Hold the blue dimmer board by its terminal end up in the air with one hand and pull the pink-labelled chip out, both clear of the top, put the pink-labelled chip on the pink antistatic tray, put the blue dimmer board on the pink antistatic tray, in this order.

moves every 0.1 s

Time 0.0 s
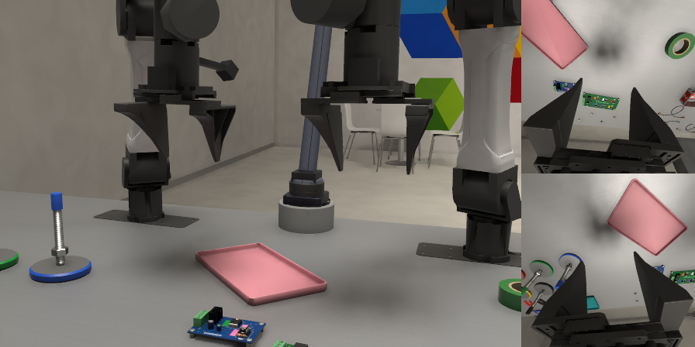C510 R474526435499600502594501465075 L533526404502600502593499464075

R500500500500500500497 L500500500500500500460
R501501498500498499500 L499501500501498501460
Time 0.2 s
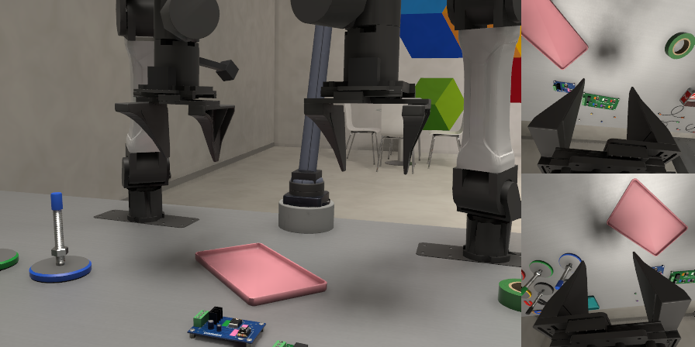C510 R474527435500600502594501465072 L533526404502600502593499465058

R502503495499495498500 L498501499502495501460
R504506489498489496500 L496502498504490503474
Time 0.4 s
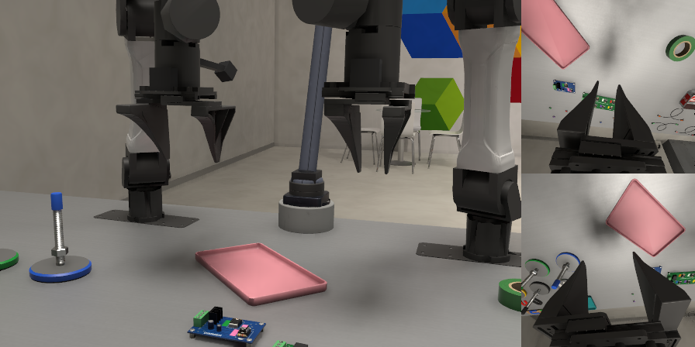C510 R475527434501600501595499469072 L533526404501600504595500468021

R507510481497483493500 L493503496506484505500
R509514474495477491500 L490504493509477506500
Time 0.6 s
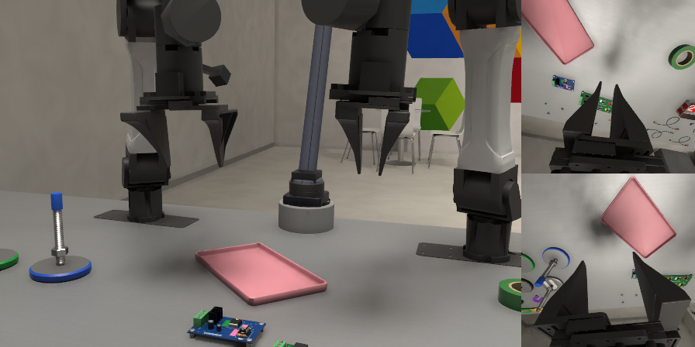C510 R476529430506600500598494482072 L531526403496600508598506480021

R510516468493473489500 L488505490511473507500
R509517465491470489500 L487504487512471508500
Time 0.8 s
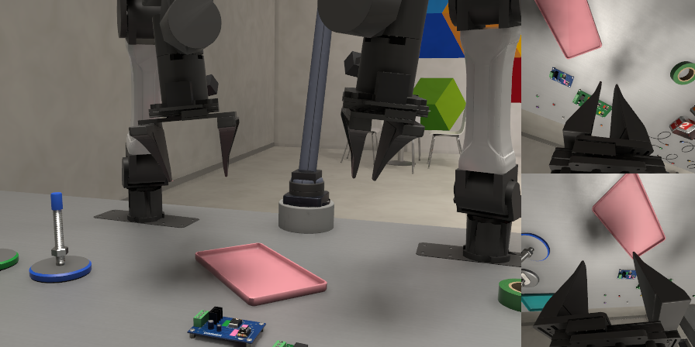C510 R478532423514599497599486501072 L529527401489598514599511500021

R509519462489469489500 L488502485513471508500
R508520462487469490500 L489500484513471508500
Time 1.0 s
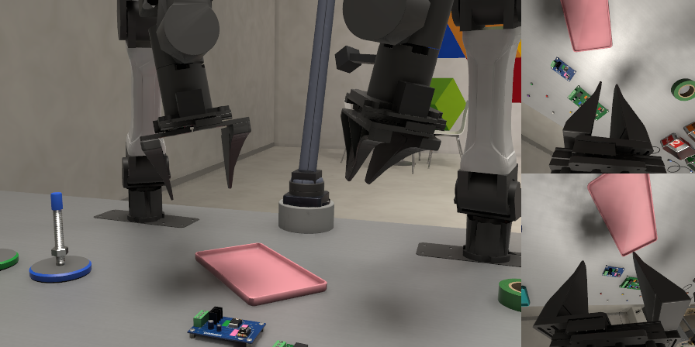C510 R480536416522597493595480524072 L526527398480596520596516521021

R508519460486469491500 L491499482514471507500
R507518459485470492500 L493498480514471507500
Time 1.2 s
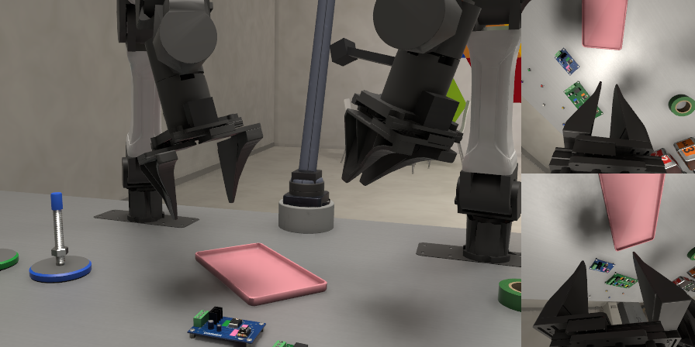C510 R482540409530595489586478545072 L525526394471593523589518541021

R507520458484469492500 L493498477515471508500
R507520458483469493500 L495497474515472508500
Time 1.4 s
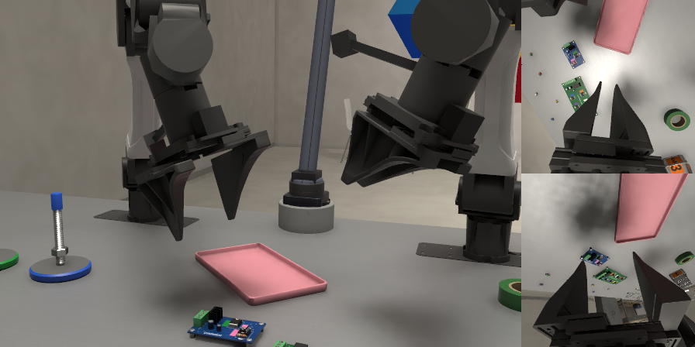C510 R483544401538592486574479565072 L523526390461588525578517560021

R507519457482470493500 L497496472515472508500
R507516458481472494500 L500496473515474508500
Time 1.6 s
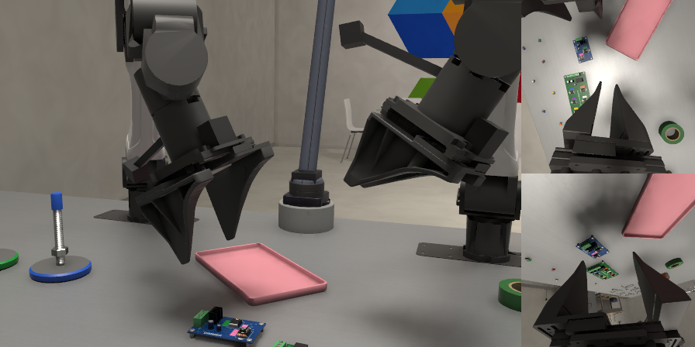C510 R485547392545588484558485580072 L523525384451584526565515575021

R507515463482476495500 L501496475513478507500
R506512470485481496500 L502497479511483506500
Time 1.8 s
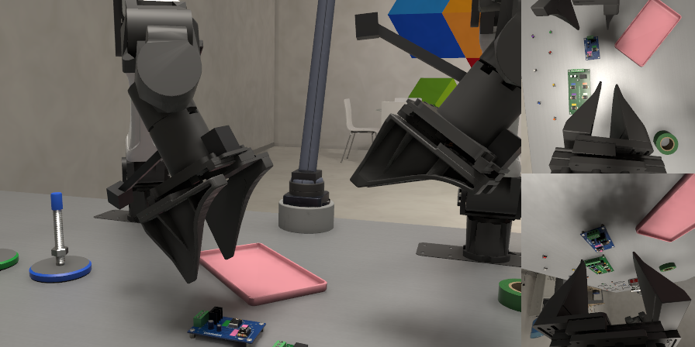C510 R486550386551584481544494590072 L523524379444579525553511584021

R505508479490487498500 L502498485508488504500
R503504488494493499500 L502499491505493502500
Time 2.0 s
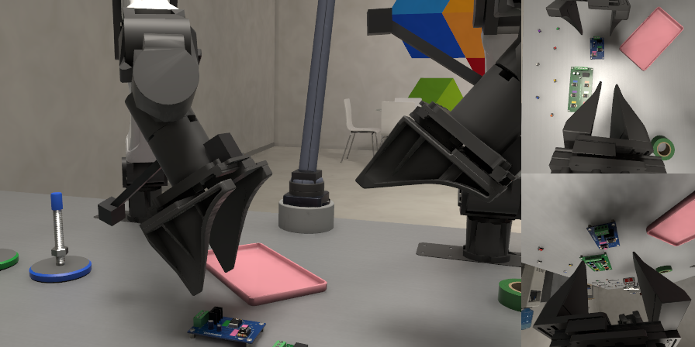C510 R487551382553582480537499593072 L524523377440576525546508588021

R500502494
hold
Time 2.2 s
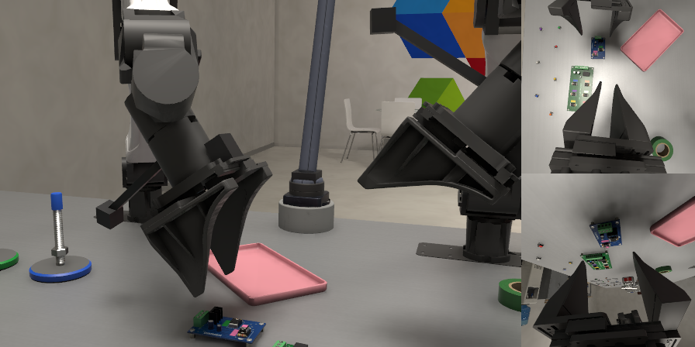C510 R487551382553582479536500593072 L524523377440576525545507589021

hold
R500503500
R499507500501499499500
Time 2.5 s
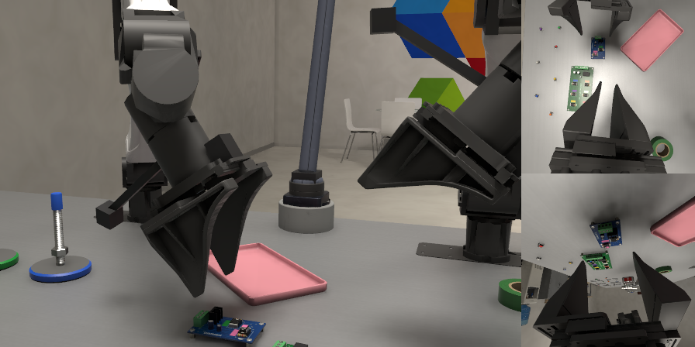C510 R487551382553582479536500593072 L524523377440576525545507589021

R497513501
R497520503502500499500
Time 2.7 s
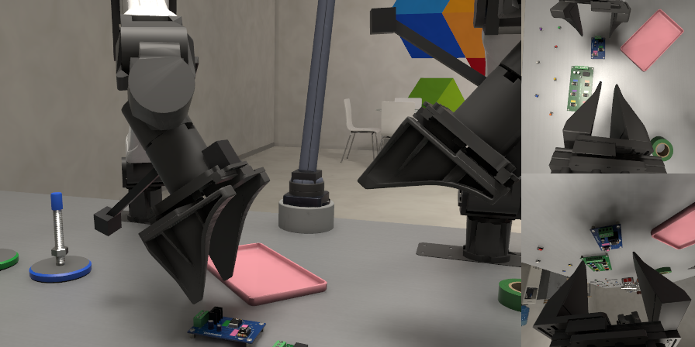C510 R486553382554582480536500593072 L524523377440576525545507589021

R496527504503500499500
R496527503503500498500
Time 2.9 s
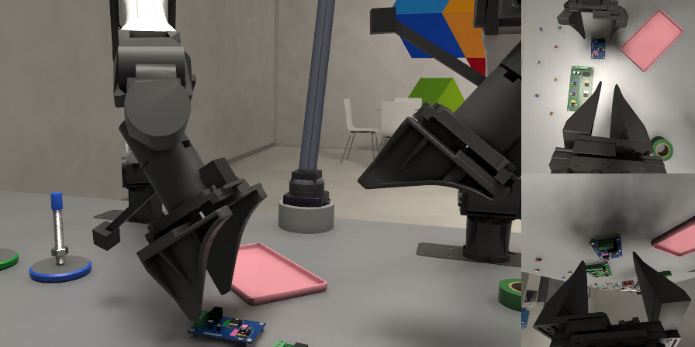C510 R486559382555582481536497593072 L524523377440576525545507589021

R497524502503500498488
R498517501
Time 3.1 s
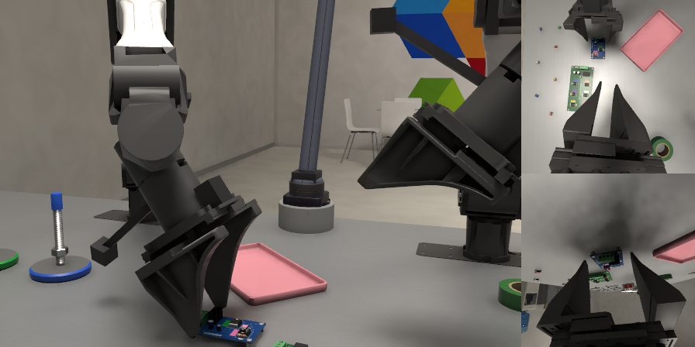C510 R485563383556581483536495593060 L524523377440576525545507589021

R500511500
hold
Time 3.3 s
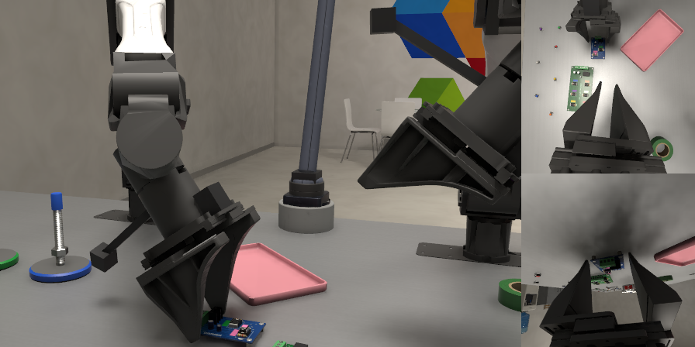C510 R485563383556581483536496593060 L524523377440576525545507589021

R499505500500500500500
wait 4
R499505500500500500460
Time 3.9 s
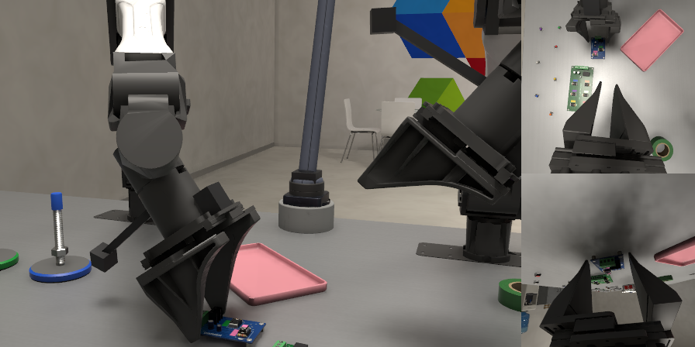C510 R485563383556581483536496593060 L524523377440576525545507589021

R499505500500500500460
R500505500500499500460
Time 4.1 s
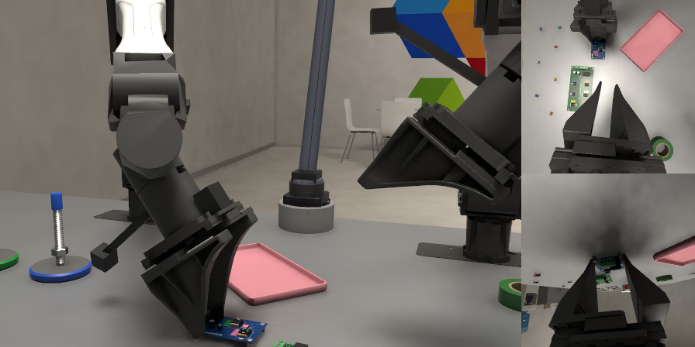C510 R485563383556581483536495593044 L524523377440576525545507589021

R500505499500499501490
R499503499500500501490 L497501500
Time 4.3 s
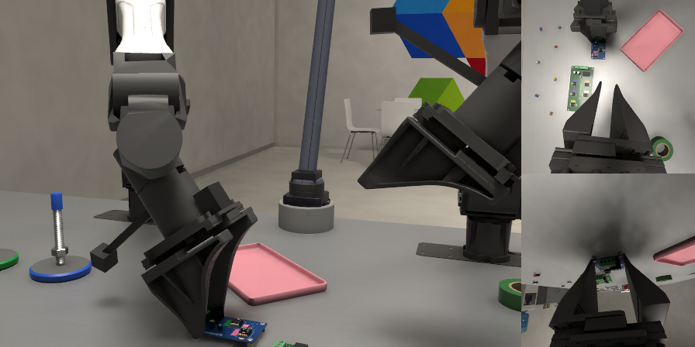C510 R485563383556581483535495593044 L524523377440576525546507589021

R497499499500501500490 L492501500
R500492502 L484502502503499500500
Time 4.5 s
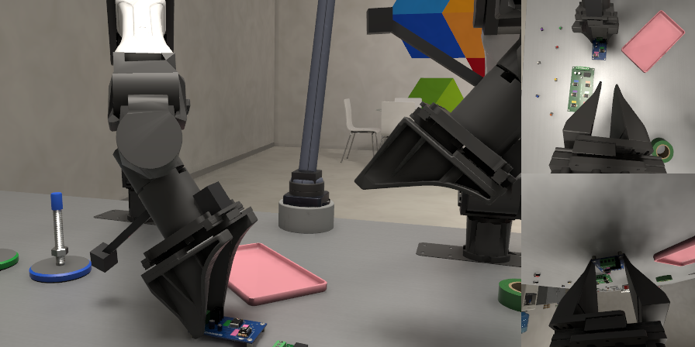C510 R485563383556581483536495593044 L522524377440576525545507589021

R501480504500501501500 L474502506504500500500
R500466507500503501500 L467503509504500500500
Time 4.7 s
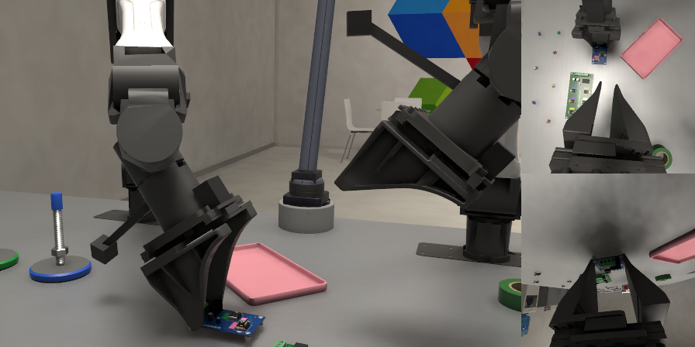C510 R485560385555582484537494593044 L517524378440575527545504589021

R503455511498504500500 L464503510504500500500
R505451516498505499500 L464502512505500500500
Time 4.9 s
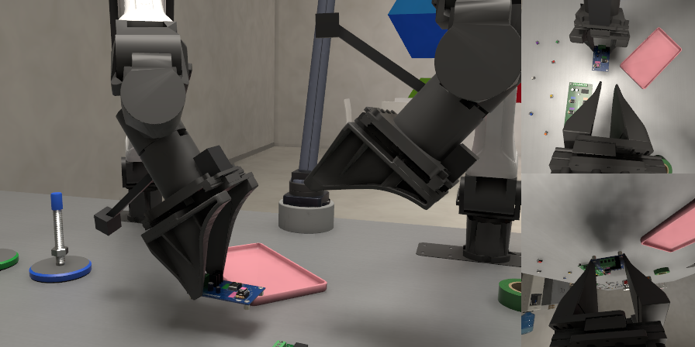C510 R486552387554582481539495592044 L510525380440575529545502589021

R506454519498505499500 L465502513505501499500
R505464518500505500500 L470502512504501499500
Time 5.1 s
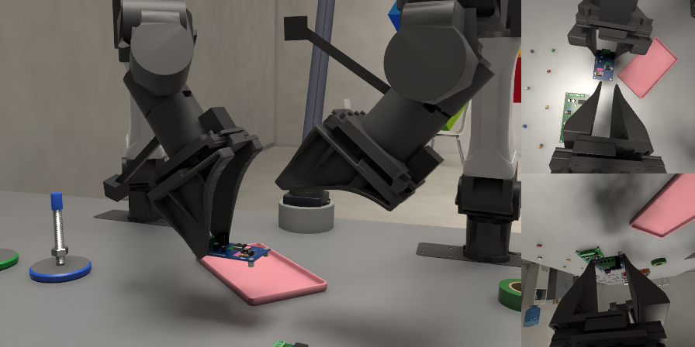C510 R487543391554581478542496590044 L503525383441574532546498589021

R503476515 L478501510
R501486510501502500500 L487501506502500500500
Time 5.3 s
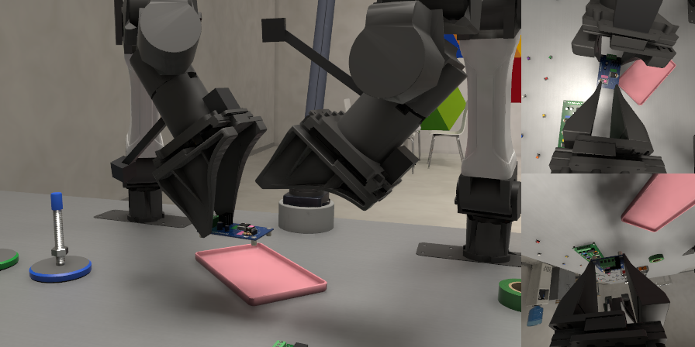C510 R487539393554582479544494590044 L500525384441574533546497589021

L493501503
R500494501
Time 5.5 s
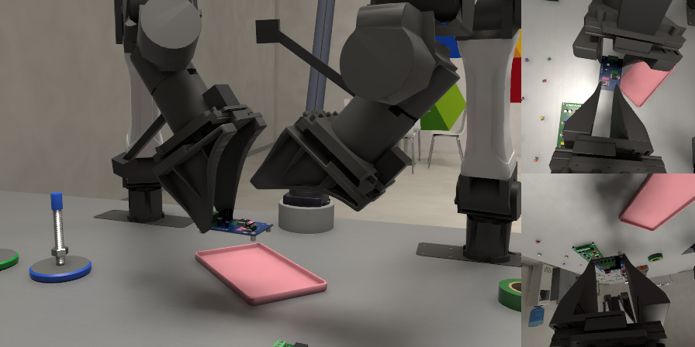C510 R487539394554582479545494589044 L499525385441574534546496589021

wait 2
L497502500
L496505501
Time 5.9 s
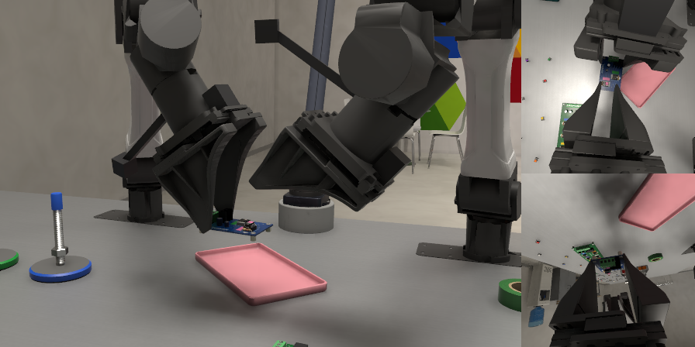C510 R487539394554582479545494589044 L498525385441574533546496589021

L494511503500499500500
L492516506
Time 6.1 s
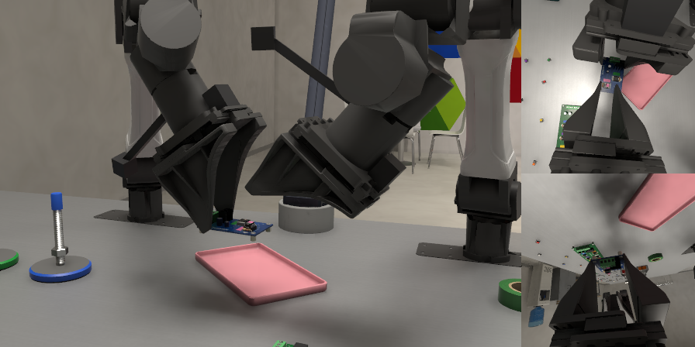C510 R487539394554582479545494589044 L497528386441574533545496589021

L492516506500498500500
L493513505
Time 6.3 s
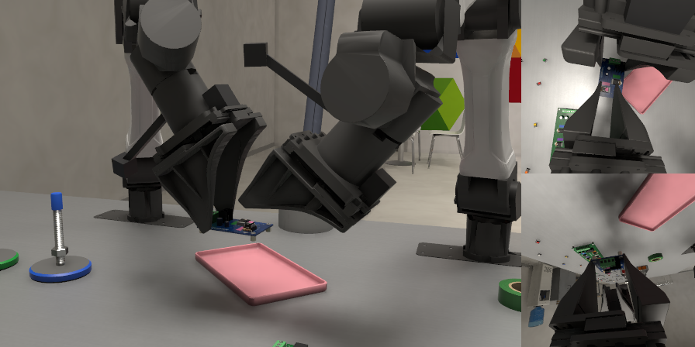C510 R487539394554582479545494589044 L496531387441574533545496589021

L496511503
L498508502
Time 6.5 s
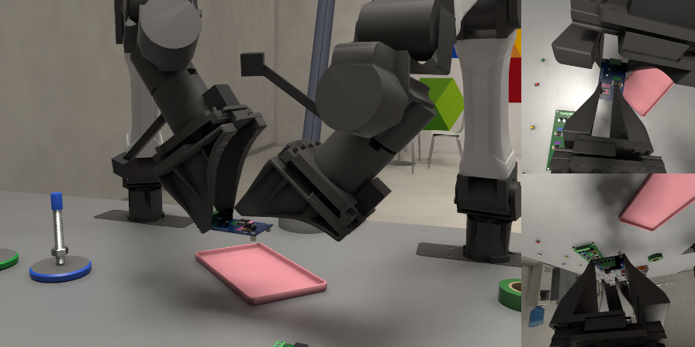C510 R487539394554582479545494589044 L495533387440573532544496590021

L499506500
L500504500
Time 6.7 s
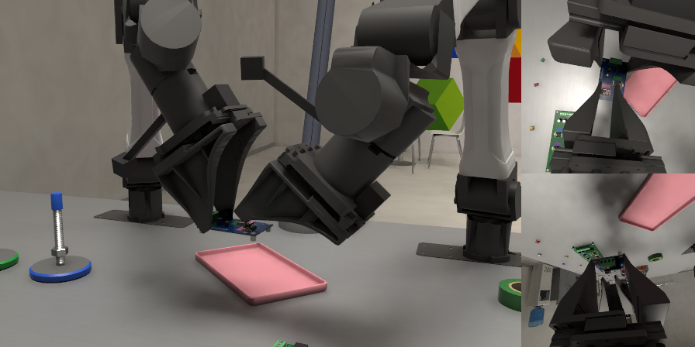C510 R487539394554582479545494589044 L495534387440573532544497590021

L500503500500500499500
hold
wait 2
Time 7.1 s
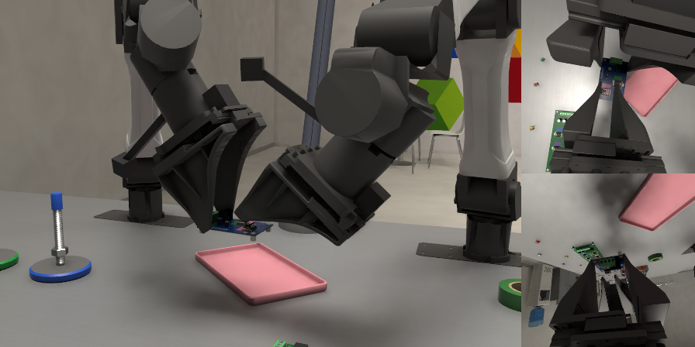C510 R487539394554582479545494589044 L495534387440574532544497590021

L499503500500500499495
L499505500
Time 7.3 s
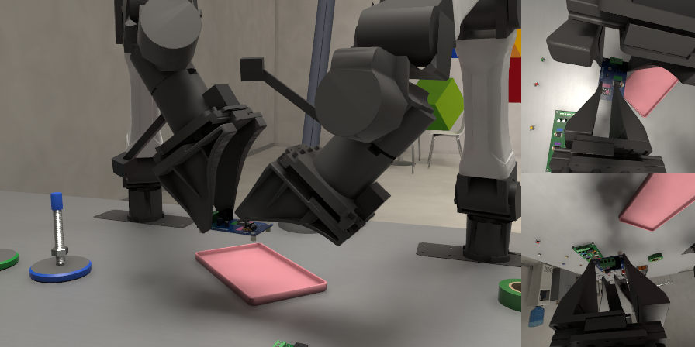C510 R487539394554582479545494589044 L495534387441574532544497590016

L500505499
L500505499500500500500
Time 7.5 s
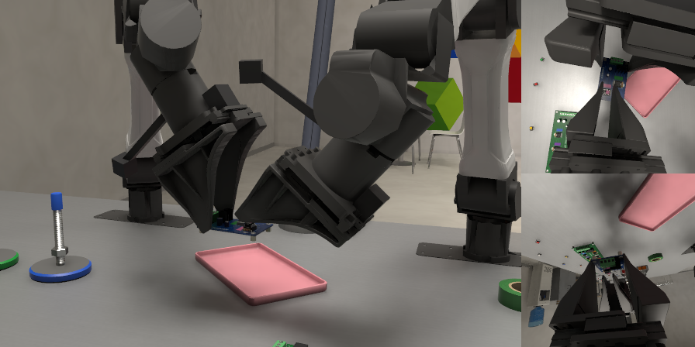C510 R487539394554582479545494589044 L495535387441574532544497590016

L499504501
hold
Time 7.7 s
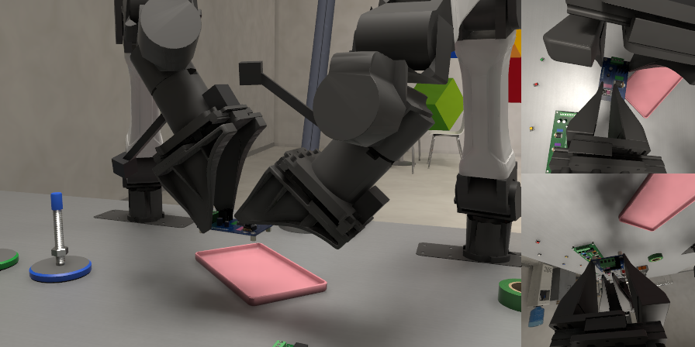C510 R487539394554582479545494589044 L494535387440574532544497590016

hold
L500503500501500500493
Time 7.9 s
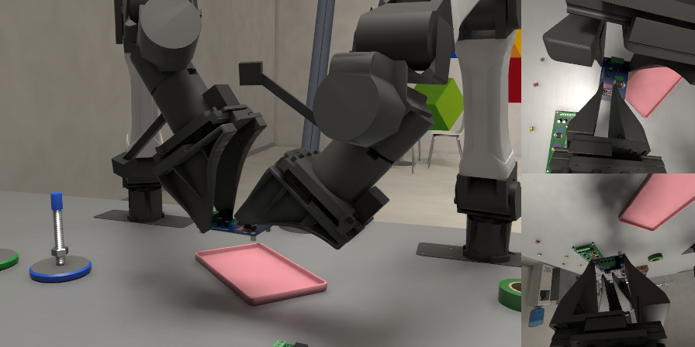C510 R487539394554582479545494589044 L495535387440574531544497590016

hold
hold
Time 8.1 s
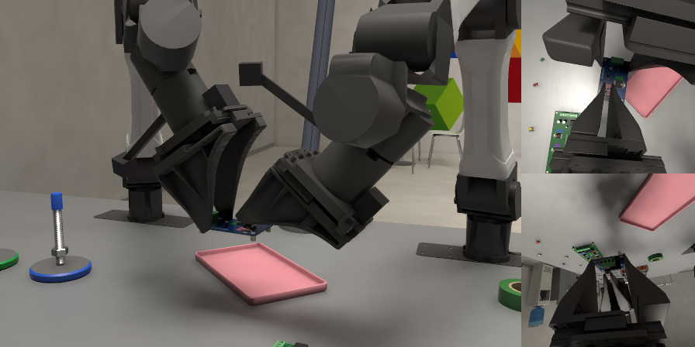C510 R487539394554582479545494589044 L494535387440574532544497590009

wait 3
R501496500 L500501500500500499497
R501497500 L500499500500500499497
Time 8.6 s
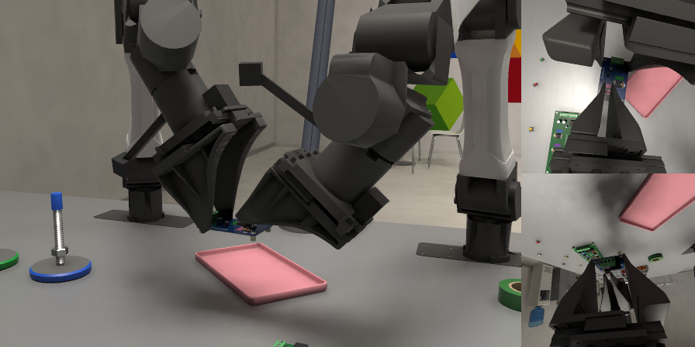C510 R487539394553582478545495589044 L494535387440573532544496590003

R500499502499500500500 L501496497
R500502503 L502491497500500500505
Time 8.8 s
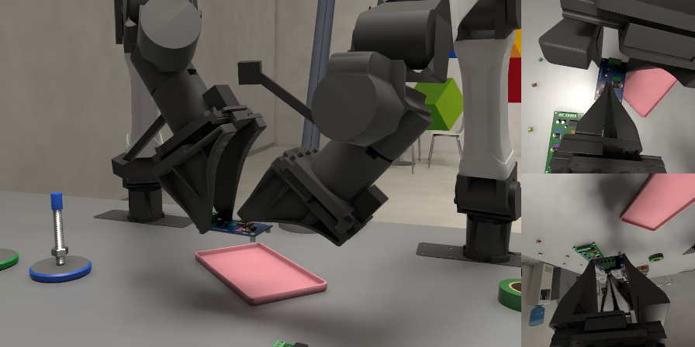C510 R487539394553582478545495589044 L495535387441574532544496590003

R500504503 L501489497500500500500
R501503501 L501492497
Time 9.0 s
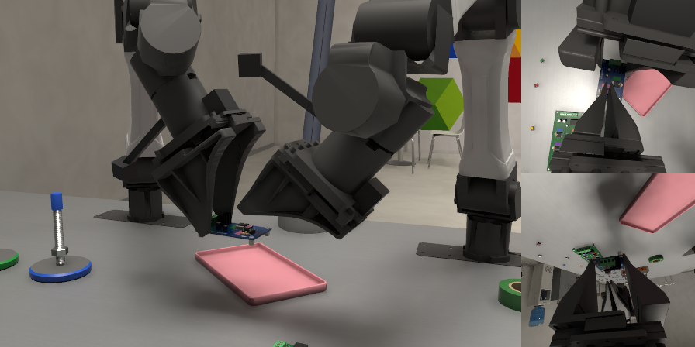C510 R487540394553582478545495589044 L495533387441574532544496590005

R501500500
hold
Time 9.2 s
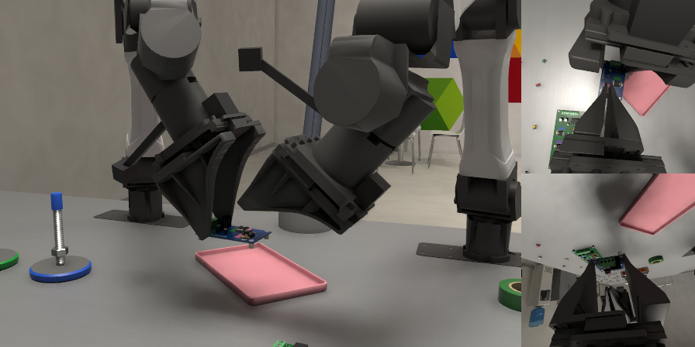C510 R487541395553582478545494589044 L495532386441574532544496590005

R500500500500500500500 L500500500
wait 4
L500502501500500500516
L500505502
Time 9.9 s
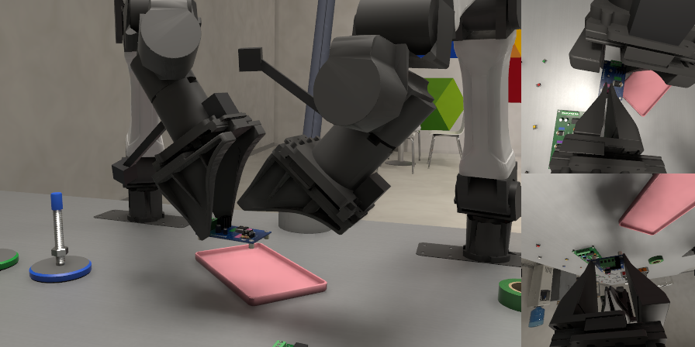C510 R487541395553582478545494589044 L495532387441574532544496590005

L500509501
L499511502501500499500
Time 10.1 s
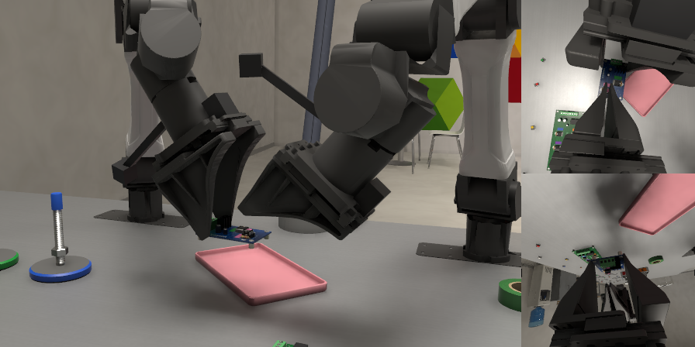C510 R487541395553582478545494589044 L495534387441574532544496590005

L499511502
L499511502
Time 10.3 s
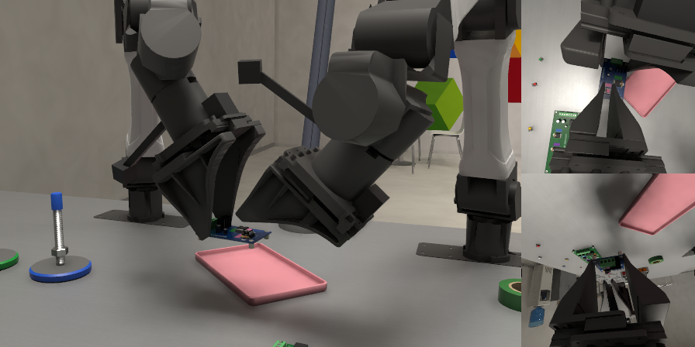C510 R487541395553582478545494589044 L494535387441574533544495590021

L500509501
L500507500
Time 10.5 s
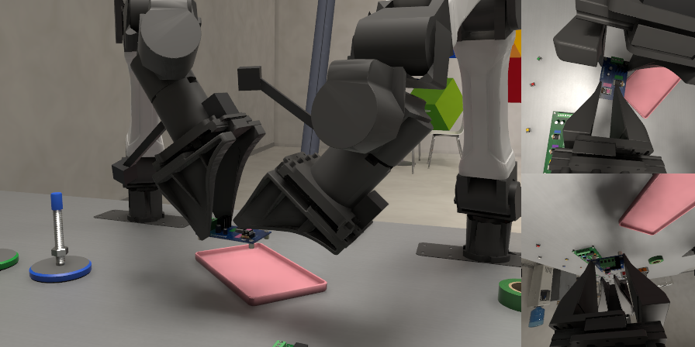C510 R487541395553582478545494589044 L494536387441574533544495590021

hold
hold
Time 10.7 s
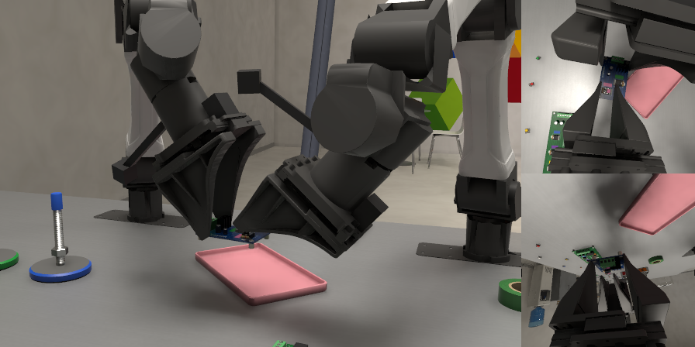C510 R487541395553582478545494589044 L494537387441574533544495590021

hold
L500504501500500500495
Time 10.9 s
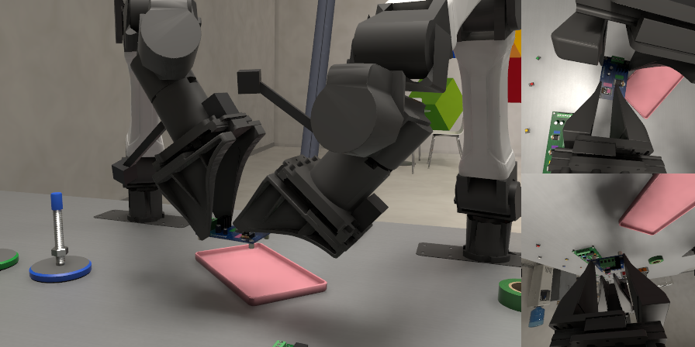C510 R487541395553582478545494589044 L494537387441574533544495590019

L500506501
L500506501
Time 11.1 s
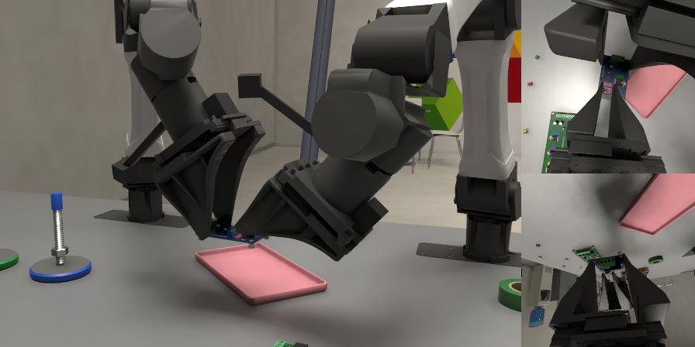C510 R486541395553582478545494589044 L494538387441574533544496590016

L499505501
hold
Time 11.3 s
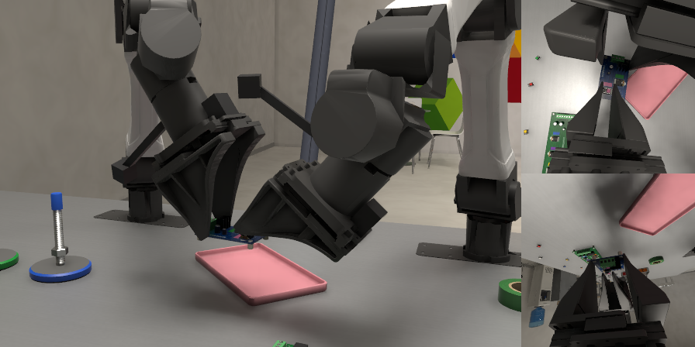C510 R486541395553582478545495589044 L494538387441574533544496590016

hold
hold
L501504501500500499493
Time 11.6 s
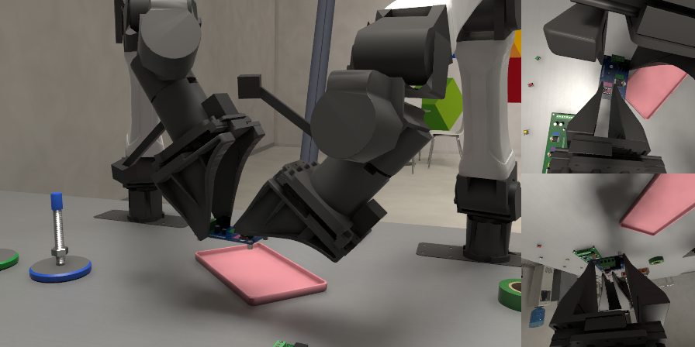C510 R486541395552582478545495589044 L494538387440573532544496590016

hold
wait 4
R502500500 L501503501
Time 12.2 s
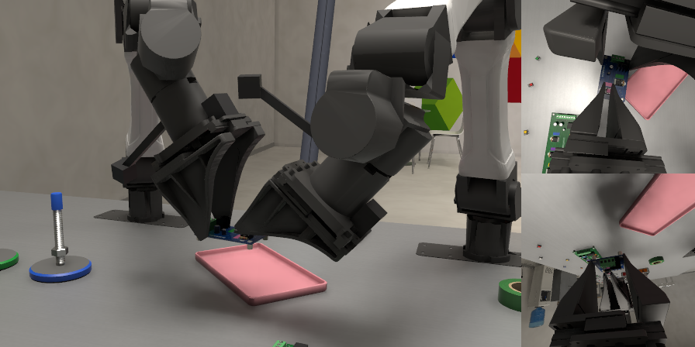C510 R486541395552582478545495589044 L494538387440573532544496590010

R501502500 L501501500
R500504500 L501497500
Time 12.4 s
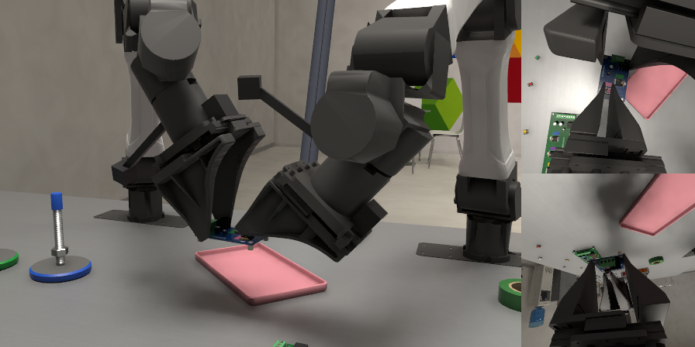C510 R486542395553582478545494589044 L495539387441574532544496590010

R501506501 L501492500
R499508502 L500486499
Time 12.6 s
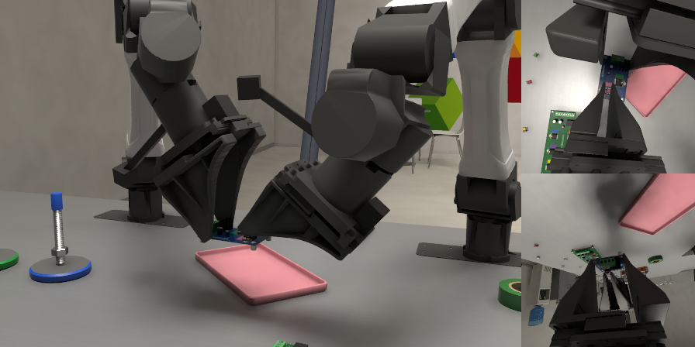C510 R487542394554581478545495589044 L495538387442575532544495590010

R497512503 L499482499
R495517505 L499480498
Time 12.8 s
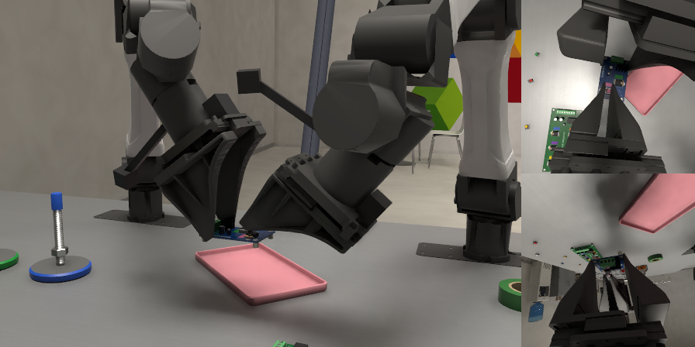C510 R487542394555580477544496590044 L495536387443575533544494590010

R494520506 L499479498500501503496
R495516503 L501481499
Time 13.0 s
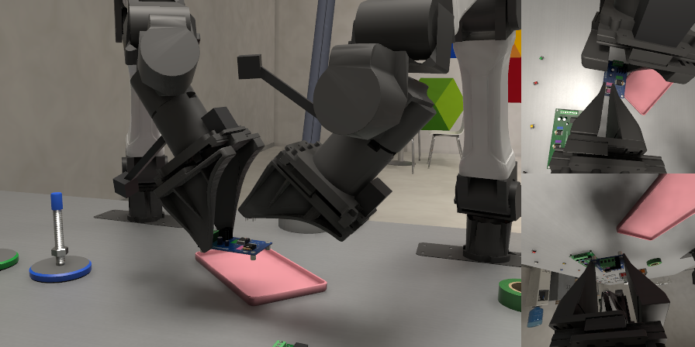C510 R486546396555581479544494589044 L495533386442574533544495590009

R495513499 L502483499
R496512499 L502484498
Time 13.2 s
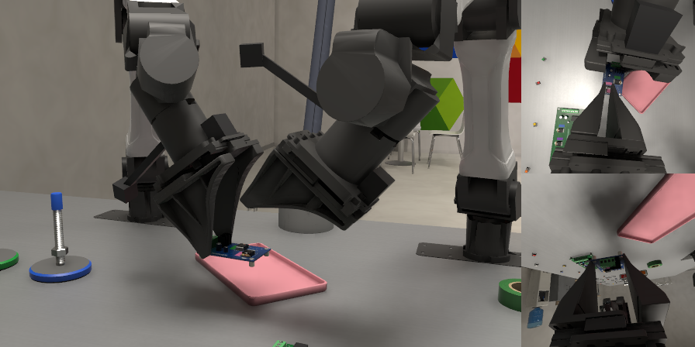C510 R486547396554581479544494589044 L496530386442574533544495590009

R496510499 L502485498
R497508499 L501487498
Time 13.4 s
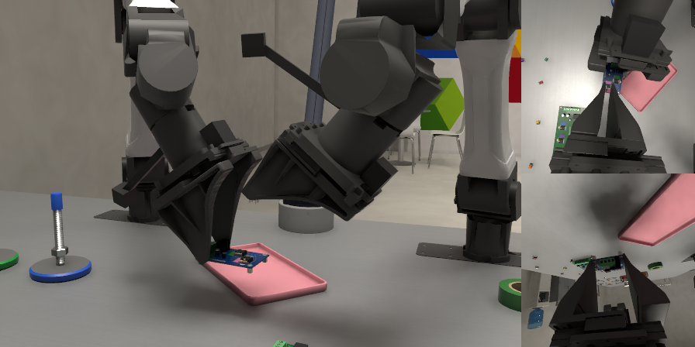C510 R486549396554581479545494589044 L496528385442575533544495590009

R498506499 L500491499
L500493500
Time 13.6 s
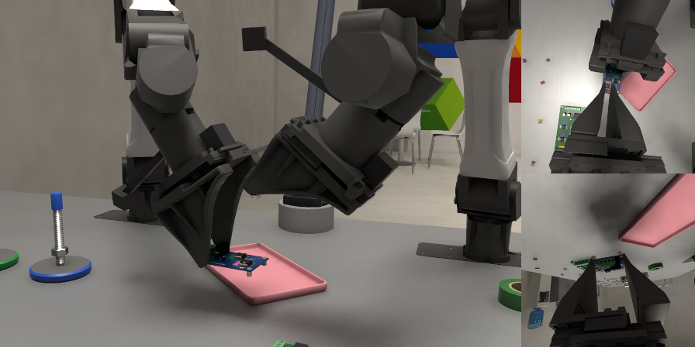C510 R486550397554582479545494589044 L496527385442575533544495590009

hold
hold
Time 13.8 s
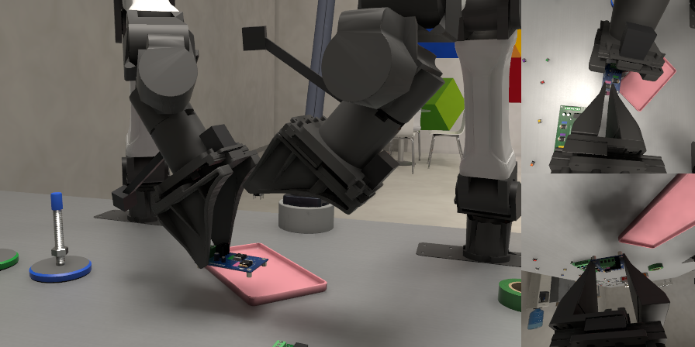C510 R486550397554582479545494589044 L497527385442575533544495589009

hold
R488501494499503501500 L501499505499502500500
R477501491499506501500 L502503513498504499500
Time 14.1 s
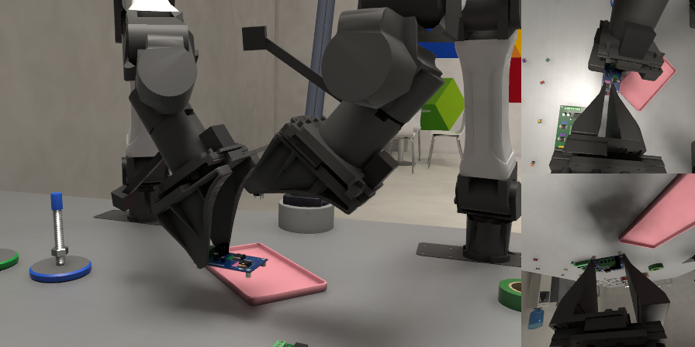C510 R485550396553582478546494589044 L496527386443575533545495589009

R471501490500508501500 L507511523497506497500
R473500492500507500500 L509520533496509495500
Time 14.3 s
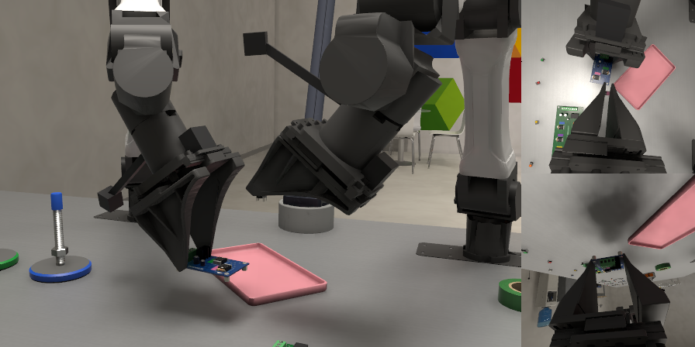C510 R479550394552582475551494586044 L498529390445576534548496588009

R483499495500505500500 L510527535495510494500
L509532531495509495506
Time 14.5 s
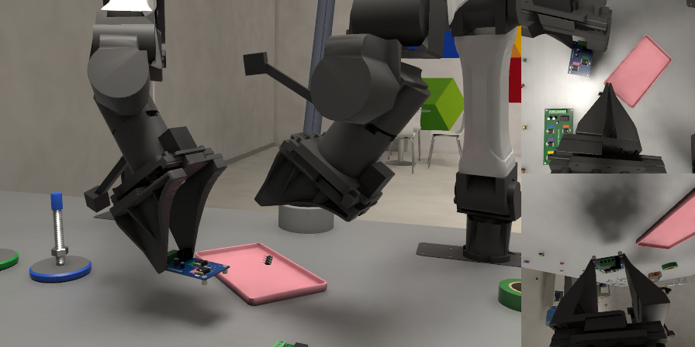C510 R475550393551582474554494584044 L499534397451580535554496584002

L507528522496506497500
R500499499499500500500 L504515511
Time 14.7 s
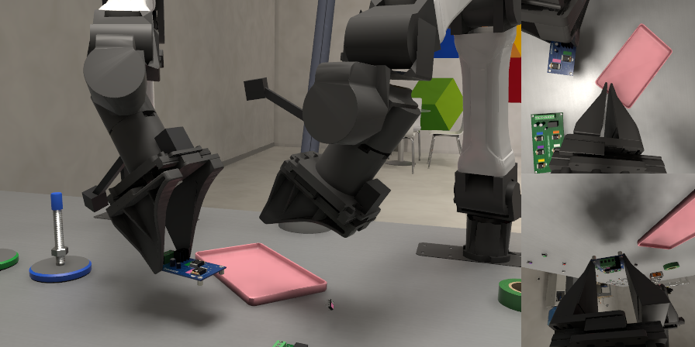C510 R475550393550582473554494584044 L501540402455582536558497582005

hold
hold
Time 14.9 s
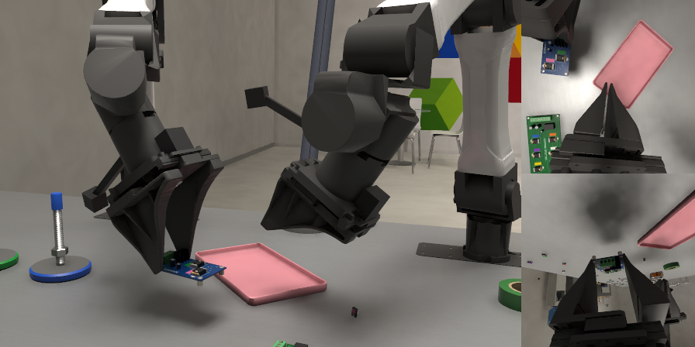C510 R475550393551582473554494584044 L501541402455582535558497581005

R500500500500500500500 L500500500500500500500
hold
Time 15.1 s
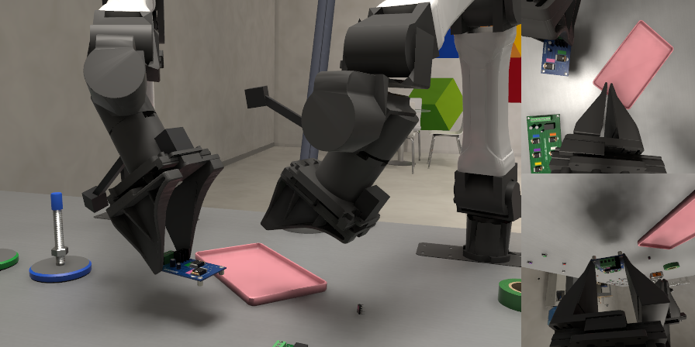C510 R475550393551582473554494584044 L501541402455582535558497581005

hold
L500500501
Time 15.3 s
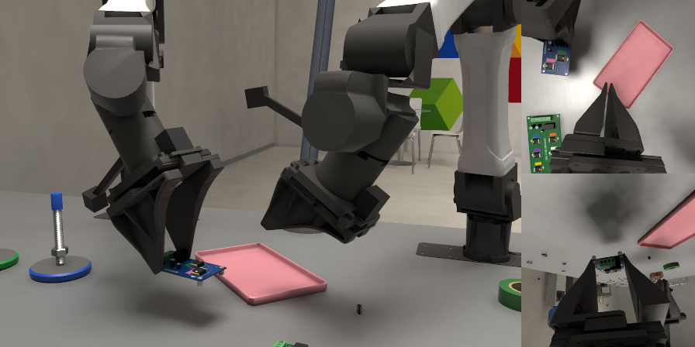C510 R475550393551582473554494584044 L501541402455582535558497581005

hold
L500501501499501500519
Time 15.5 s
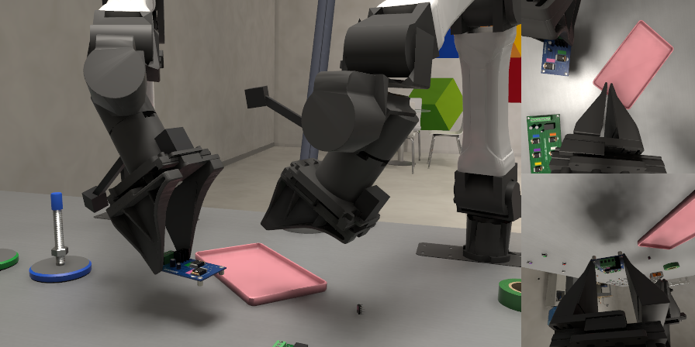C510 R475550393551582473554494584044 L501542402455582535558497581007

L501502501498504500500
L502504502496508500500
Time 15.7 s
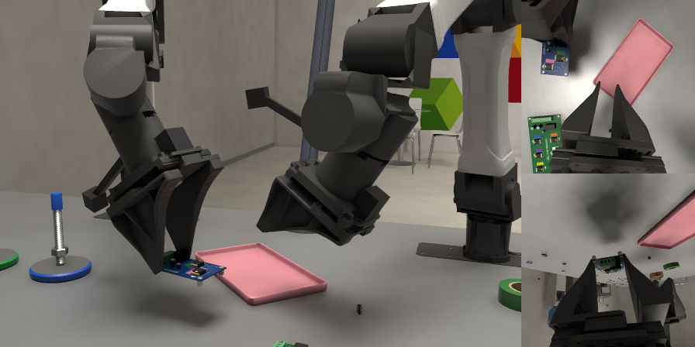C510 R475550393551582473554494584044 L501542403456582535561498579024

L503507504493513500500
L505510505490519499500
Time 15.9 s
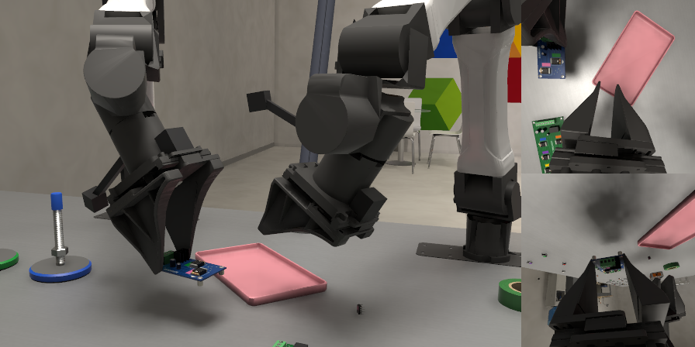C510 R475550393551582473554494584044 L502543404459584535568503573024

R500499501 L508512506489524499500
R499499503500501500500 L510513506488528499500
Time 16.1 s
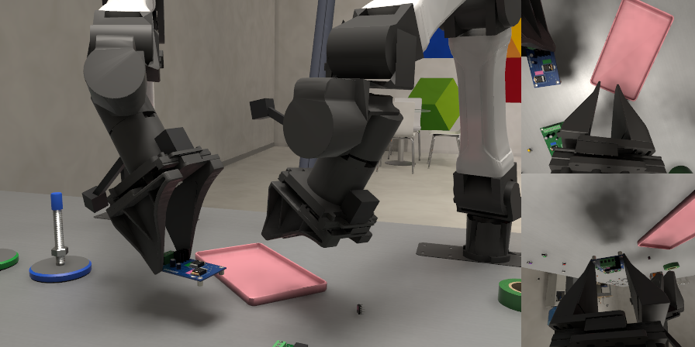C510 R475551393550582473554494584044 L504546405466587535580507560024

R497499505500503500500 L512514506488529499500
R497497507499504500500 L513514505489530499500
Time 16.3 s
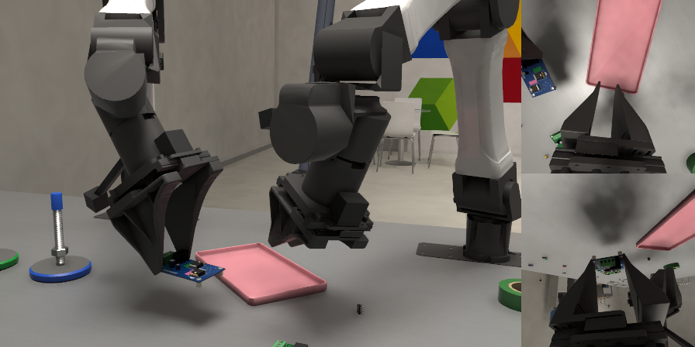C510 R474551394550582473556493583044 L506548406474590533590511542024

R496495508499504500500 L514514503490531499500
R495495509499505500500 L515513501491532499500
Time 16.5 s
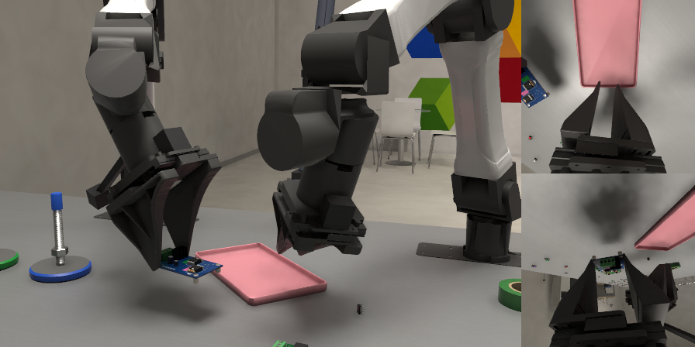C510 R473550396549582471558494581044 L509551407481593532597512521024

R494496509499505500500 L515511500492532499500
R494497510499505500500 L515510499493532499500
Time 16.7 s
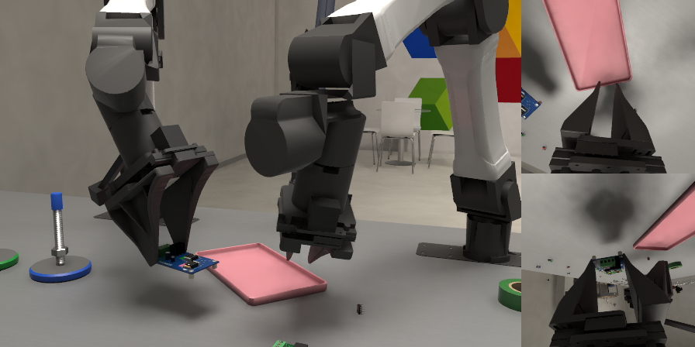C510 R472550398548582470561494579044 L512553407489595531599512498024

R494497509499505500500 L515509498494533498500
R494497510499506500500 L515509496495533498500
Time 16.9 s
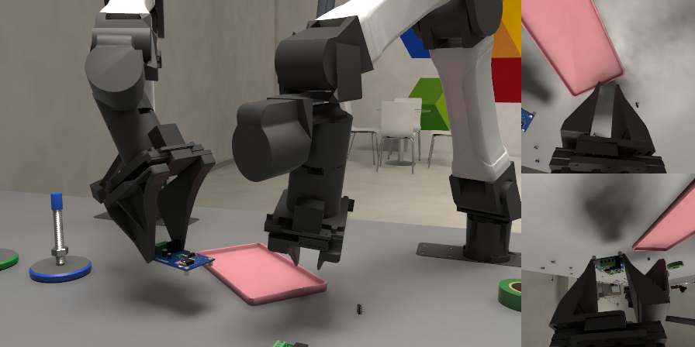C510 R471550400547582468563494577044 L515555406497596528596510476024

R494497510499506500500 L515508494496533498500
R495497510499505500500 L515506493497534497500
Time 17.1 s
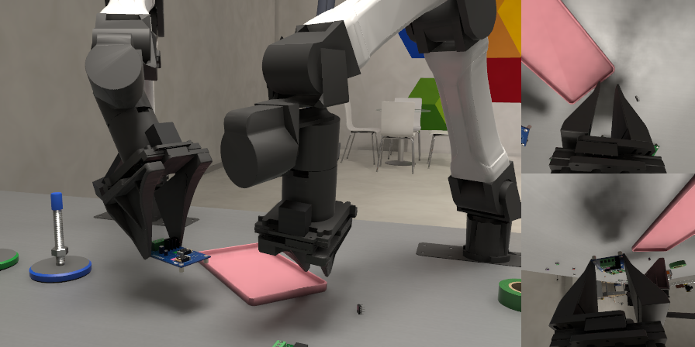C510 R470550403545583466566494574044 L518556405504597526589508454024

R496497509499504500500 L514505491498534497500
R496497507499504500500 L513504489499534497500
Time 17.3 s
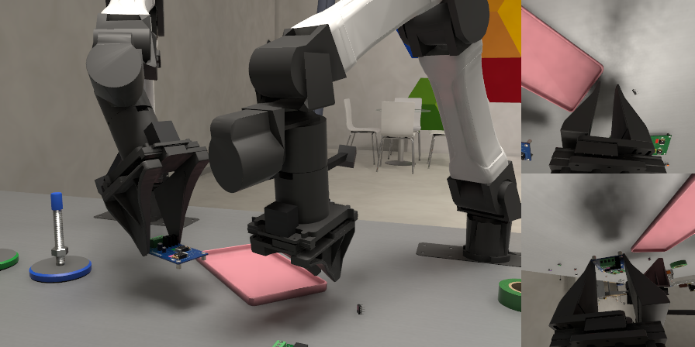C510 R469550405545583465568494573044 L521557403512597522576506435024

R497498505 L512503487500534496500
R498498502499502500500 L510502486501534495500
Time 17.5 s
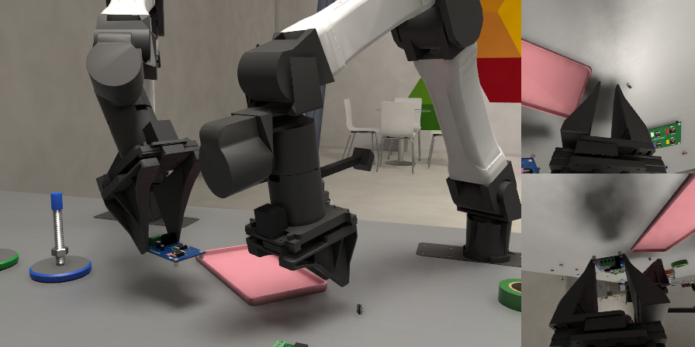C510 R469550406544583465569494572044 L523557401519596519559504419024

L509501485503535495500
L507500485503533495500
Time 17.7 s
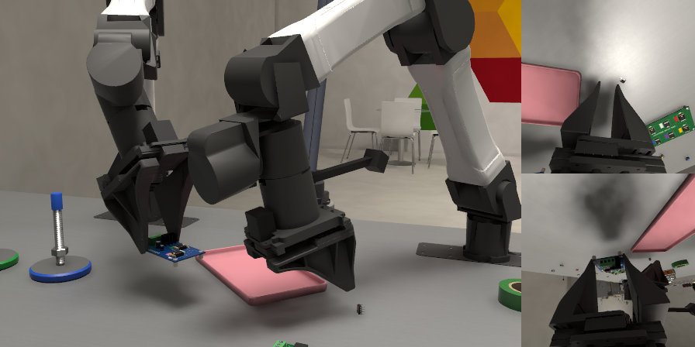C510 R469550406544583465570494572044 L525557398527595515538504408024

R499498499 L505500486503529495500
L503500489503524495500
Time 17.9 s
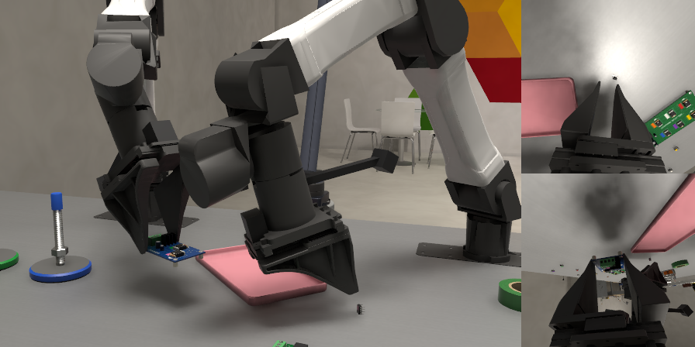C510 R469550406544583465570494572044 L526557395531594512524505403024

L502500492503517496500
L501500495502510498500
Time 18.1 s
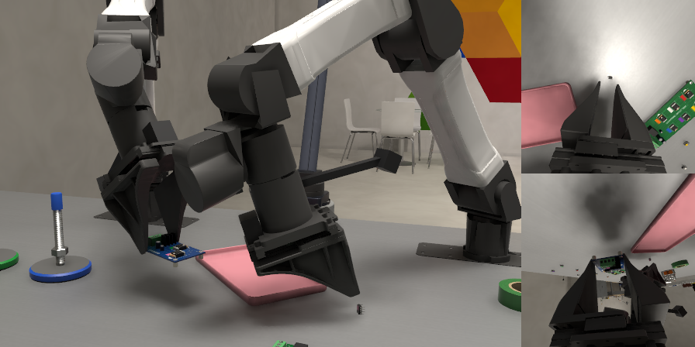C510 R469550406544583465570494572044 L526557394535593510512506401024

L500500497501505499500
hold
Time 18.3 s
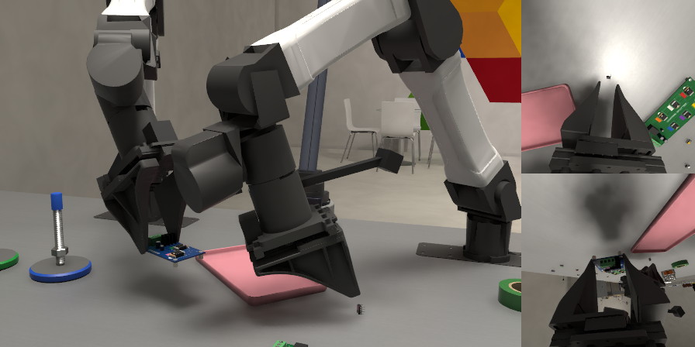C510 R469550406544583465570494572044 L527557393536593509508507401024

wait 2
L502503501500499499500
L504506501500497499500
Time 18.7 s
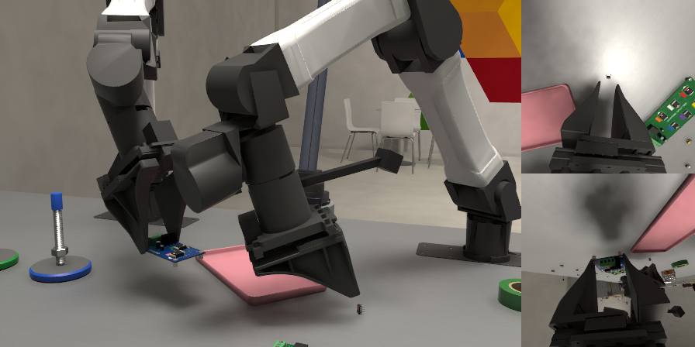C510 R469550406544583465570494572044 L527557393536593509509507401024

L505510501500496499500
L505512501500495499494
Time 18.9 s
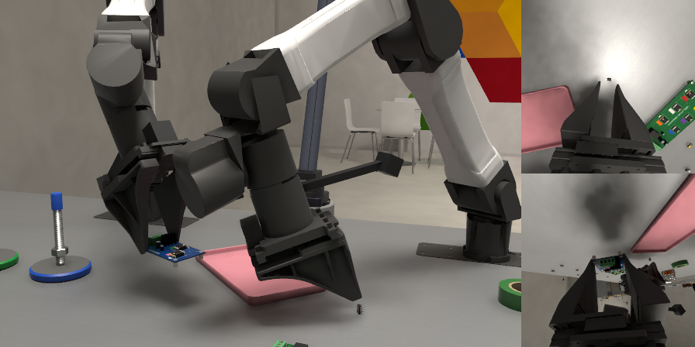C510 R469550406544583465570494572044 L527559393536593510511507401024

L504512500
L503511500
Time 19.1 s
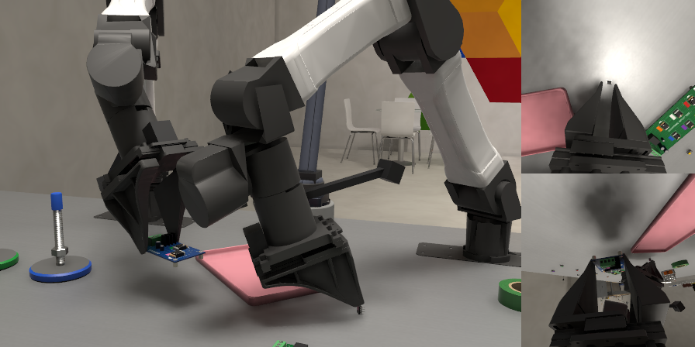C510 R469550406544583465570494572044 L528560393536593511513506401018

L501510500
L501508501
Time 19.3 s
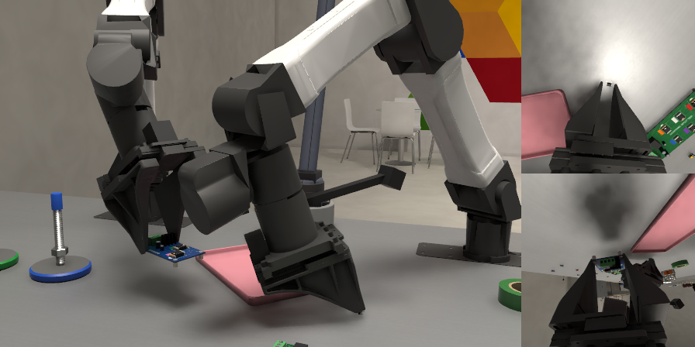C510 R469550406544583465570494572044 L528562393536593511514506401018

hold
hold
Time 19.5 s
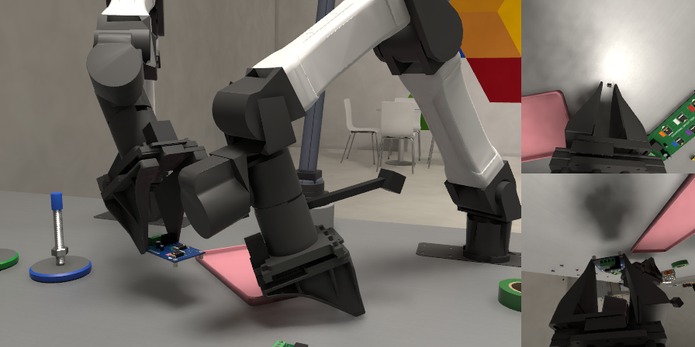C510 R469550406544583465570494572044 L528563393536593511514506401018

hold
L501502500501499500493
L502503500
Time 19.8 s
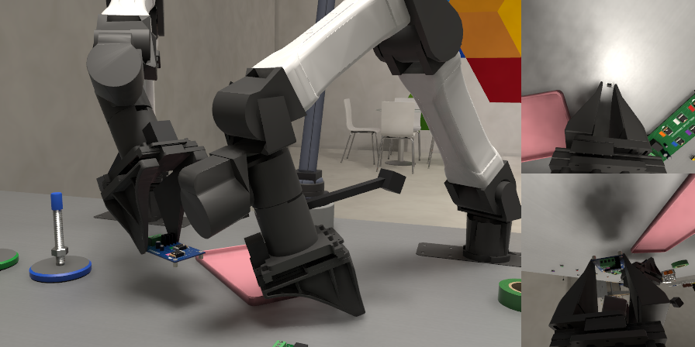C510 R469550406544583465570494572044 L528563393536593511514506401014

hold
hold
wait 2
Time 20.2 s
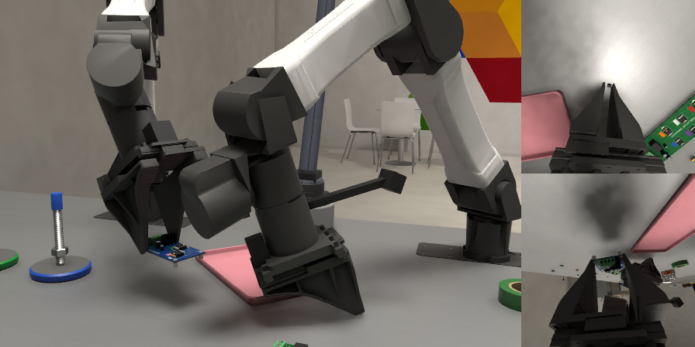C510 R469550406544583465570494572044 L529563393535593511514507401011

L501502500500500500496
hold
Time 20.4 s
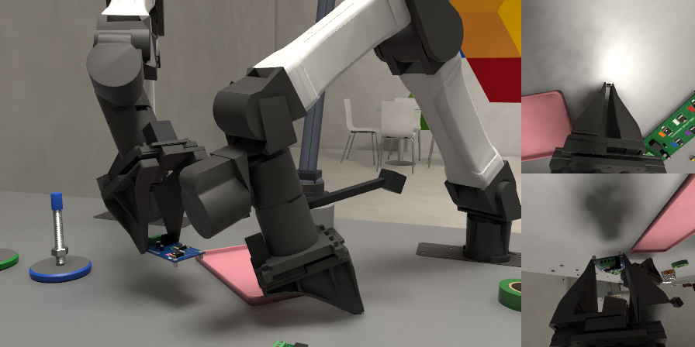C510 R469550406544583465570494572044 L528563393535593511514506401007

hold
hold
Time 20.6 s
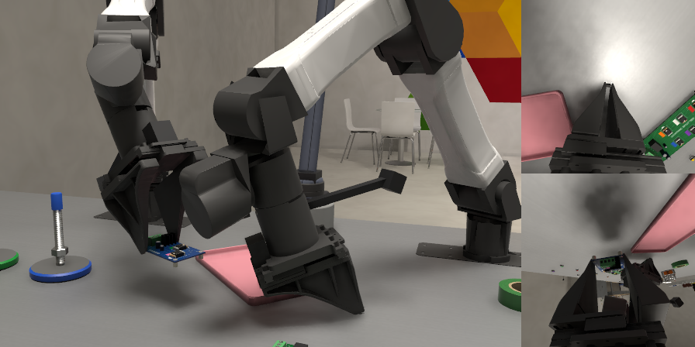C510 R469550406544583465570494572044 L529563393535593511514506401008

L501502500501500500497
L501502500501500500504
L501500500
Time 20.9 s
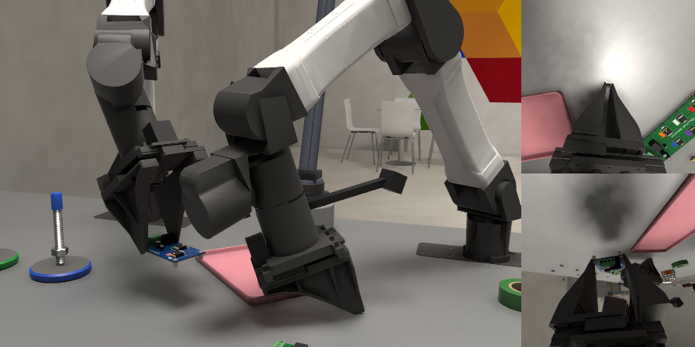C510 R469550406544583465570494572044 L529563393535593511514507401008

L501497500
L500492501
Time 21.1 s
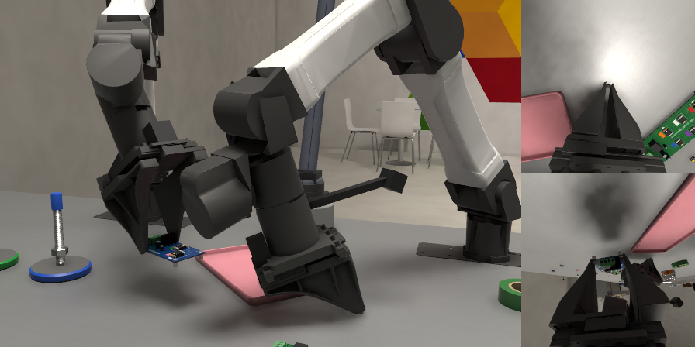C510 R469550406544583465570494572044 L529562393536593512514507401008

L499487502501500503500
L495488504502500508500
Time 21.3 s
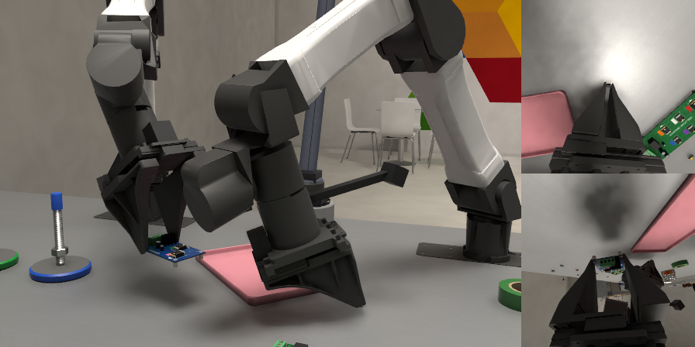C510 R469550406544583465570494572044 L529561394535593512514508401008

L489493507503501514500
L486500510505502519500
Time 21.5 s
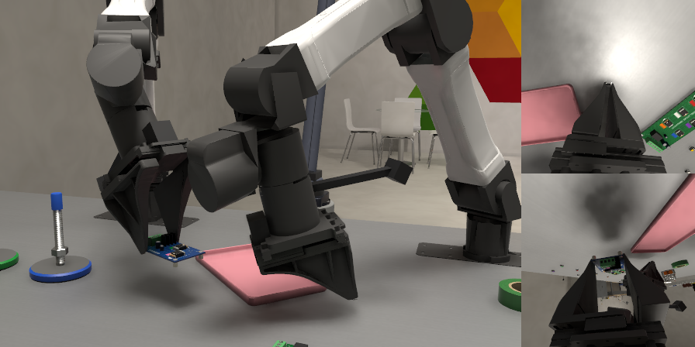C510 R469550406544583465570494572044 L526559395524596515512512401008

L484504511505504521500
L483505511505505523500
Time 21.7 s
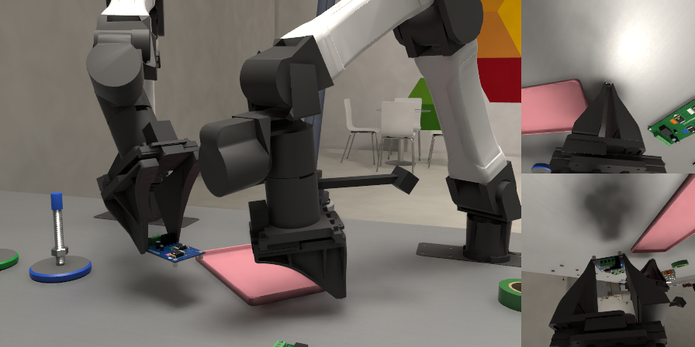C510 R469550406544583465570494572044 L523561398510598518507517402008

L482503510505505523500
L482501511504506524500
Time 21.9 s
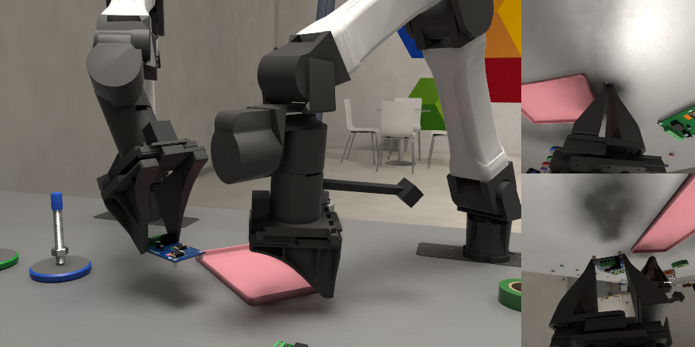C510 R469550406544583465570494572044 L519561400495598521501521402008

L482499512503507524500
L483497512502508524500
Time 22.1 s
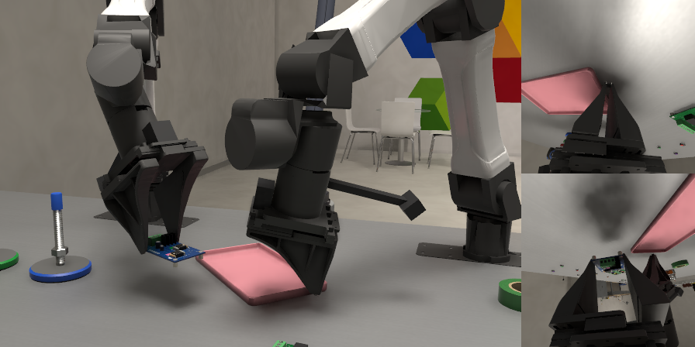C510 R469550406544583465570494572044 L516561402480595523492522403008

L482495512502508524500
L483493512501508524500
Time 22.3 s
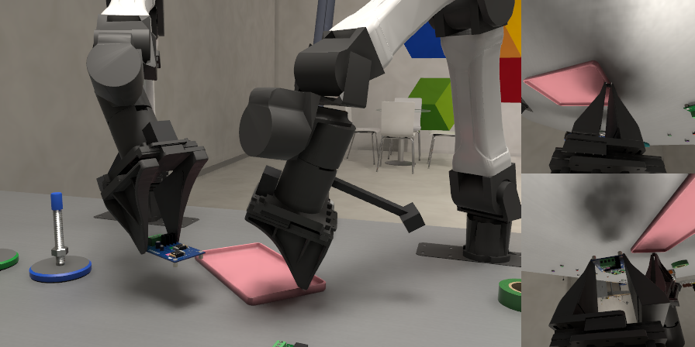C510 R469550406544583465570494572044 L513561404469592525485522403008

L484491513500509524500
L486490513499510524500
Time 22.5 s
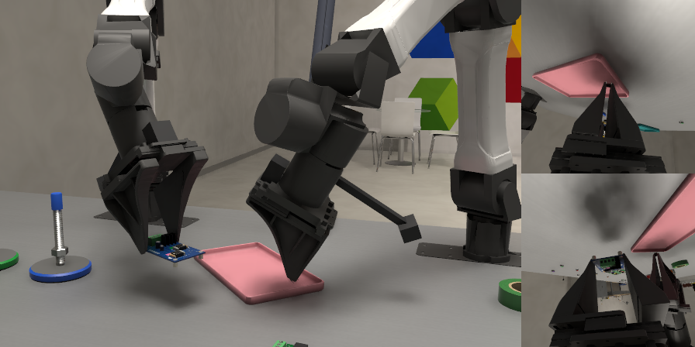C510 R469550406544583465570494572044 L509559407453584528474517405008

L487489513499510523500
L491490511499509520500
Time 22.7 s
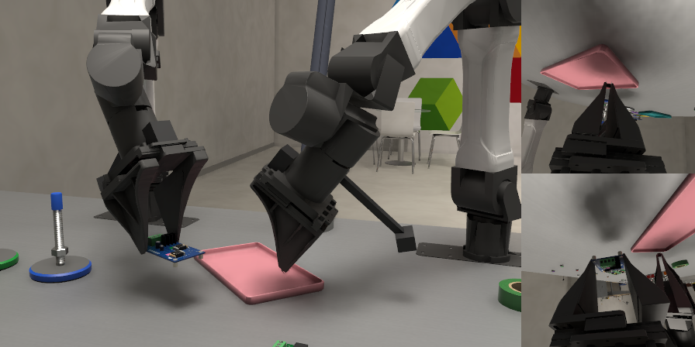C510 R469550406544583465570494572044 L507557409445578530467513407008

L494492508499506515500
L497495505499504509500
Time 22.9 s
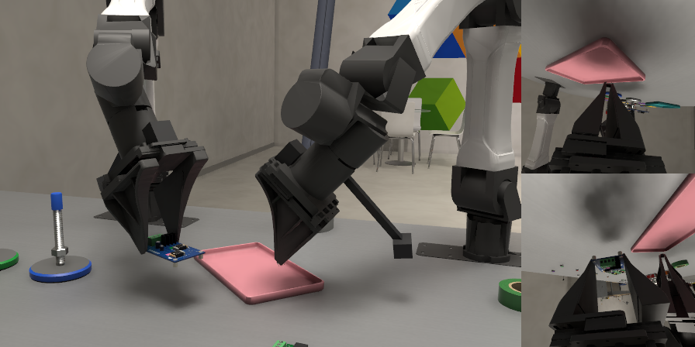C510 R469550406544583465570494572044 L505556411438571533461508408008

hold
L500498501
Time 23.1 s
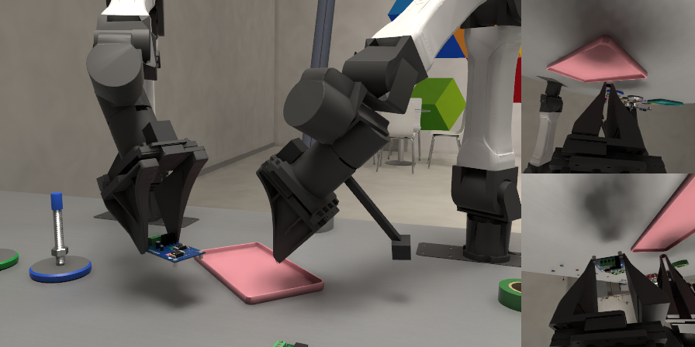C510 R469550406544583465570494572044 L505555411437570533459507409008

hold
hold
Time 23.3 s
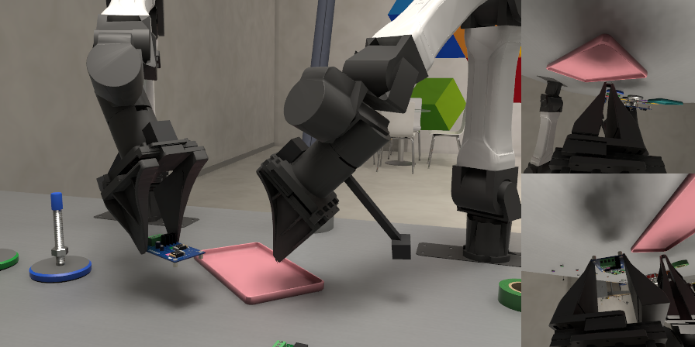C510 R469550406544583465570494572044 L505555411437570533460507409008

L501503500
L500507501
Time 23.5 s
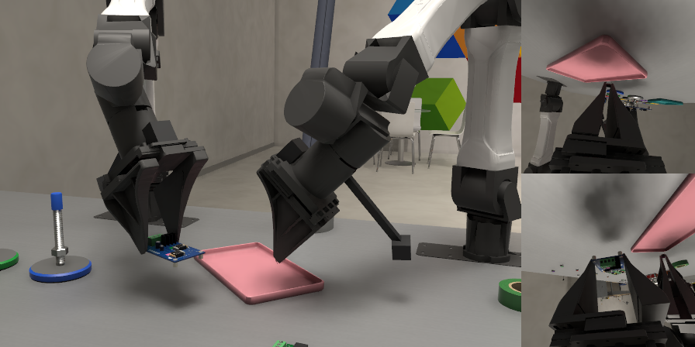C510 R469550406544583465570494572044 L505556411437570533459507409008

L499512501
L499516500
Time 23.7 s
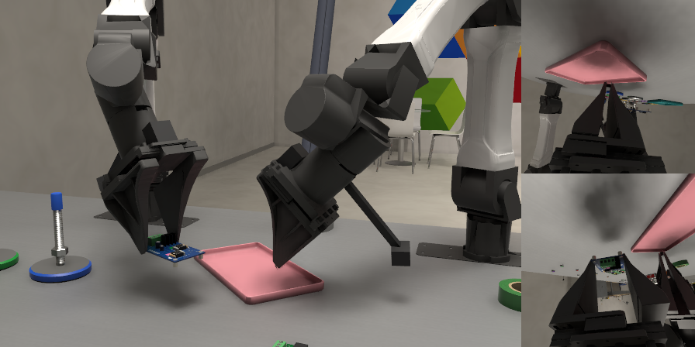C510 R469550406544583465570494572044 L505558411437570533459506409008

L499517501
L500515501
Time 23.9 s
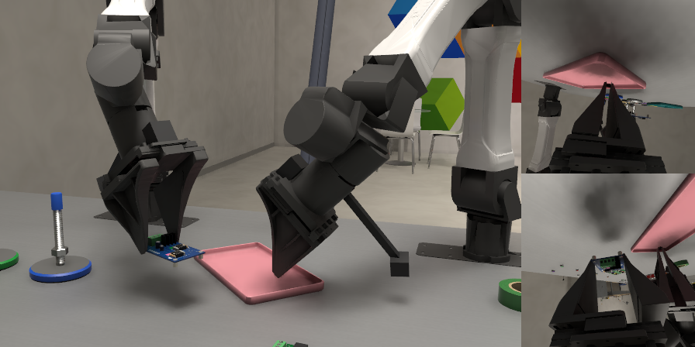C510 R469550406544583465570494572044 L505561412437570533460507409008

L500511501
L500507501
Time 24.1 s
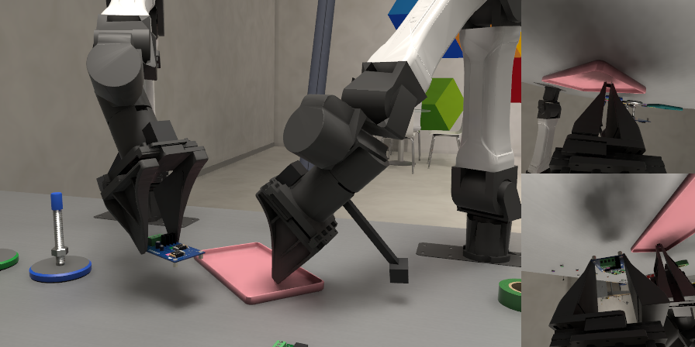C510 R469550406544583465570494572044 L505563412437570533459507409008

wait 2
L501503501
hold
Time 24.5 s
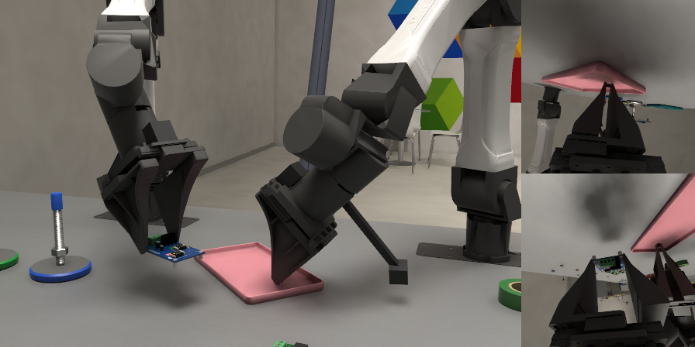C510 R469550406544583465570494572044 L504563411436570533459506409008

L501503501500500499514
hold
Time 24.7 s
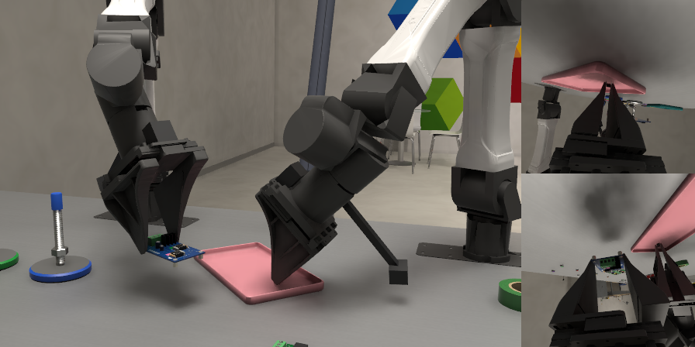C510 R469550406544583465570494572044 L504563412436570533459506409019

hold
hold
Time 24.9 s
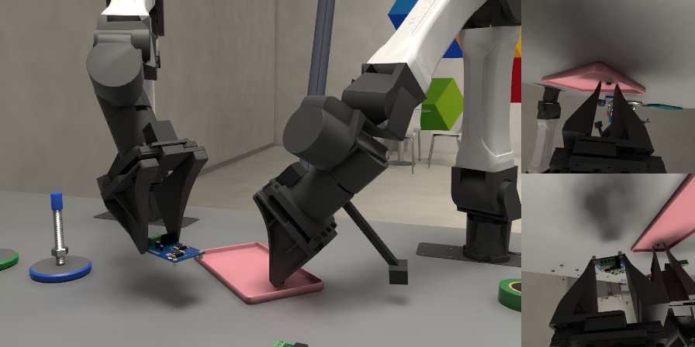C510 R469550406544583465570494572044 L504563411436570533459506409022

R500498499 L501502501
R504499502 L501498501
R509500505499502500500 L502493500
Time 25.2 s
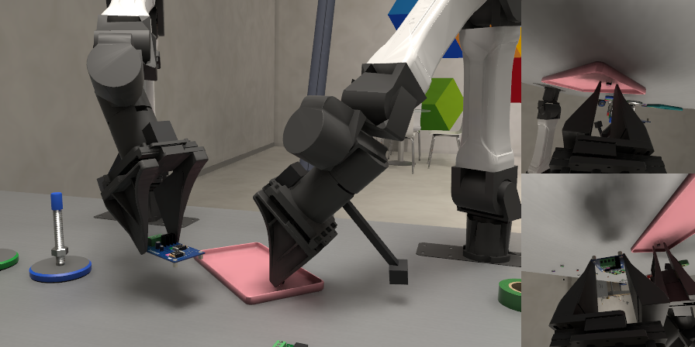C510 R469550406544583464570494571044 L505563412437570533459506409022

R519503512500502500500 L505486497499498496500
R527505517500502501500 L508479494497495494500
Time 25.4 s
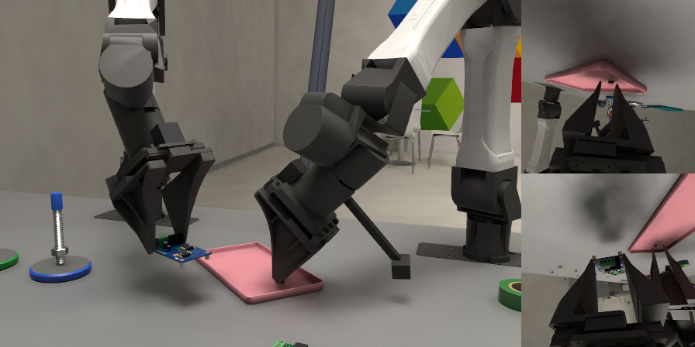C510 R472551408543583464571494570044 L506561412438572533460508409022

R531508523500502501500 L515476488495491491500
R531509525500502500500 L521476487494489488500
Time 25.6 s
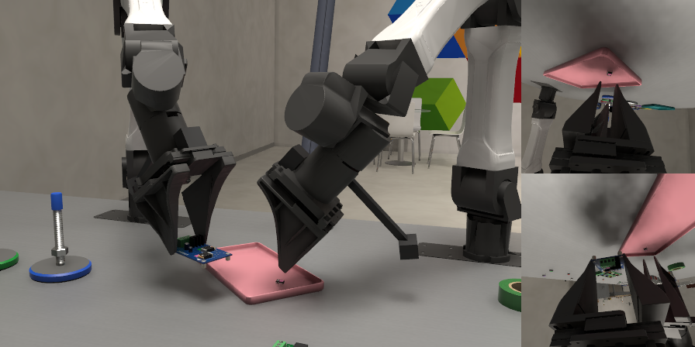C510 R477552412542583464571494570044 L507557410440574529464507407022

R529509527500503500500 L527477486494488486500
R528508528 L530477487494487485500
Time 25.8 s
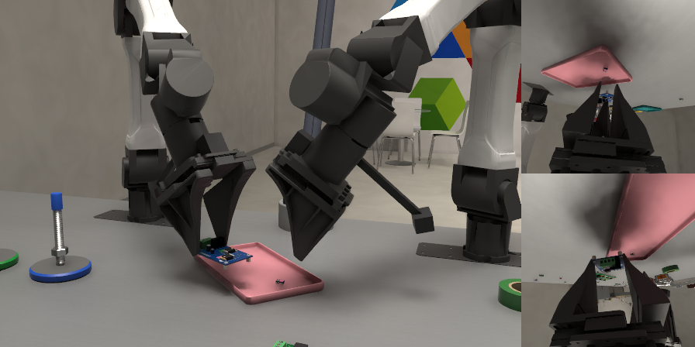C510 R484555419541584464573493568044 L513552407446582519474506404022

R526507528499503499500 L531476488494487486500
R523506525 L530476490494488487500
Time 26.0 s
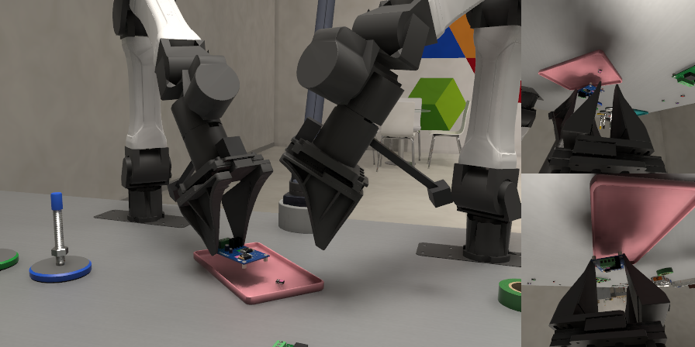C510 R488556423541584464573494568044 L518549405452587513481505402022

R517505519499502499500 L524480493495491490500
R512503513 L516486496496494493500
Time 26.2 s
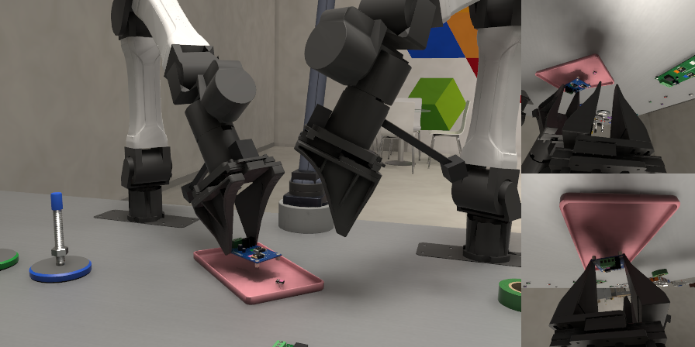C510 R493558429541583463575493566044 L525544403460591505490502400022

R506501507 L509492498
L504496498499498499500
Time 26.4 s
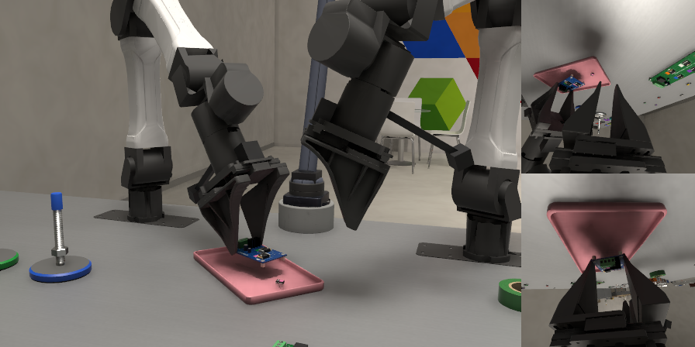C510 R494558431541583463575493566044 L527542402463593503493500400022

hold
hold
R499498498499502499500
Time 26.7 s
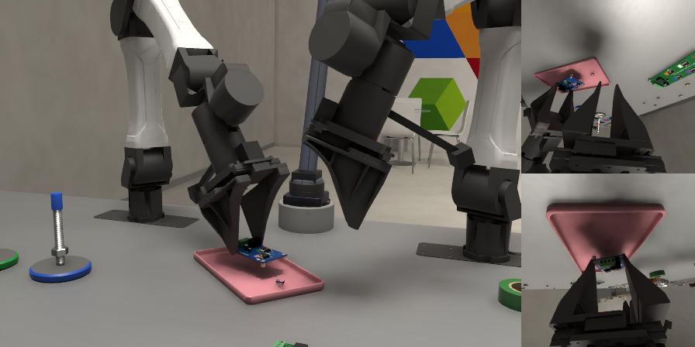C510 R494558431541583463575493566044 L527542403463593503493500400022

R498499497498502499500 L500498499
R497501497498502499500
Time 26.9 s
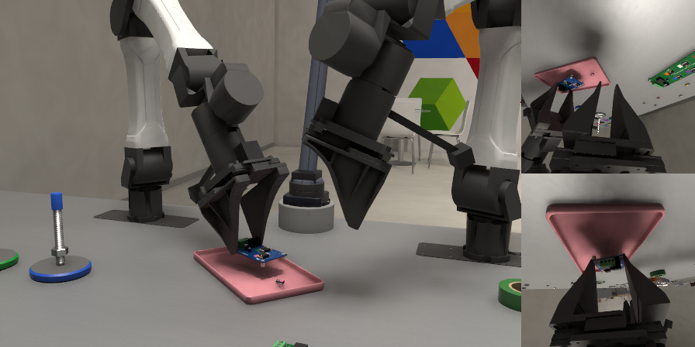C510 R494558430541583462576493565044 L527542403463593503493500400022

R495503497
R496505497498502500500
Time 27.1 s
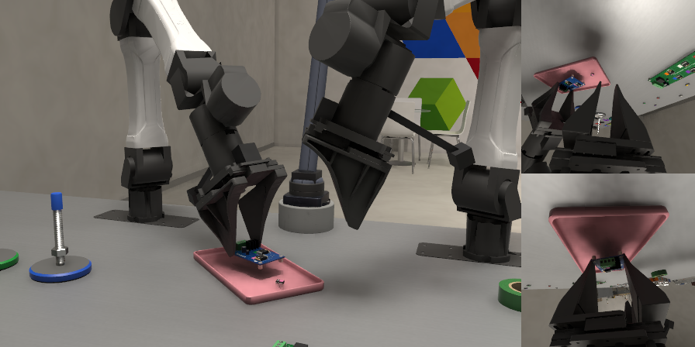C510 R493559430540583461576493564044 L527542403463593503493500400022

R499506497
R500508497499501499500
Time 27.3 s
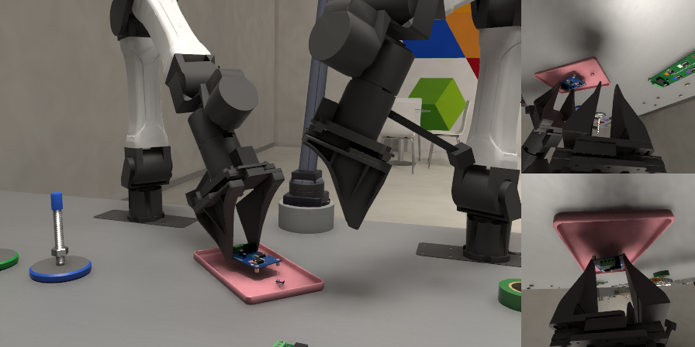C510 R492560430540582460577494564044 L527542403463593503493500400022

R500509498
R501508500
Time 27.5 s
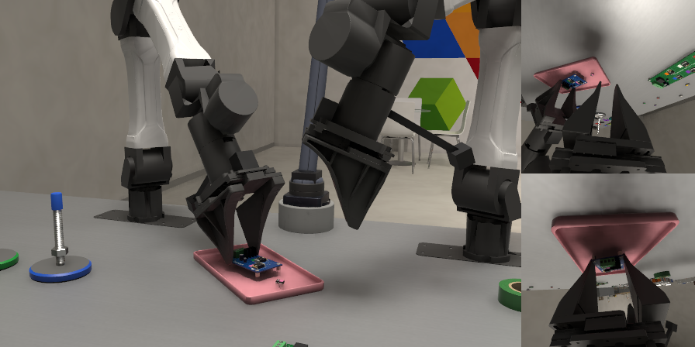C510 R492562429540582460577494564044 L527542403463593503493500400022

R501505500
R500503499
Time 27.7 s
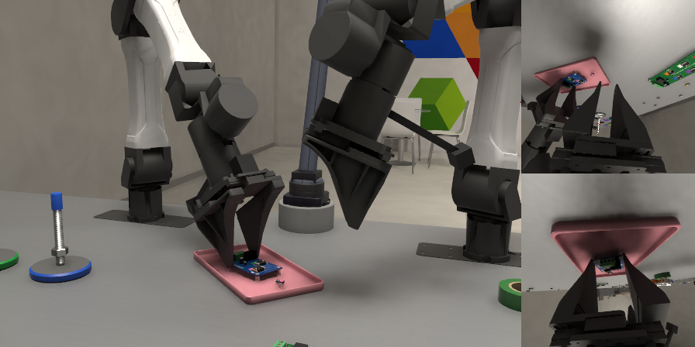C510 R493563430540582460577494564044 L527542403463593503493500400022

hold
hold
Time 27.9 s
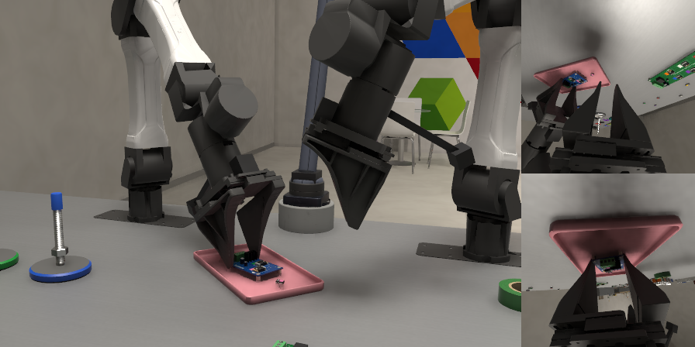C510 R493563429541582459577494564044 L527542403463593503493500400022

hold
R499503501501500501510
hold
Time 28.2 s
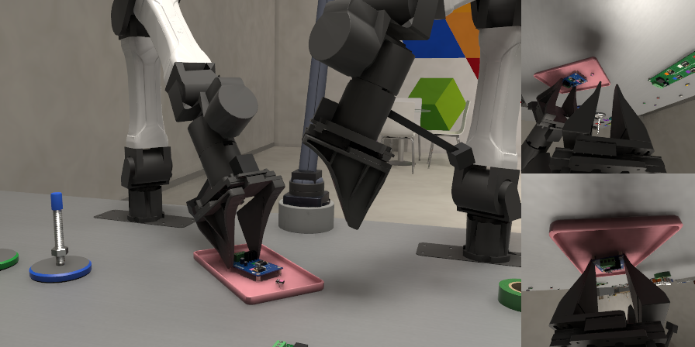C510 R493563429541582459577494564044 L527542403463593503493500400022

hold
hold
R499500501
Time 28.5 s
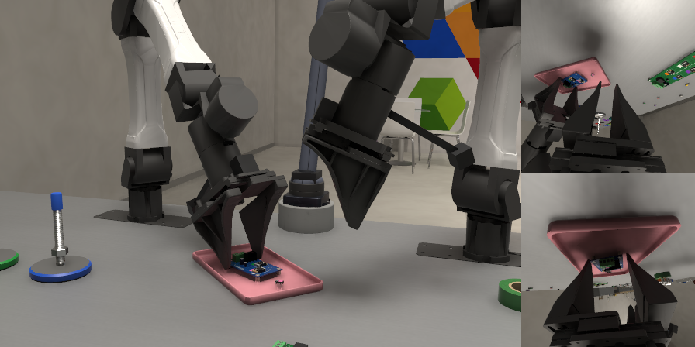C510 R493563429541582459577494564054 L527542403463593503493500400022

R499496501
R496488501501501501500
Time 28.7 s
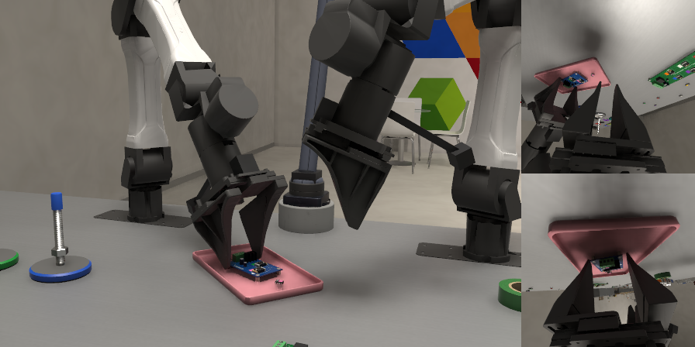C510 R493563429540582460577494564054 L527542403463593503493500400022

R490478501501501502500
R483470503501501503500
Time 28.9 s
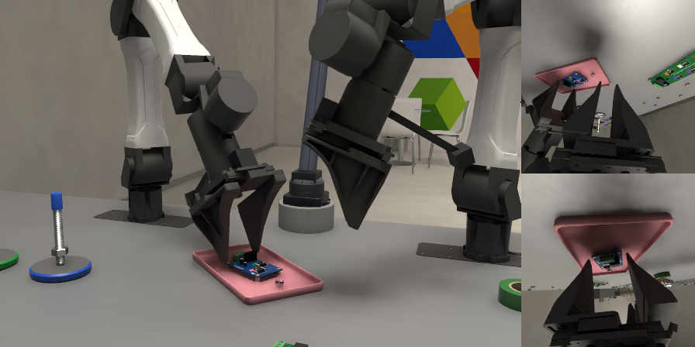C510 R491559430539583461577494563054 L527542403463593503493500400022

R473467505501502505500
R466467510503503507500
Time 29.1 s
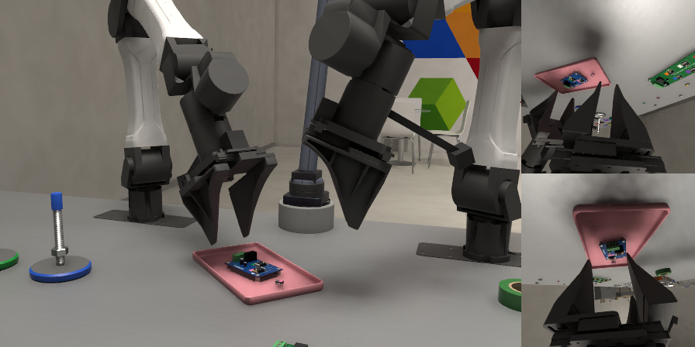C510 R486553431536585461578496562054 L527542403463593503493500400022

R462468515504503507500
R467473516504502506500
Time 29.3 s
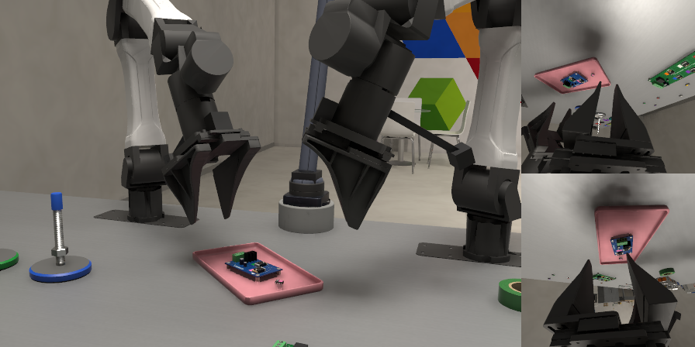C510 R479547433531587463579498561054 L527542403463593503493500400022

R476480514502502505500
R486488509501501503500
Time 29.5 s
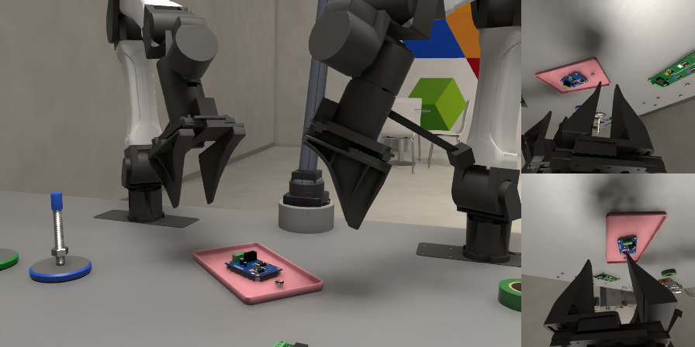C510 R474543436527589464580500560054 L527542403463593503493500400022

hold
R497497500
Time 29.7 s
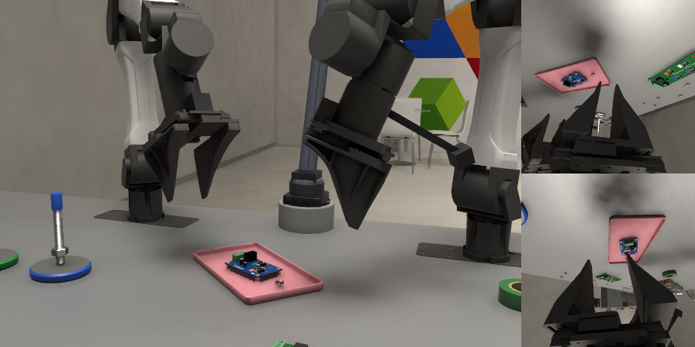C510 R472542437526590464580500560054 L527542403463593503493500400022

hold
hold
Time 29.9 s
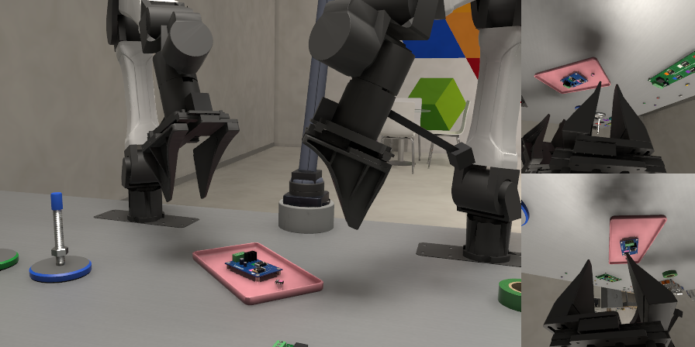C510 R472542437526590464580500559054 L527542403463593503493500400022

hold
hold
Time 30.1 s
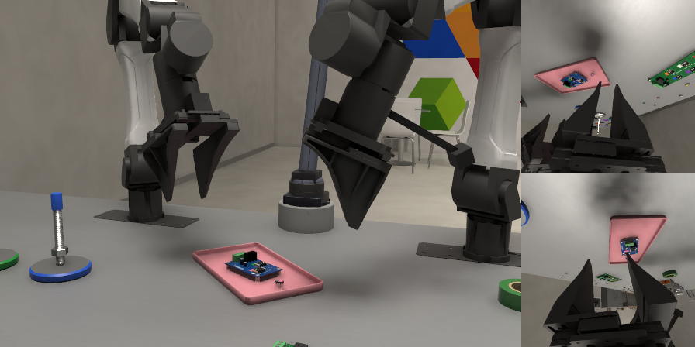C510 R472542437526590464580500559054 L527542403463593503493500400022

hold
hold
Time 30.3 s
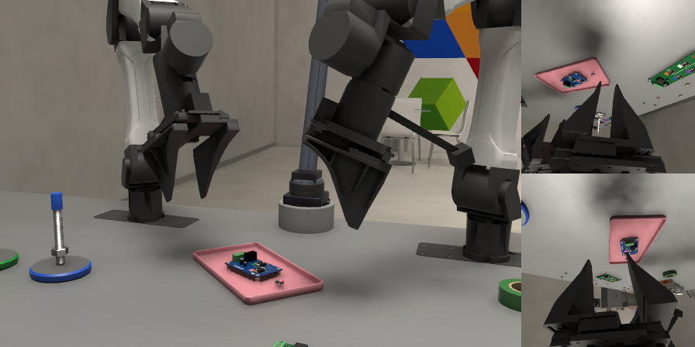C510 R472542437526590464580500559054 L527542403463593503493500400022

hold
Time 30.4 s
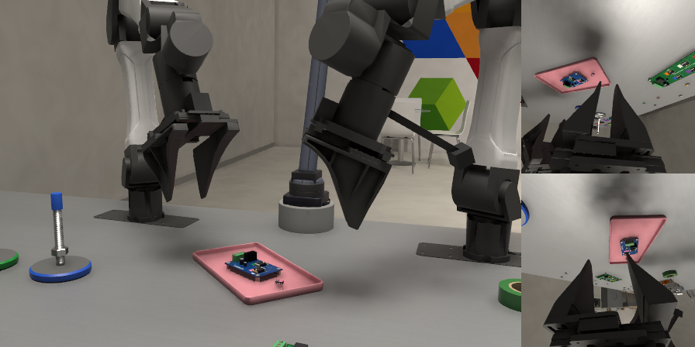C510 R472542437526590464580500559054 L527542403463593503493500400022

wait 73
R500498500500500500500
hold
hold
hold
hold
hold
hold
hold
hold
hold
hold
hold
hold
hold
hold
hold
hold
hold
hold
hold
hold
hold
hold
hold
hold
hold
hold
hold
hold
hold
hold
hold
hold
hold
hold
hold
hold
hold
hold
hold
hold
hold
hold
hold
hold
hold
hold
hold
hold
hold
hold
hold
hold
hold
hold
hold
hold
hold
hold
hold
hold
hold
hold
hold
hold
hold
hold
hold
hold
hold
hold
hold
done
